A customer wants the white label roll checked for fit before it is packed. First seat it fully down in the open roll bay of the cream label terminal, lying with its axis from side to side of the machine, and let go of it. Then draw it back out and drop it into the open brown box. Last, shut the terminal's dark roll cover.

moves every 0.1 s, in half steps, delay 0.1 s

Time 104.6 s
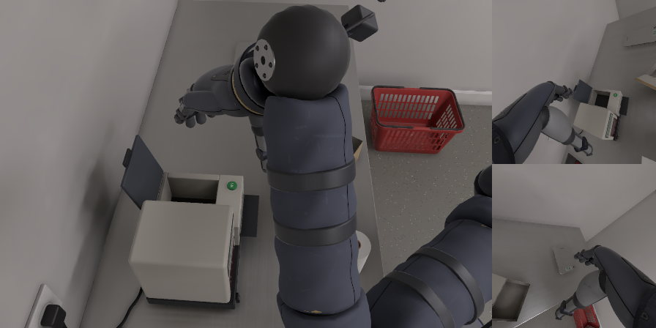C552 R553609442500600500434500575096t515488623i521606624m504606625r487607622l472604602e642575458 L498601337500600500566500424096t515512623i521394624m504394625r487393622l472396602e525616272

hold
R500496500 L500496500e500496500
R500484500e500484500 L500484500e500484500
R500470500e500470500 L500468500e500468500
R502456499e500460500 L502456499e488470518
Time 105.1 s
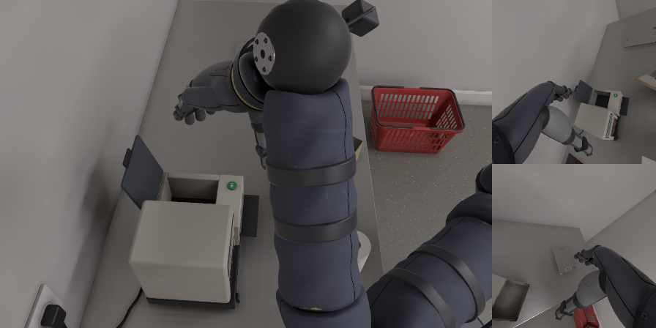C552 R553606442500600500434500575096t515488623i521606624m504606625r487607622l472604602e642574458 L498599337500600500566500424096t515512623i521394624m504394625r487393622l472396602e524614272

R502446499e499454498 L502446501e468480545
R500450500e499454498 L501450502e478472533
R499456502e499456498 L499454502e491460513
R500460500e500460500 L500460500e499460502
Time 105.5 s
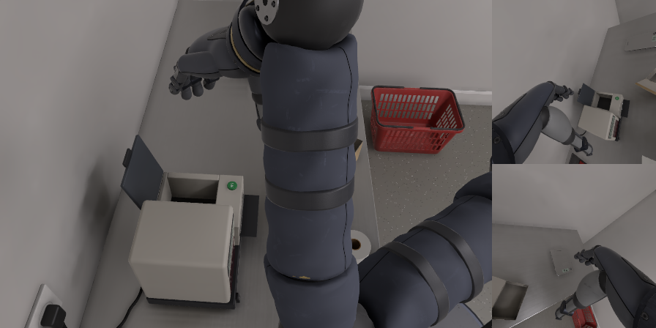C552 R553596442500600500434500575096t515488623i521606624m504606625r487607622l472604602e642564458 L498588338500600500566500425096t515512623i521394624m504394625r487393622l472396602e520608278

R501458498e500460500 L502458499e500460500
R503460497e500460500 L501458498e501458498
R502462499e500460500 L502460499e501460498
R501464502e501460502 L501464502e504458493
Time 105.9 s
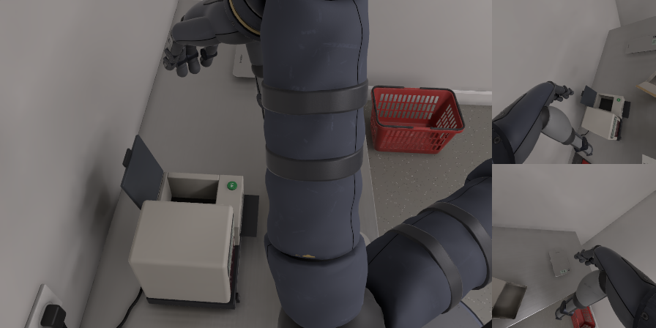C552 R553587442500600500434500575096t515488623i521606624m504606625r487607622l472604602e642555458 L498579337500600500566500425096t515512623i521394624m504394625r487393622l472396602e520599278

R501470502e501462504 L501470502e530440457
R500484500e501476504 L500482500e533448452
Le517478479
R502498499
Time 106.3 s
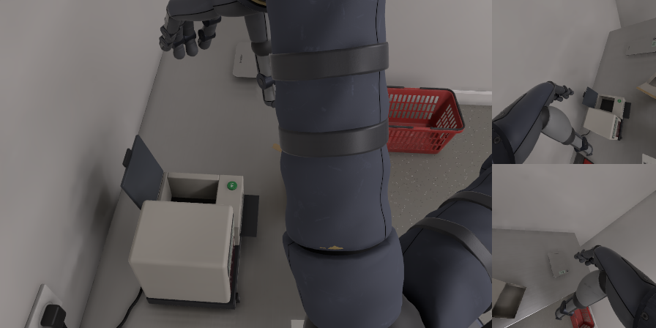C552 R553582442500600500434500575096t515488623i521606624m504606625r487607622l472604602e642548458 L498574337500600500566500424096t515512623i521394624m504394625r487393622l472396602e524588272

hold
hold
hold
Lm500502500
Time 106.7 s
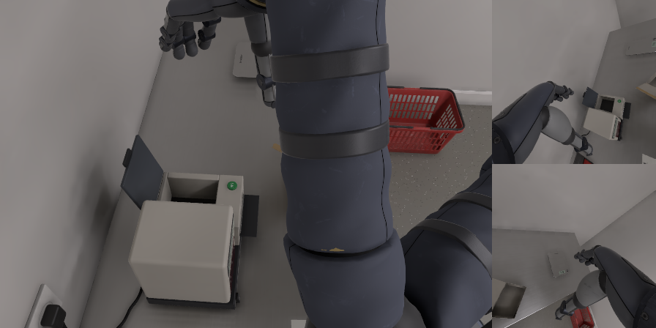C552 R553582442500600500434500575096t515488623i521606624m504606625r487607622l472604602e642548458 L497574338500600500566500424096t515512623i521394624m504394625r487393622l472396602e525588272

Li498500500m500519499r500511501l500502501
Li496500500m500544485r500542494l502524507
Li495500500m502556462r502564467l506554496
Lm502543456r503553448l507562468
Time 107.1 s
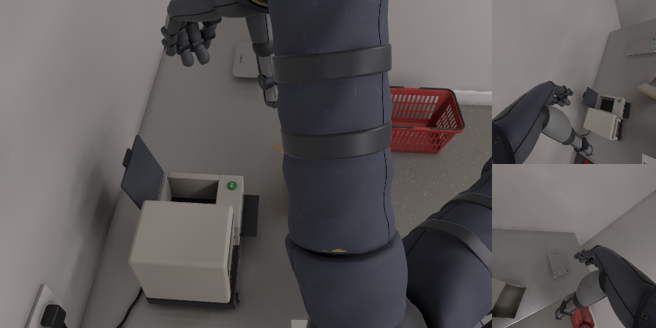C552 R553581442500600500434500575096t515488623i521606624m504606625r487607622l472604602e642548458 L498574337500600500566500424087t515512623i518395624m504426618r487421621l473409608e525588272

Li498500500m502519468r502525453l504539454
Lm501505486r501504475l501512464
Lm500501493l501500485
Lm500500495r500499497l501500497
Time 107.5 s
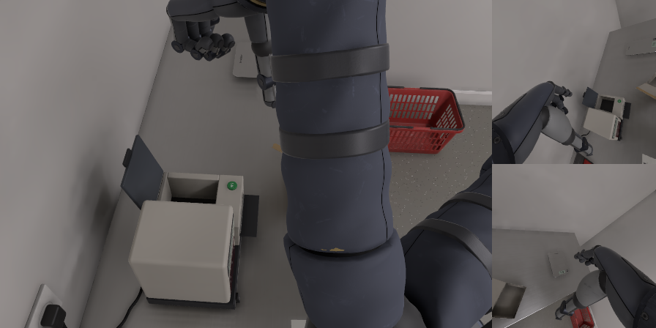C552 R553581442500600500434500575096t515488623i521606624m504606625r487607622l472604602e642548458 L498574338500600500566500424071t515512623i516395624m506457579r490460568l478461564e525588272

Lr500500498l501500498
L500504506500502500500
L500510515499506498500r500500499l500500498e494506508
L500516523499510496500l500500498e489512515
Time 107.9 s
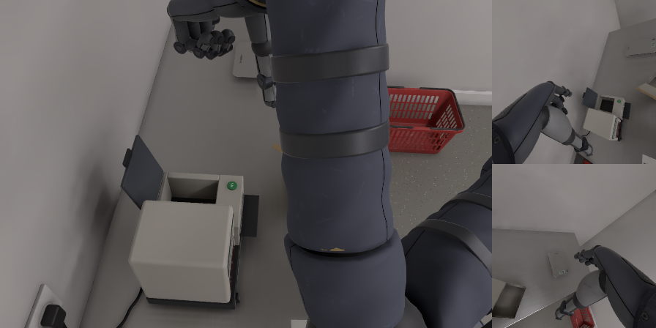C552 R553581442500600500434500575096t515488623i521606624m504606625r487607622l472604602e642548458 L498574338500600500565500424072t515512623i516395624m506456574r490460566l479461562e525588272

L499522529500512494500e486514516
L501530537500516494500e484518519
Re500502500 L503538545502520491500e482528525
L504546548503522489500e485534529
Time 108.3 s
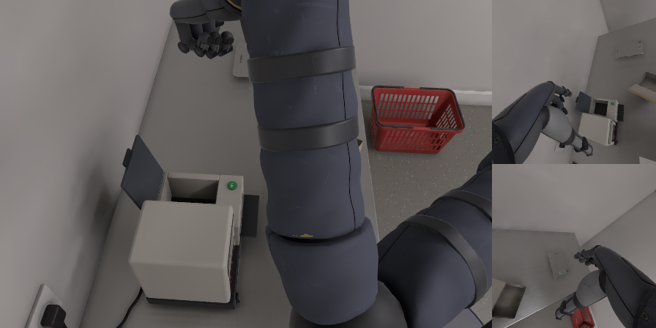C552 R553581442500600500434500575096t515488623i521606624m504606625r487607622l472604602e642548458 L498580345505600500556497417072t515512623i516395624m506456574r490460566l479461560e522591275

L505554552503522487500e485540529
L508560556504524484500e484548535
L512568555508524481500e490558532
L516576554509524479500e497566528
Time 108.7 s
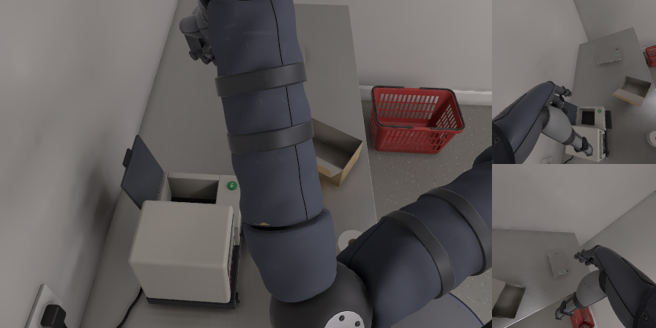C552 R553581442500600500434500575096t515488623i521606624m504606625r487607622l472604602e642548458 L500592357516599501540494408072t515512623i516395624m506456574r490460566l479461560e518600282

L521582548511524479500e504572524
L524586545514522476500e512578522
L528590538516518473500e522586519
L533592531517514471500
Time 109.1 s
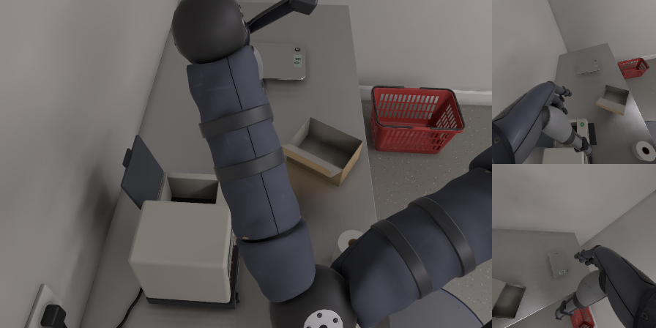C552 R553581442500600500434500575096t515488623i521606624m504606625r487607622l472604602e642548458 L505611368534594506523498403072t515512623i516395624m506456574r490460566l479461560e519616288

L535596522519512468500
L535596514519506468500
L536596505519500468500
L538594494519496468500
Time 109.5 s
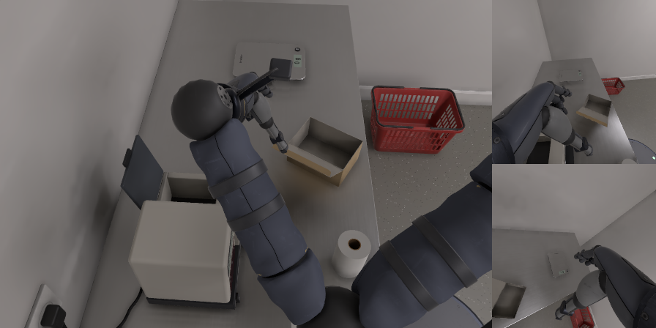C552 R553581442500600500434500575096t515488623i521606624m504606625r487607622l472604602e642548458 L513631372556582515517507402072t515512623i516395624m506456574r490460566l479461560e528636290

L540592486517492469500e585568476
L537590476515488471500e591558470
L537588468511482472500e597550469
L537584459510480475500e603538465
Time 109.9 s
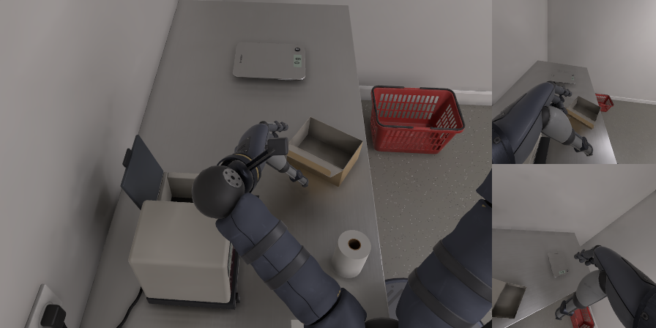C552 R553581442500600500434500575096t515488623i521606624m504606625r487607622l472604602e642548458 L522651369571564530527514405072t515512623i516395624m506456574r490460566l479461560e547651285

L537578451509478477500e603526465
L535574445505476478500e603516465
L535568443501474481500e599506466
L534562441500474484500e593498468
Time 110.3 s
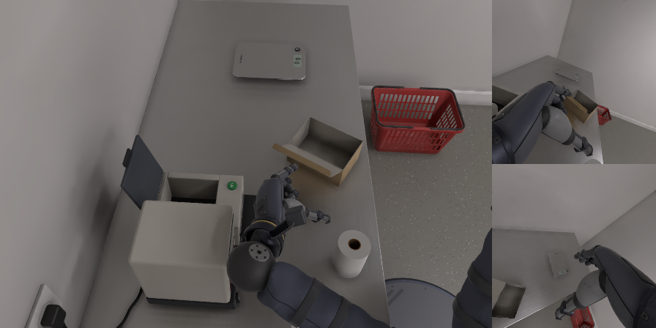C552 R553581442500600500434500575096t515488623i521606624m504606625r487607622l472604602e642548458 L530667358574549546546513412072t515512623i516395624m506456574r490460566l479461560e570658278

L532554440498476486500e586492472
L531548442497478488500e576488476
L529540445496480491500e569484478
L524532450494482493500e560482482
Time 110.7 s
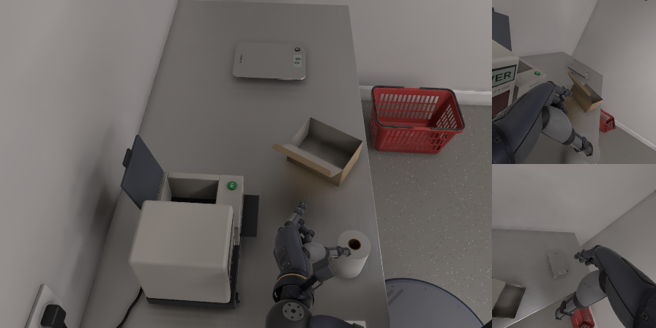C552 R553581442500600500434500575096t515488623i521606624m504606625r487607622l472604602e642548458 L537679346569543559563506422072t515512623i516395624m506456574r490460566l479461560e589656271

L522526457495486495500e548484485
L518522466497488495500e539486490
L514514474497492497500
L508508483498496499500
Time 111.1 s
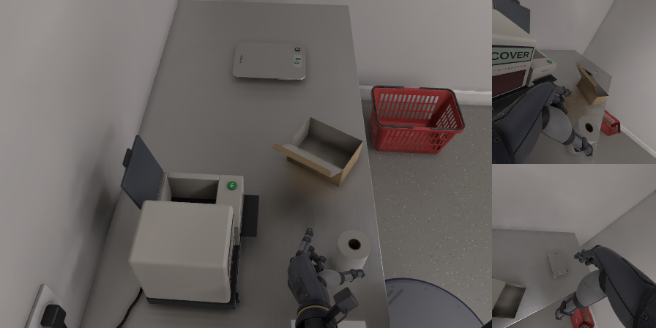C552 R553581442500600500434500575096t515488623i521606624m504606625r487607622l472604602e642548458 L541684337564542565571501430072t515512623i516395624m506456574r490460566l479461560e600653268

L504504493498498499500
hold
hold
L509522512500504500500t500496501i500503501
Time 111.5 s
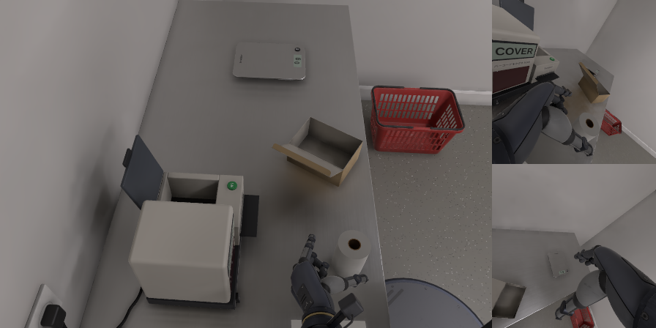C552 R553581442500600500434500575096t515488623i521606624m504606625r487607622l472604602e642548458 L542685336563542565572500431072t515512623i516395624m506456574r490460566l479461560e603652267

L521544524500508500500t500495502i500505502m500500499l500500499
L525552526500510500500t500498501i500503501m501500500
L525550526500510500500t500492501i500509501m501500500
L525550526500508500500t500493501m500500501
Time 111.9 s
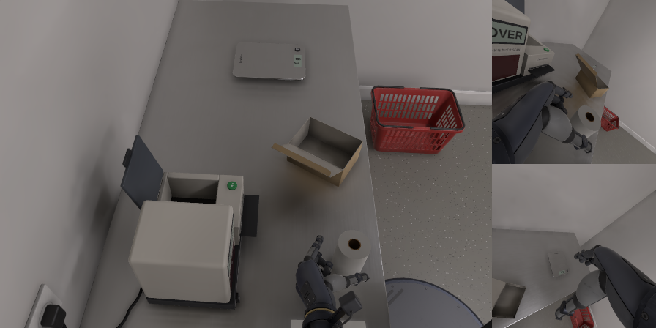C552 R553581442500600500434500575096t515488623i521606624m504606625r487607622l472604602e642548458 L546694340567542561568500427065t515508624i516399625m506456574r490460566l478461559e602654270

L525552526500508500500t500489502i500509502m499500498r500500498l501500499
L525552526500510500500t499497499i499499498m499500500r500500501l501500500
L524546523500508500500t500499499i500500498r500500501
L514528515499504502500l500500501
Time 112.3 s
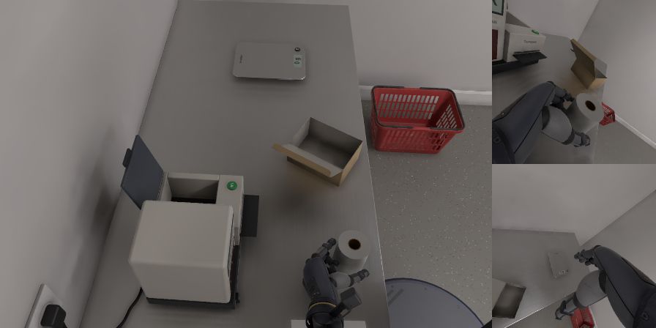C552 R553581442500600500434500575096t515488623i521606624m504606625r487607622l472604602e642548458 L552705346571542557563500422051t515499625i515409627m506456573r490460565l479461559e601658275

L505510505t500498500i500499499
Lt500493500i500503500r500500499
Lt500484500i500512500m500500497r500500497l500500498
Lt500485500i500514500l501500497
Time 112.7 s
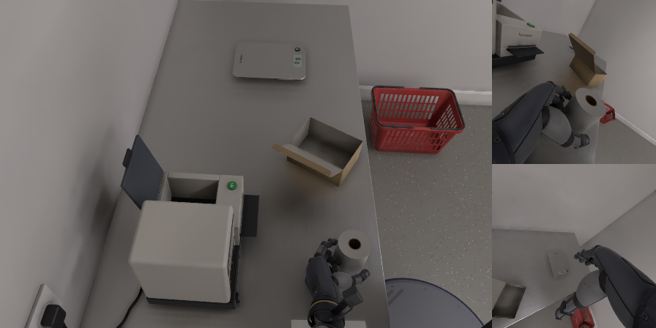C552 R553581442500600500434500575096t515488623i521606624m504606625r487607622l472604602e642548458 L553707347571543556562500421047t515496625i515410626m506456574r490460566l479461560e601659277

Lt501482499i501518499m500500497r500500497
Lt501482499i501518499m501500497r500500497l501499497
Lt501478497i501522497m501500497r500500497
Lm500500497r500500497l500500498
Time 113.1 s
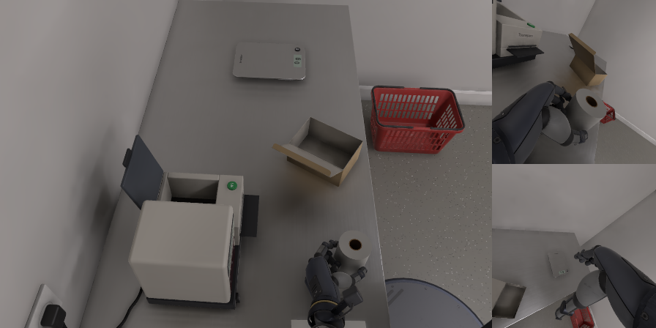C552 R553581442500600500434500575096t515488623i521606624m504606625r487607622l472604602e642548458 L553707347571543556562500421039t515490625i515416626m506456570r490460562l479460556e601659276

Li502521497m500500497r500500497l500500498
Lm500500497l500500498
L498494501498500501500m500500497r500499497l500499498
L500466500487496505500
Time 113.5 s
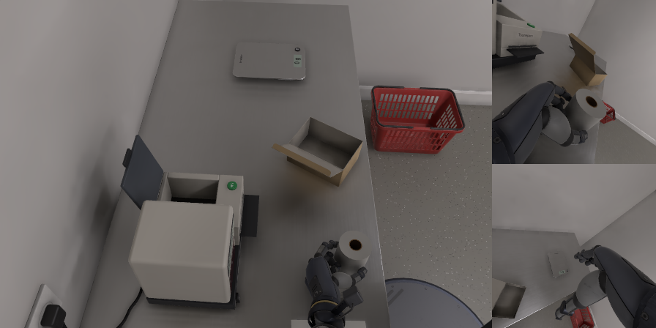C552 R553581442500600500434500575096t515488623i521606624m504606625r487607622l472604602e642548458 L553707347571543556562500422039t515490625i515416625m506456566r490460559l479460553e601659276

L501434502476490512500m500499497l500499498
L499422504473486515500
L492426510473486515500t503478497r500499499l500499499
L480440518471486516500
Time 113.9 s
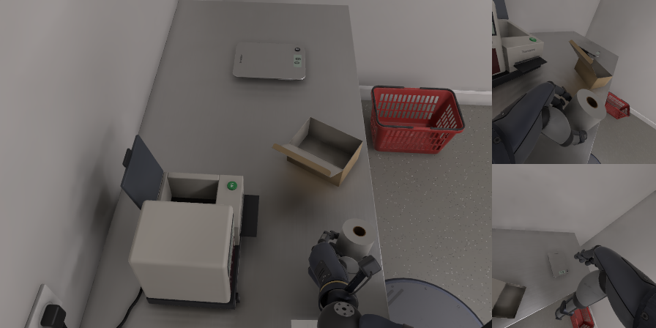C552 R553581442500600500434500575096t515488623i521606624m504606625r487607622l472604602e642548458 L552695347562558552568493427039t514490625i515416625m506455563r490459557l478459551e607653270

L465454526471486516500
L458464529472486513500r499498499
L455468532472488513500e449520511
L453468535471488516500
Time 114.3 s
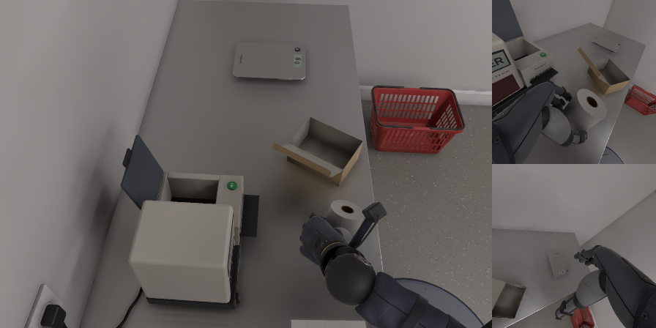C552 R553581442500600500434500575096t515488623i521606624m504606625r487607622l472604602e642548458 L544686353550575543576486437039t514489625i515416625m506455563r490458556l478458551e602651266

L453466535471486516500
L455468534471486516500
L453468533471486516500
L451468533471486516500
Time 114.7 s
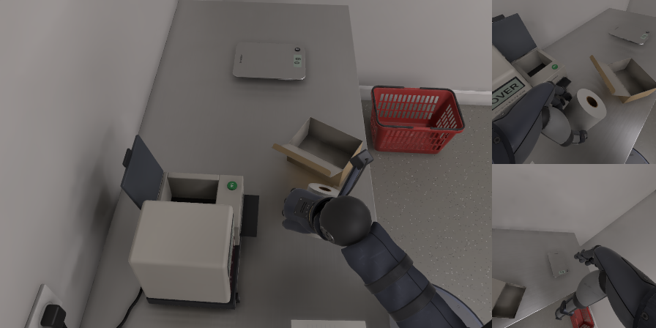C552 R553581442500600500434500575096t515488623i521606624m504606625r487607622l472604602e642548458 L534680360536589529584483448039t515489625i515416625m506455563r490457556l478458551e587657272

L451470533471486516500
L453470535471486516500
L453472533471488516500
L446476531471488516500
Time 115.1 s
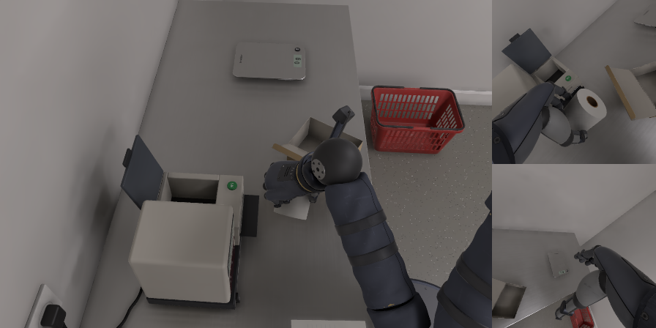C552 R553581442500600500434500575096t515488623i521606624m504606625r487607622l472604602e642548458 L522674366523597512591483462039t515489625i515416625m506455563r490457556l478458551e565660283

L437482527471486516500
L427490523471486516500
L418498519473488515500
L411504517473488515500
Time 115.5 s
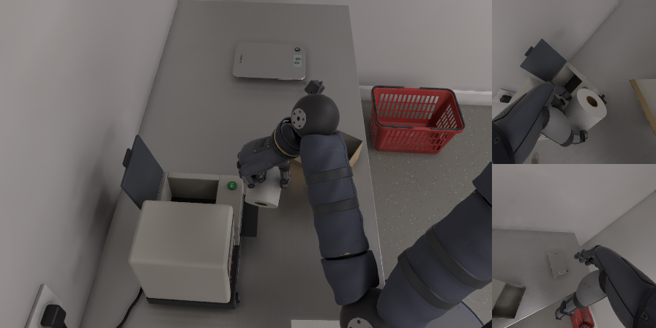C552 R553581442500600500434500575096t515488623i521606624m504606625r487607622l472604602e642548458 L507671371511599491596487474039t515489625i515416625m506455563r490457556l478458551e546657298

L406510512473488515500
L404512511473488515500
L404512511473488515500
L402514513473488515500
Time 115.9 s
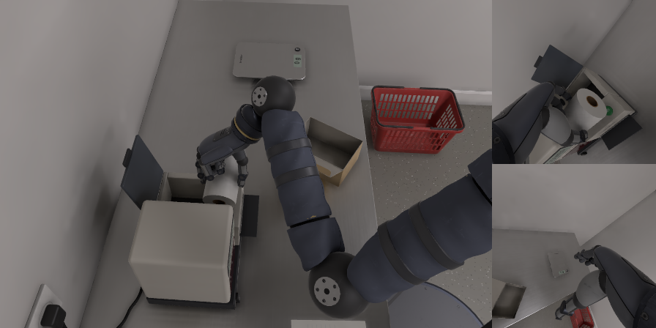C552 R553581442500600500434500575096t515488623i521606624m504606625r487607622l472604602e642548458 L486673373503596471599493486039t515489625i515416625m506455563r490457556l478458551e535652310

L408514513477490514500
L444508508486494510500
L484502502
hold
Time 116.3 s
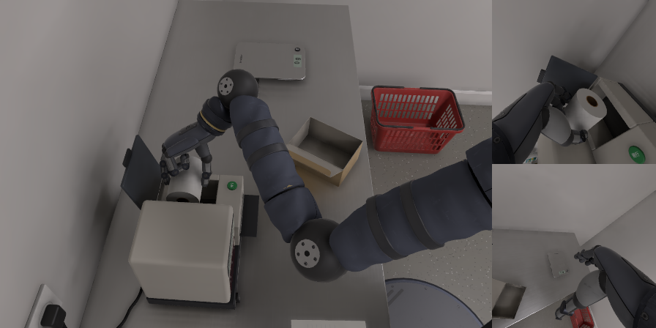C552 R553582442500600500434500575096t515488623i521606624m504606625r487607622l472604602e642548458 L470676375498590457600499493039t516489625i515416625m506455563r490457556l478458551e529647321

hold
hold
hold
hold
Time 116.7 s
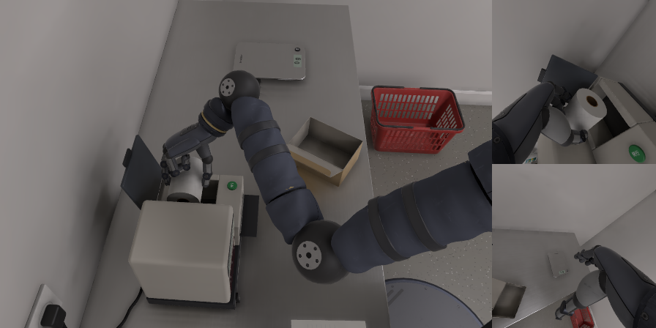C552 R553581442500600500434500575096t515488623i521606624m504606625r487607622l472604602e642548458 L470675374497591458600500493039t516489625i515416625m506455563r490457556l478458551e529647321

L501500504
hold
hold
hold
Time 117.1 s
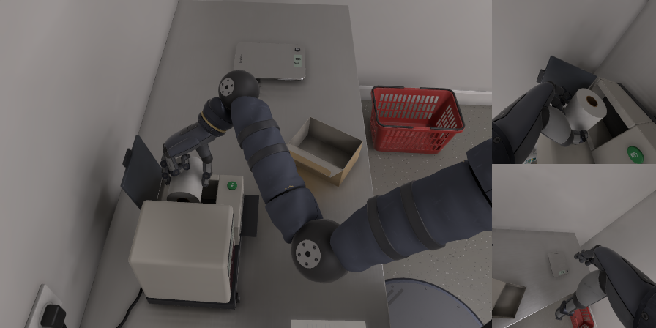C552 R553581442500600500434500575096t515488623i521606624m504606625r487607622l472604602e642548458 L470676375497591458600500493039t516489625i515416625m506455563r490457556l478458551e529648321

hold
L498520499
L497544497
L499560498
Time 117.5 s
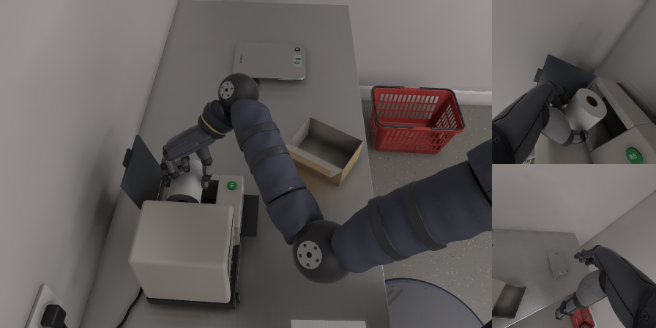C552 R553581442500600500434500575096t515488623i521606624m504606625r487607622l472604602e642548458 L470679374497591458600500493039t516489625i515416625m506455563r490457556l478458551e530648321

L500566500502500501500
L502570499
L502566499
L502552499
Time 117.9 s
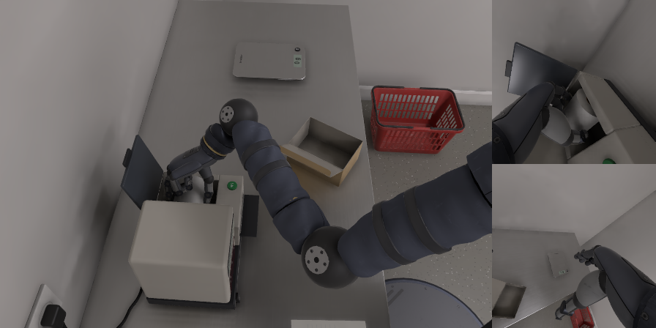C552 R553581442500600500434500575096t515488623i521606624m504606625r487607622l472604602e642548458 L470694374497591459600500493039t516489625i515416625m506455563r490457556l478458551e534652321

L501534502
L501516502
hold
hold
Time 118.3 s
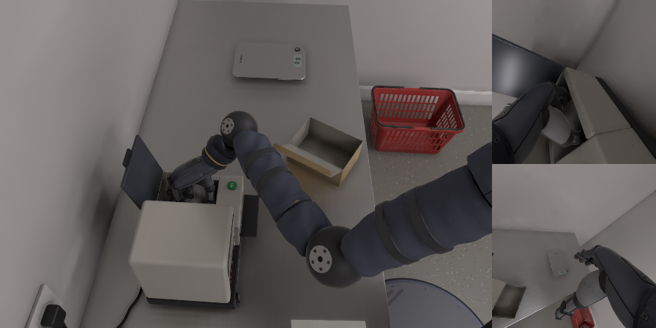C552 R553581442500600500434500575096t515488623i521606624m504606625r487607622l472604602e642548458 L470700374497591459600500493039t515490625i515416625m506455563r490457556l478458551e536653322

hold
Lt500484498i501516499
Lt500494500i500505500
L501502498t500501500i500499500
Lt500502500i500498500
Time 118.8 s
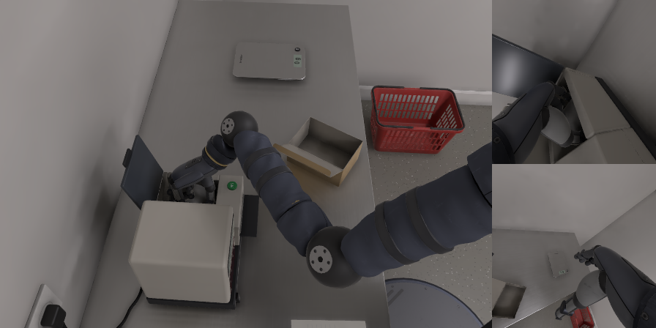C552 R553581442500600500434500575096t515488623i521606624m504606625r487607622l472604602e642548458 L470700374497591459600500493040t515490624i515415625m506455563r490457556l478458551e536654322

Lt500503500i500497500
hold
L500496500
L500480500
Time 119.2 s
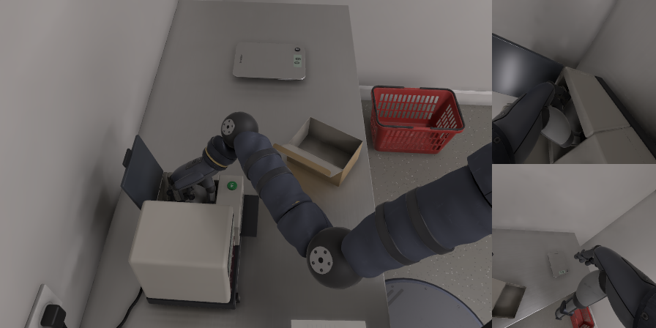C552 R553581442500600500434500575096t515488623i521606624m504606625r487607622l472604602e642548458 L470701374497591459600500493045t515493625i515412625m506455563r490457556l478458551e536654321

L500464500
L500456500t500501500m500501502r500501502l500501501
L501458502m500501506r500502504l501502503
L501474502m500501508r501503505l501502506
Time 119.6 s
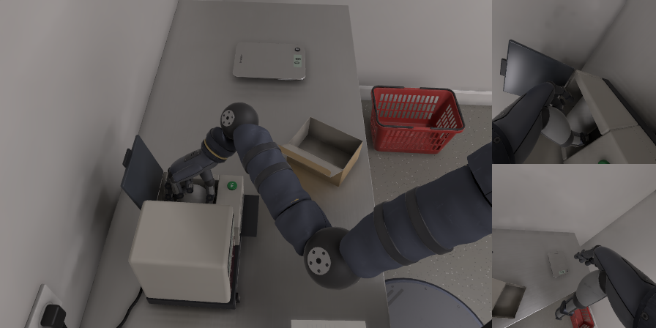C552 R553581442500600500434500575096t515488623i521606624m504606625r487607622l472604602e642548458 L470693374497591459600500493045t515494625i515412625m506456564r490458557l478459552e534653321

L500492500m500501507r500501506l500500504
Lm500500506l500501503
Lr500500504l500500502
Lr500500502
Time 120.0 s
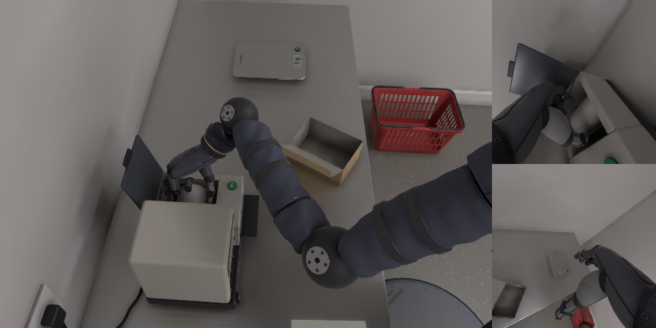C552 R553581442500600500434500575096t515488623i521606624m504606625r487607622l472604602e642548458 L470691374497591459600500493045t515494625i515412625m506457573r490459563l478460557e534652321

Lr500500502l501500502
L500498500
Lr500500501
L499498498
Ll500500501
hold
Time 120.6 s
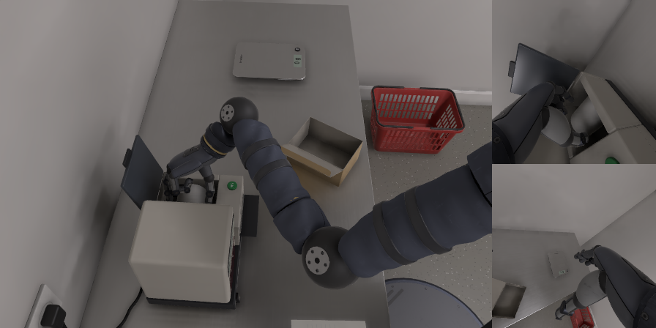C552 R553581442500600500434500575096t515488623i521606624m504606625r487607622l472604602e642548458 L470691374497591459600500493045t515494625i515412625m506457574r490459566l479461559e534652321

hold
L501518502
L499538502498500501500
L499546502
L501540504e504504507
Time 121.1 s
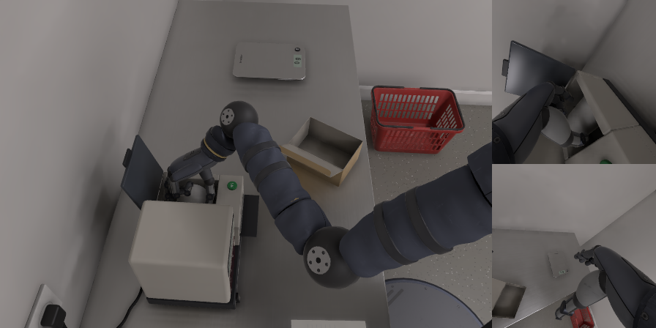C552 R553581442500600500434500575096t515488623i521606624m504606625r487607622l472604602e642548458 L470695374497591458600500493045t515494625i515412625m506457574r490459566l479461560e535653321

L501524502e499500502
L500508500
L500500500500500500500
hold
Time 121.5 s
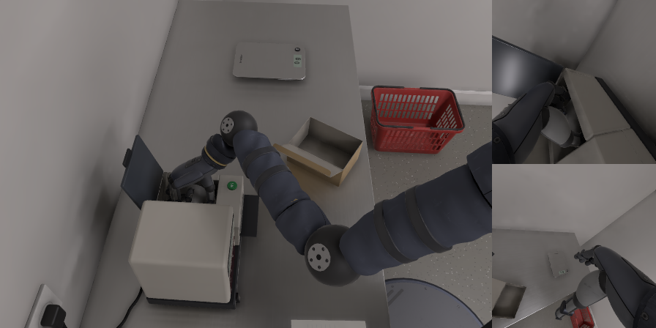C552 R553581442500600500434500575096t515488623i521606624m504606625r487607622l472604602e642548458 L470700375497591458600500493045t515494625i515412625m506457574r490459566l479461560e535653322

Lt500497500i500504500
Lt500496500i500505500
Li500505500
Lt500496500i500499500
Li500505500
Lt501488500i501513500m500500498r500500498l500500498
Lt501481498i502522498m500500497r500500497
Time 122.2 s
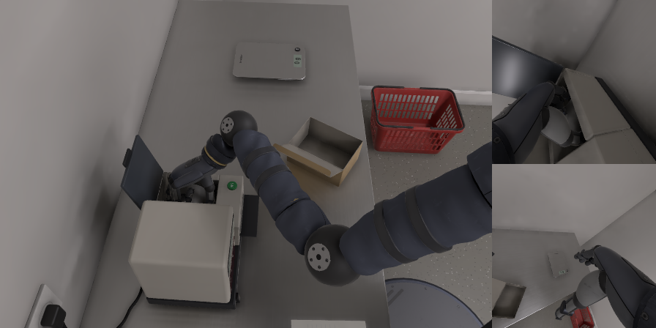C552 R553581442500600500434500575096t515488623i521606624m504606625r487607622l472604602e642548458 L470700375497591458600500493041t515491625i515413625m506457574r490459566l479461560e535653322

Lt501479498i502523498m500500497l501500497
Lt501478497i502523497m500500497r500500497
Lm500500497r500500497l501499498
Lm500500497l501500498
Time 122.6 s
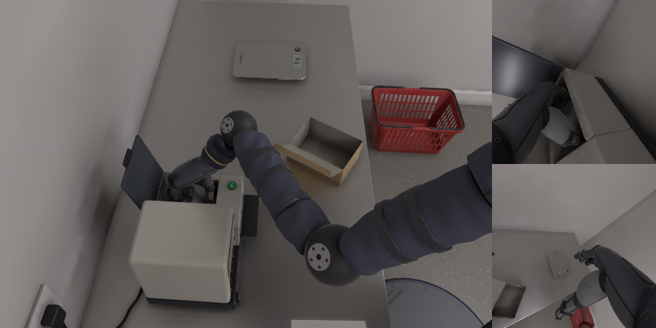C552 R553581442500600500434500575096t515488623i521606624m504606625r487607622l472604602e642548458 L470700375497591458600500493039t515490625i515416626m506456570r490460562l479461557e535653322

Lm500500497r500500497l500500498
hold
L500498500t502478497m500500497r500499497l500500498
L500488500
L500472500m500500497r500499498l500499498
L500446500
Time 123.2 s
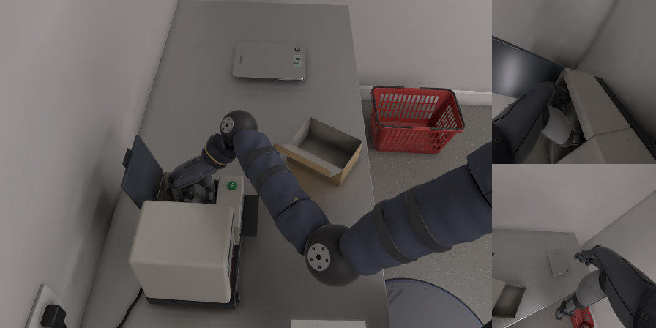C552 R553581442500600500434500575096t515488623i521606624m504606625r487607622l472604602e642548458 L470700375497591458600500493039t515490624i515416626m507456565r490459558l479460553e535653322

L502424499
L502412499m500499499r499499499l500499499
L502412499
L505418503500502500500
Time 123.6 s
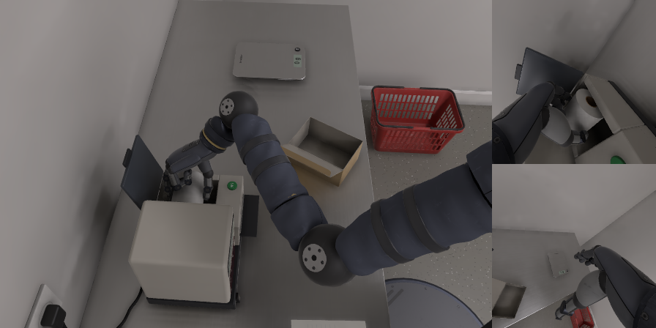C552 R553581442500600500434500575096t515488623i521606624m504606625r487607622l472604602e642548458 L470685374497591458600500493039t516490624i515416626m507456563r490458557l478459552e532650321

L513426509500506500500
L535442522500518500500
L558460532498530499500
L572472537498536499500e501502489
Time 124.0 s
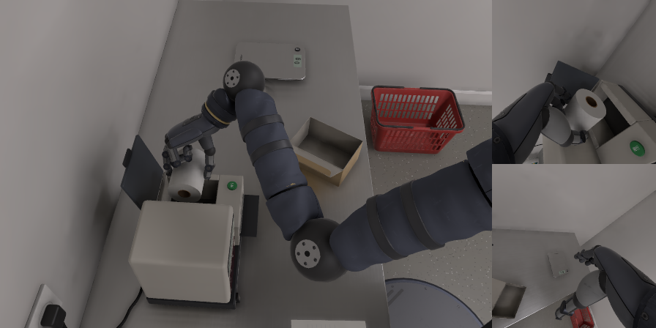C552 R553581442500600500434500575096t515488623i521606624m504606625r487607622l472604602e642548458 L473670377494591459599501486039t516490624i515416626m507455563r490458556l478458552e529647321

L570476538500536500500e501502487
L563484535500536500500
L558490531499538498500
L553494530499538498500
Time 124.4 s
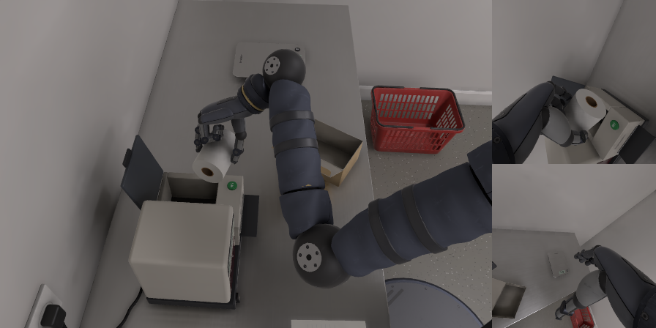C552 R553581442500600500434500575096t515488623i521606624m504606625r487607622l472604602e642548458 L487665385482590461592501460039t516490624i515416626m507455563r490458556l478458552e530648319

L551496528500538500500
L553496528502538499500
L552496526502536499500
L552498526500536500500
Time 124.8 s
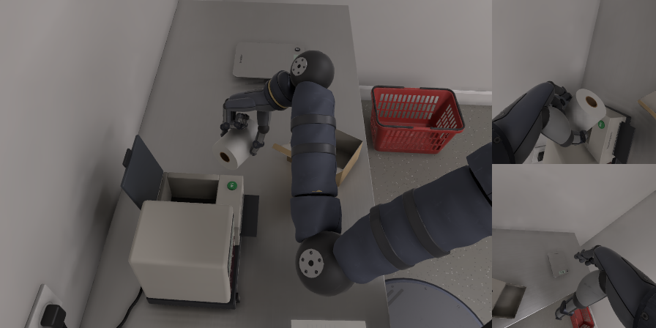C552 R553581442500600500434500575096t515488623i521606624m504606625r487607622l472604602e642548458 L498664392472591468576500435039t516490624i515416626m507455563r490458556l478458552e531649316

L550496526500538500500
L550496526499538498500
L550496526499538498500
L548496527500538500500
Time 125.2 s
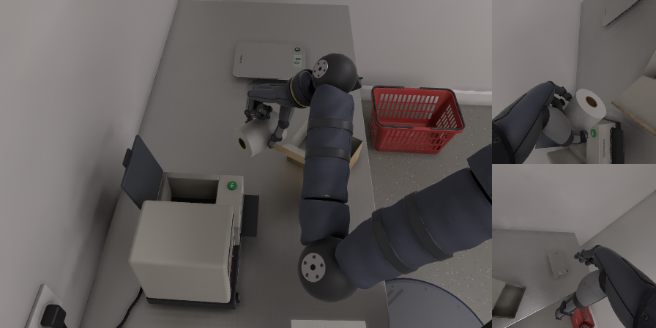C552 R553581442500600500434500575096t515488623i521606624m504606625r487607622l472604602e642548458 L509663398464590477555500416039t516490624i515416626m507455563r490458556l478458552e531649315

L550496526500536500500
L550498526501536498500
L550496526501538498500
L550496526500538500500
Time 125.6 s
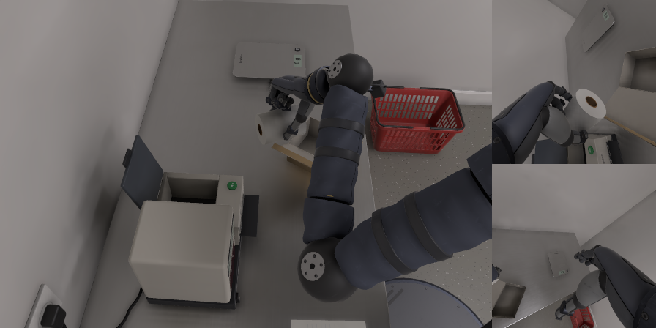C552 R553581442500600500434500575096t515488623i521606624m504606625r487607622l472604602e642548458 L520663404460591488529500404039t516490624i515416626m507455563r490458556l478458552e531649314

L548496527500538500500
L548496527500538500500
L548496525500538500500t500478497r500499499
L548502525502536499500
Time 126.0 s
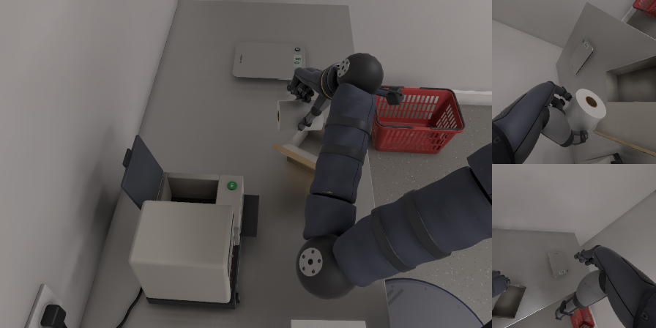C552 R553581442500600500434500575096t515488623i521606624m504606625r487607622l472604602e642548458 L530662410457590499500499400039t516490624i515416626m507455563r490458556l478458552e531649316

L545510523502536499500
L543522522500534500500
L539538521499534498500
L536556520499534498500
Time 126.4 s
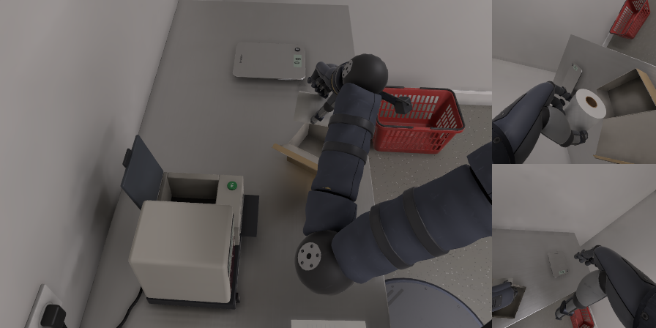C552 R553581442500600500434500575096t515488623i521606624m504606625r487607622l472604602e642548458 L540665416459590511474500404039t515490624i515416626m507455563r490457556l478458551e531649317

L533568516500532500500
L531576515502530499500
L528574513502528499500
L517544508500518500500
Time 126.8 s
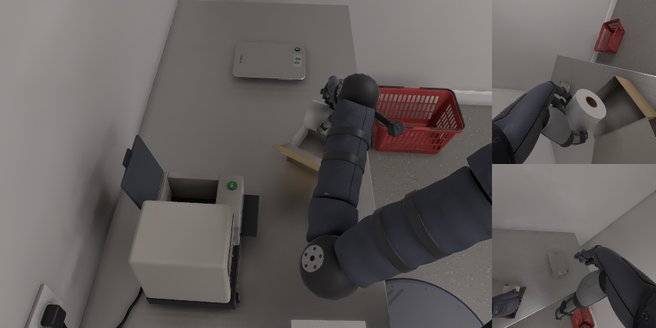C552 R553581442500600500434500575096t515488623i521606624m504606625r487607622l472604602e642548458 L548679420463591521451500413039t515490624i515416626m507455563r490457556l478458551e533651316

L507514502
hold
hold
L499528498
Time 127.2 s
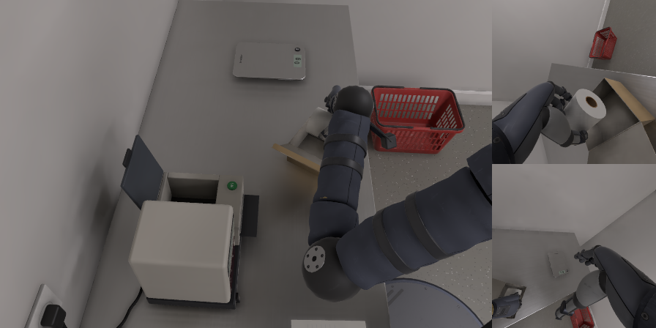C552 R553581442500600500434500575096t515488623i521606624m504606625r487607622l472604602e642548458 L550685422465591524444500417039t515490624i515416626m507455563r490457556l478458551e533651315

L498558501
L500560500
L500546500t500483498i501517498
L502526499t500494500i500506500
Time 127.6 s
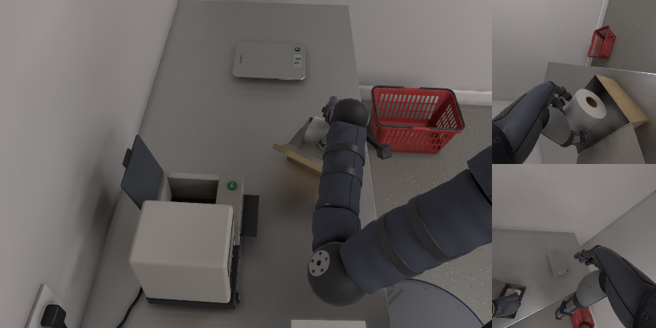C552 R553581442500600500434500575096t515488623i521606624m504606625r487607622l472604602e642548458 L550695422465591523444500417039t515490624i515416626m507455563r490457556l478458551e536653314

Lt500501500i500499500
Lt500502500i500498500
Lt500503500i500497500
Lm500501502r500501502l500500501
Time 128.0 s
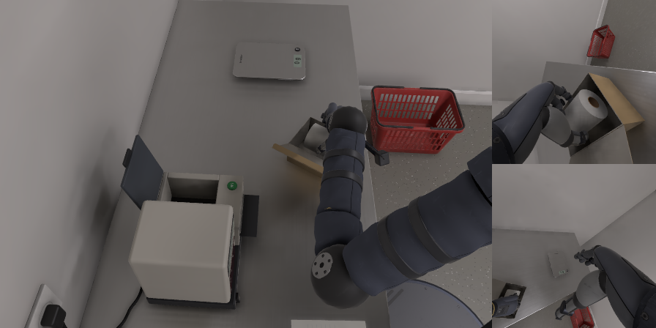C552 R553581442500600500434500575096t515488623i521606624m504606625r487607622l472604602e642548458 L550698422465591524444500417041t515492624i515415626m507455563r490457556l478458551e537654314

Lm500501506r500501504
Lm500501508l501502505
Lm500501507r500501506l501501503
Lm500500506l501503504
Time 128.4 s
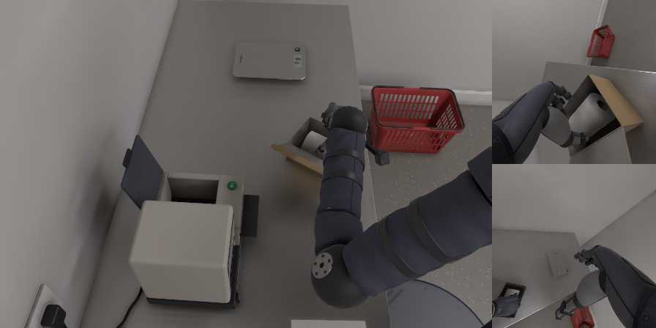C552 R553581442500600500434500575096t515488623i521606624m504606625r487607622l472604602e642548458 L550698422465591524444500417045t515494624i515412626m507457568r490458559l478459553e537654314

Lr500500503l501502503
Lr500500502
Lr500500502l500500502
L500494500
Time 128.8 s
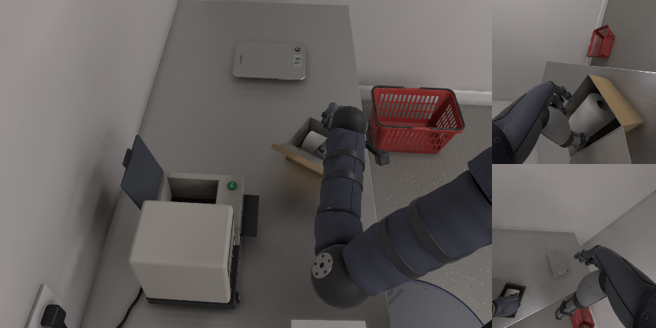C552 R553581442500600500434500575096t515488623i521606624m504606625r487607622l472604602e642548458 L550698422465591523444500417045t515494624i515412626m507457574r490459564l479462558e537654314

L500458500r500500502
L496420499t500498500i500502500r500501501l500499501
L480406493500490500500t500495500i500505500
L461412485499480498500t500497500i500502500
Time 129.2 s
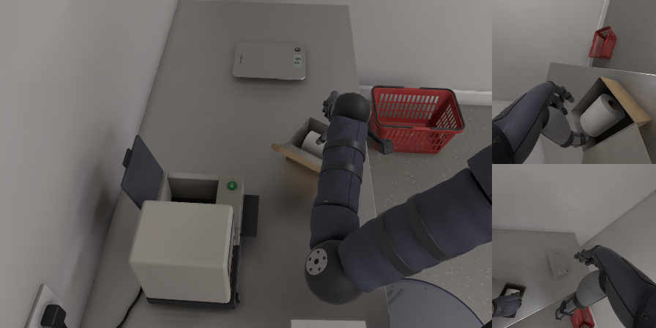C552 R553581442500600500434500575096t515488623i521606624m504606625r487607622l472604602e642548458 L549687421464590523445500417044t515494624i515413626m507457574r490460566l478461559e534652315

L444418482501472498500t500496500i500504500
L432424478501468498500t500496500i500505500
L426434478499466498500t500498500i500503500
L418446478499466498500t500496500i500505500
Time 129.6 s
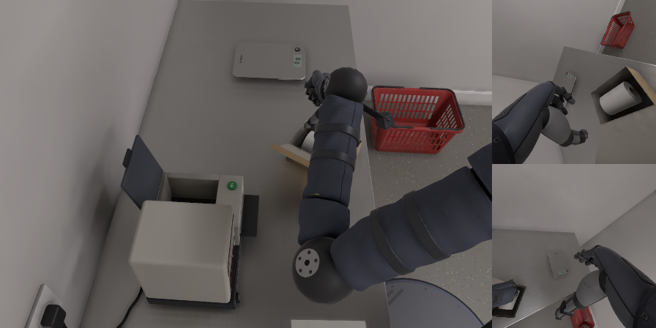C552 R553581442500600500434500575096t515488623i521606624m504606625r487607622l472604602e642548458 L536669417462591516464501407036t515489624i515419626m507457574r490460566l478461560e529646313

L408460480499466498500t500497500i500505500
L402472480499464498500t500493500
L398480481499464498500t500496500i500505500
L396482482499464498500t500493500i500506500
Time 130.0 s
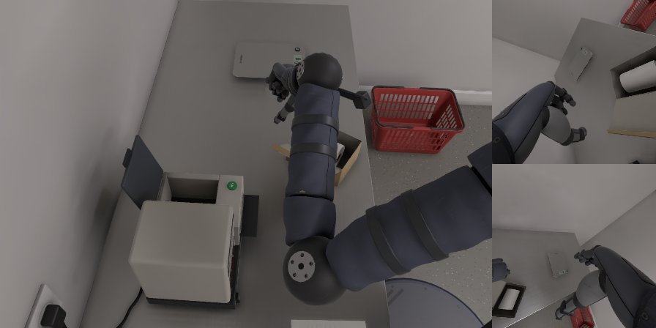C552 R553581442500600500434500575096t515488623i521606624m504606625r487607622l472604602e642548458 L516661412461592505490502401029t515484624i515424626m507457574r490460566l478461560e525641311

L394482480500464500500t500496500
L396482480502464499500t500493500i500506500
L396482482502464499500t500496500i500506500
L396482482499464498500t500492500i500506500
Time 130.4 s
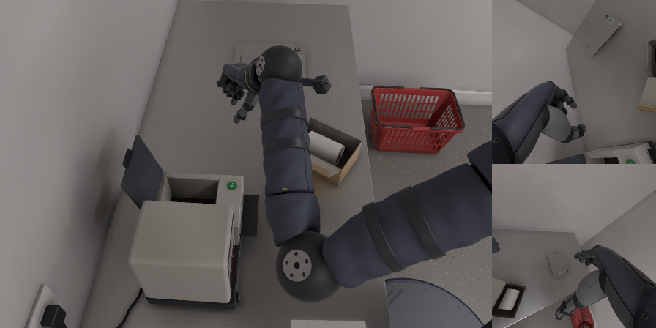C552 R553581442500600500434500575096t515488623i521606624m504606625r487607622l472604602e642548458 L492658407462593495517502402019t515478625i515430626m507457574r490460566l478461560e522638310

L396482482499466498500t500496500i500506500
L396482482500466500500t499492500i500506500
L396482482500464500500t499496500i500506500
L396480480500464500500t500495500i501506500
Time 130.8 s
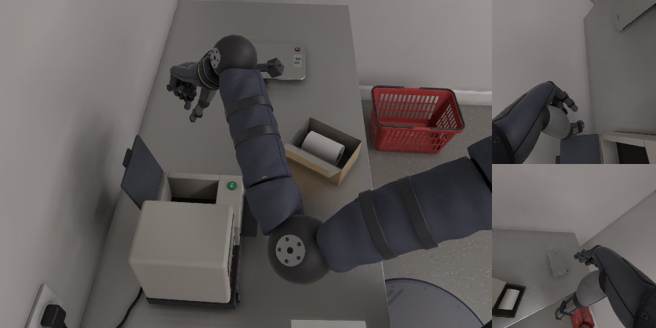C552 R553581442500600500434500575096t515488623i521606624m504606625r487607622l472604602e642548458 L469654403467593485543501410009t515471625i515437626m507457574r490460566l478461560e520634315

L397482479500464500500t500495500i501506500
L402484474500464500500t500495500i501506500
L415488458502464499500t500495500i500506500
L431492440502464499500t500495500i500506500
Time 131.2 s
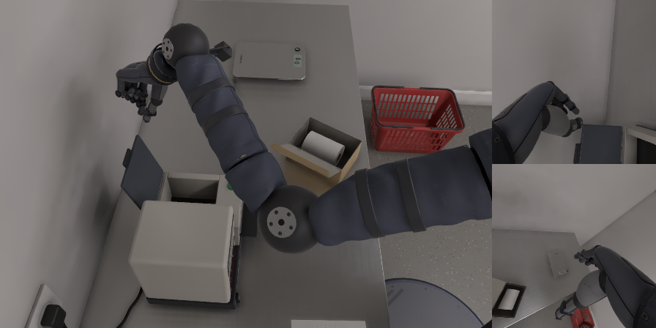C552 R553581442500600500434500575096t515488623i521606624m504606625r487607622l472604602e642548458 L448650397473594477566500425000t515465625i516444626m507457574r490460566l478461560e516629324

L448496418500464500500t500495500
L464500410500468500500t500495500
L482502440500480500500t500498499i500502500
Lt501491497i502510497m500500499r500500499l501500499
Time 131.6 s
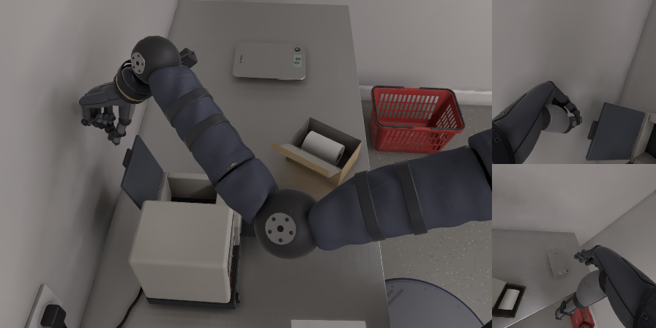C552 R553581442500600500434500575096t515488623i521606624m504606625r487607622l472604602e642548458 L438650380481594472582500443000t515461625i517448626m507457574r490460566l478461560e515627321

L502500499t502484493i503518493m500500497r500500497l501500497
L501500504t502483493i503518492
L501504502t501491497i501508497m500500497r500500497
L502530493t500497499i499503499m500500497r500500497l501500498
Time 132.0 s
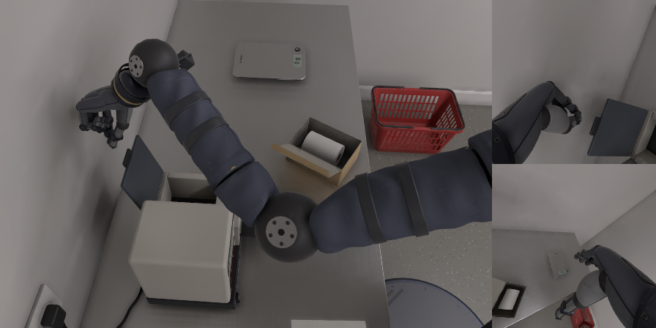C552 R553581442500600500434500575096t515488623i521606624m504606625r487607622l472604602e642548458 L437650379481594472583500444000t515459624i519451625m507457571r490460563l479461557e515627319

L505556486i499503499m500500497l500500498
L506564484i500503499m500500497r500499498
L513556486m500499498l500499499
L535530491t501497499m500499499r500498499e512512466
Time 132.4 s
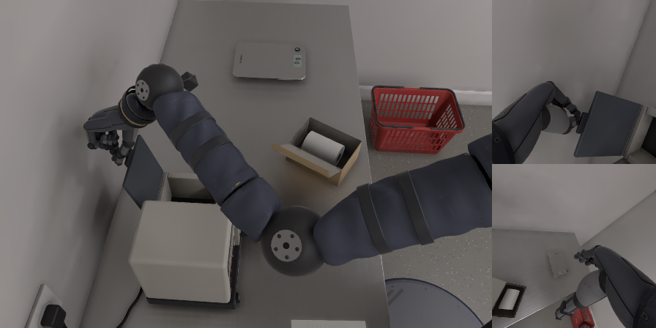C552 R553581442500600500434500575096t515488623i521606624m504606625r487607622l472604602e642548458 L439661376481594472583500444000t514460624i517449625m507457568r490460561l479461555e517630316

L556504494r500499500
L569490495m500500501
L573492495
L573500494i500502499
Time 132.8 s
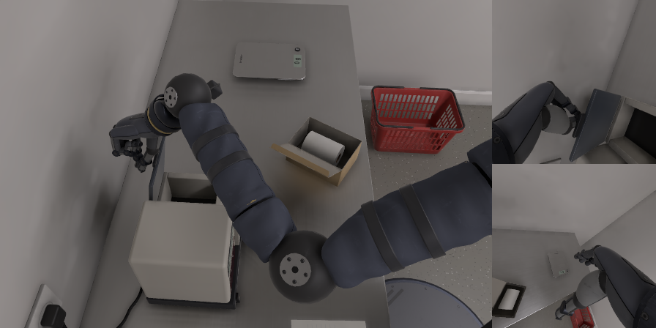C552 R553581442500600500434500575096t515488623i521606624m504606625r487607622l472604602e642548458 L451663375480594472583501444000t515461624i518450625m507456567r490459560l479460554e520633308

L571510494t500496498
L567520495t500497498i500501499l500500501
L564528498i500499500m500500502r500500501
L559538497t500495499i501500500
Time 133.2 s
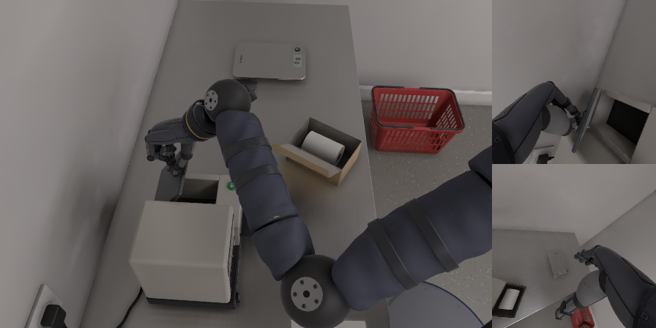C552 R553581442500600500434500575096t515488623i521606624m504606625r487607622l472604602e642548458 L466666374480594472583501444000t514462624i518452625m507456568r490459560l479460555e524635301

L555546496m500500501
L547552496t501495499m500500499
L539554498i500499500
L529554499
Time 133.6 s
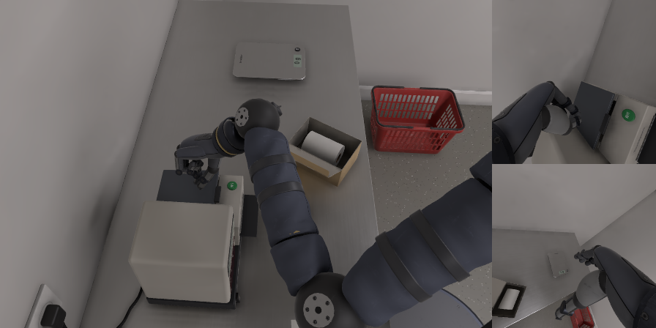C552 R553581442500600500434500575096t515488623i521606624m504606625r487607622l472604602e642548458 L477676373481594472583500444000t514462624i519451625m507456569r490459561l479460555e528639296

L518550499t500496498m500500501
L510538499
L504530499
L502530499t501491498i500503499
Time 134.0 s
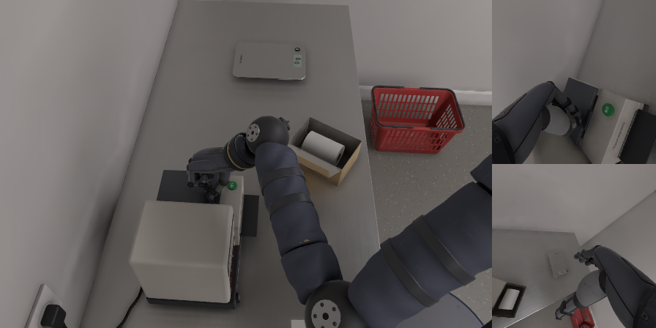C552 R553581442500600500434500575096t515488623i521606624m504606625r487607622l472604602e642548458 L480684373480594472583501444000t514462624i518452625m507456569r490459561l479460555e532643295

L502536499t502483495i501511495m500500499r500500499l500500499
L501534498t503476491i503517491m500500497r500499498l500500498
Lt504478492i503516492r500500497
Lt504483494i502512494m500500497l500499498
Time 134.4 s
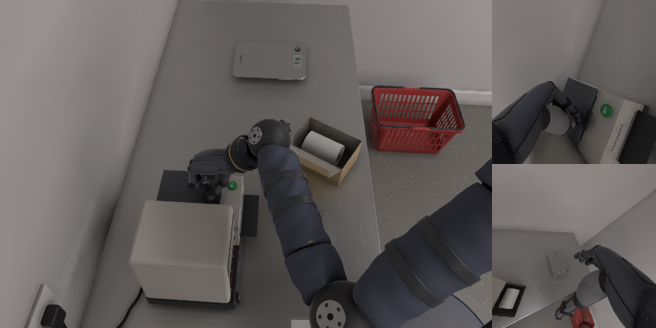C552 R555581442500600500434500575096t515488623i521606624m504606625r487607622l472604602e642548458 L480685374479594473583503444000t511460624i517453624m507456568r490458560l478460554e533644295

Lt506478491i504517491m500500497r499499498l500499498
L502536493r499499498
L503540495m500499498l500499498e501502498
L503546495t507478492m500499498r500499498
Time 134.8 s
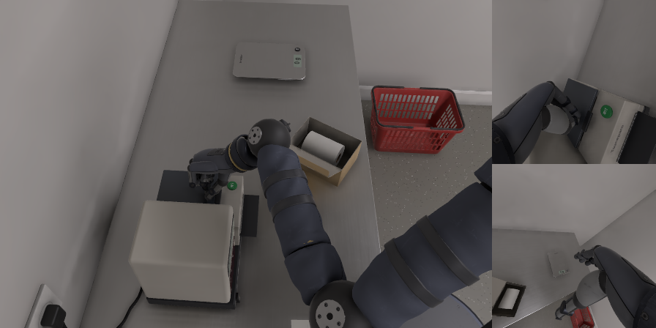C552 R554581442500600500434500575096t515488623i521606624m504606625r487607622l472604602e642548458 L480685374478594473583503444000t510459623i517453624m507456564r490458557l478459552e532644295

L503548495
Lt506482493i503513494m500499498r500499498l500500499
Lt505491497i502504499m500499497r500499498l500499498
Lt504497499i501498501m500500499r500499499l500500499
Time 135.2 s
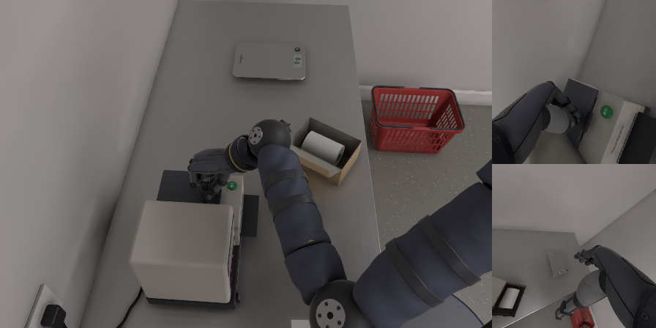C552 R555581442499600500434500575096t515488623i521606624m504606625r487607622l472604602e642548458 L480685374478594474583504444000t510460624i517454624m507454562r490457555l478458550e532643295

L504542493m500501502r500501502l501501502
L509518494t503497499i500495501m500502506r500502505l501502504
L514486496t503495499i500498501m500501506r500501503l501501503
L521460503t503498499i500498500m500501506
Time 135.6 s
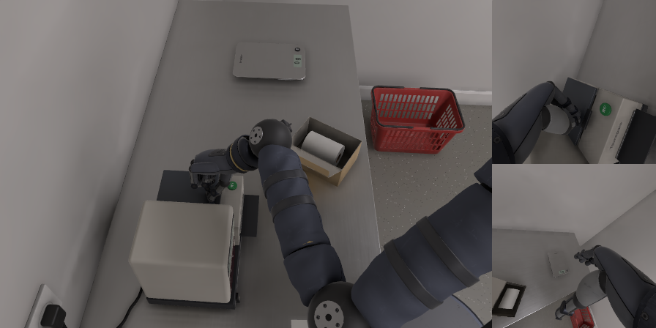C552 R554581442500600500434500575096t515488623i521606624m504606625r487607622l472604602e642548458 L482685373480594473583502444000t512461624i518451625m507456565r490458558l478459552e532643295

L530436511t503499500i499495501m500500506r500500502l501503503
L539432515t503509500i498486501m500500506r500503505l501502506
L544434518t502501500i499492501m500500505l500501505
L540438520t501508500i498488499r500502504
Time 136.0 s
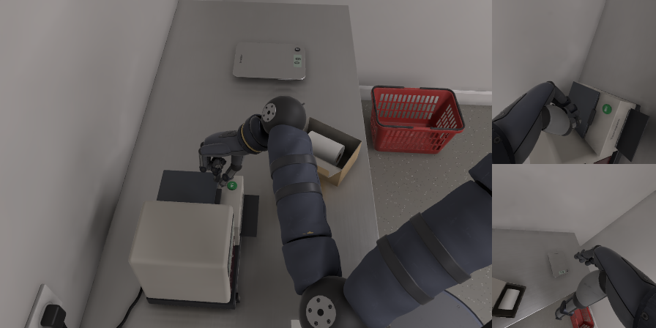C552 R554581442500600500434500575096t515488623i521606624m504606625r487607622l472604602e642548458 L488673375481594472583501444000t514464624i517444626m507456572r490460562l479462557e530642296

L536442520t500502500i499497499r500500502l500500502
L536442520t500510500i498490499r500500502
L536446518t501516500i499484500
L525466510t500518500i499482500r500499501
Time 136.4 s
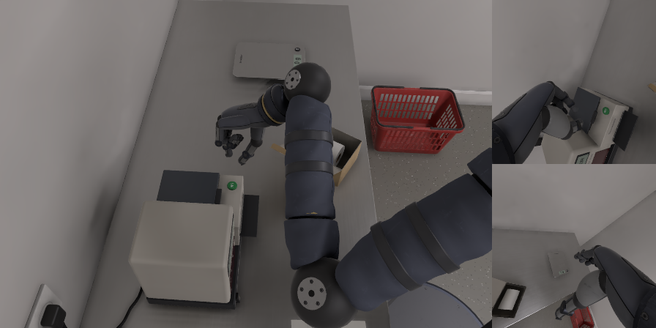C552 R553581442500600500434500575096t515488623i521606624m504606625r487607622l472604602e642548458 L497660380481594472583501444010t514471624i515436625m507456574r490461565l479461559e528642303

L511488503t500513500r500499501
L502498499
hold
hold
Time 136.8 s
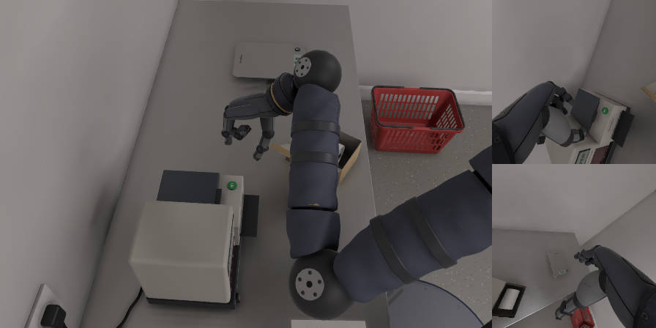C552 R554581442500600500434500575096t515488623i521606624m504606625r487607622l472604602e642548458 L499656380481594472583500444033t515486624i515420625m507456574r490460566l479461560e527642306

hold
hold
L501502502
hold
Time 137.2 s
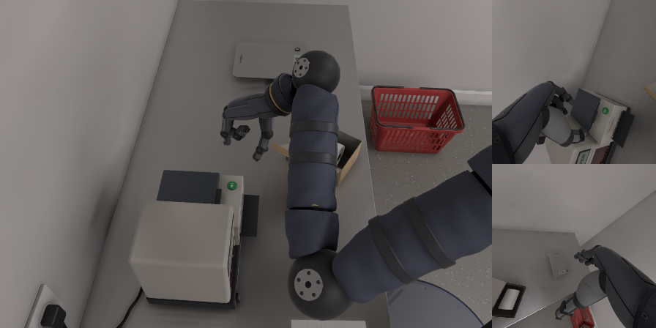C552 R553581442500600500434500575096t515488623i521606624m504606625r487607622l472604602e642548458 L499657380481594472583500444034t515487624i515420625m507456574r490460566l479461560e527642306

hold
hold
hold
hold
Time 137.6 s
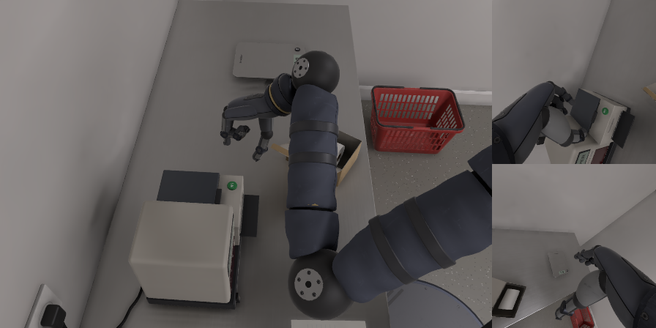C552 R553581442500600500434500575096t515488623i521606624m504606625r487607622l472604602e642548458 L498657381481594472583500444034t515487624i515420625m507456574r490460566l479461560e527642306

hold
hold
hold
hold
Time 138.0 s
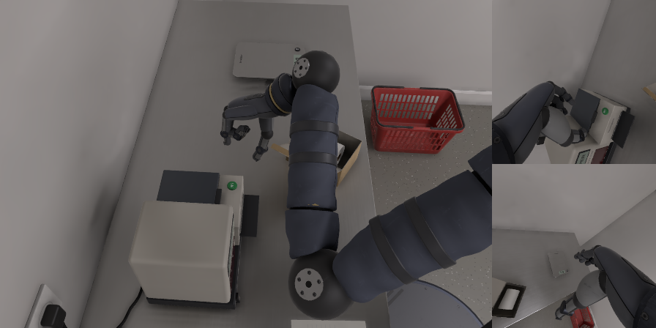C552 R553581442500600500434500575096t515488623i521606624m504606625r487607622l472604602e642548458 L499657381481594472583500444034t515487624i515420625m507456574r490460566l479461560e527642306

hold
hold
hold
hold
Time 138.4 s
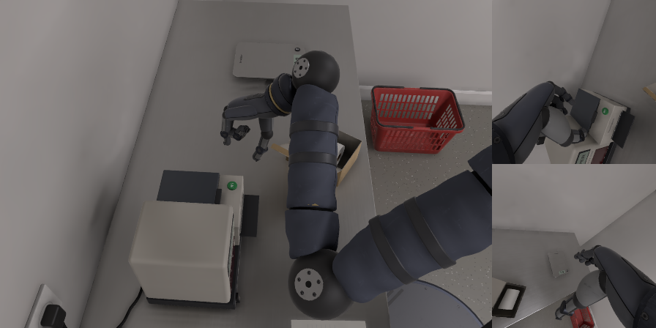C552 R553581442500600500434500575096t515488623i521606624m504606625r487607622l472604602e642548458 L499657381481594472583500444034t515487624i515420625m507456574r490460566l479461560e527642306

done
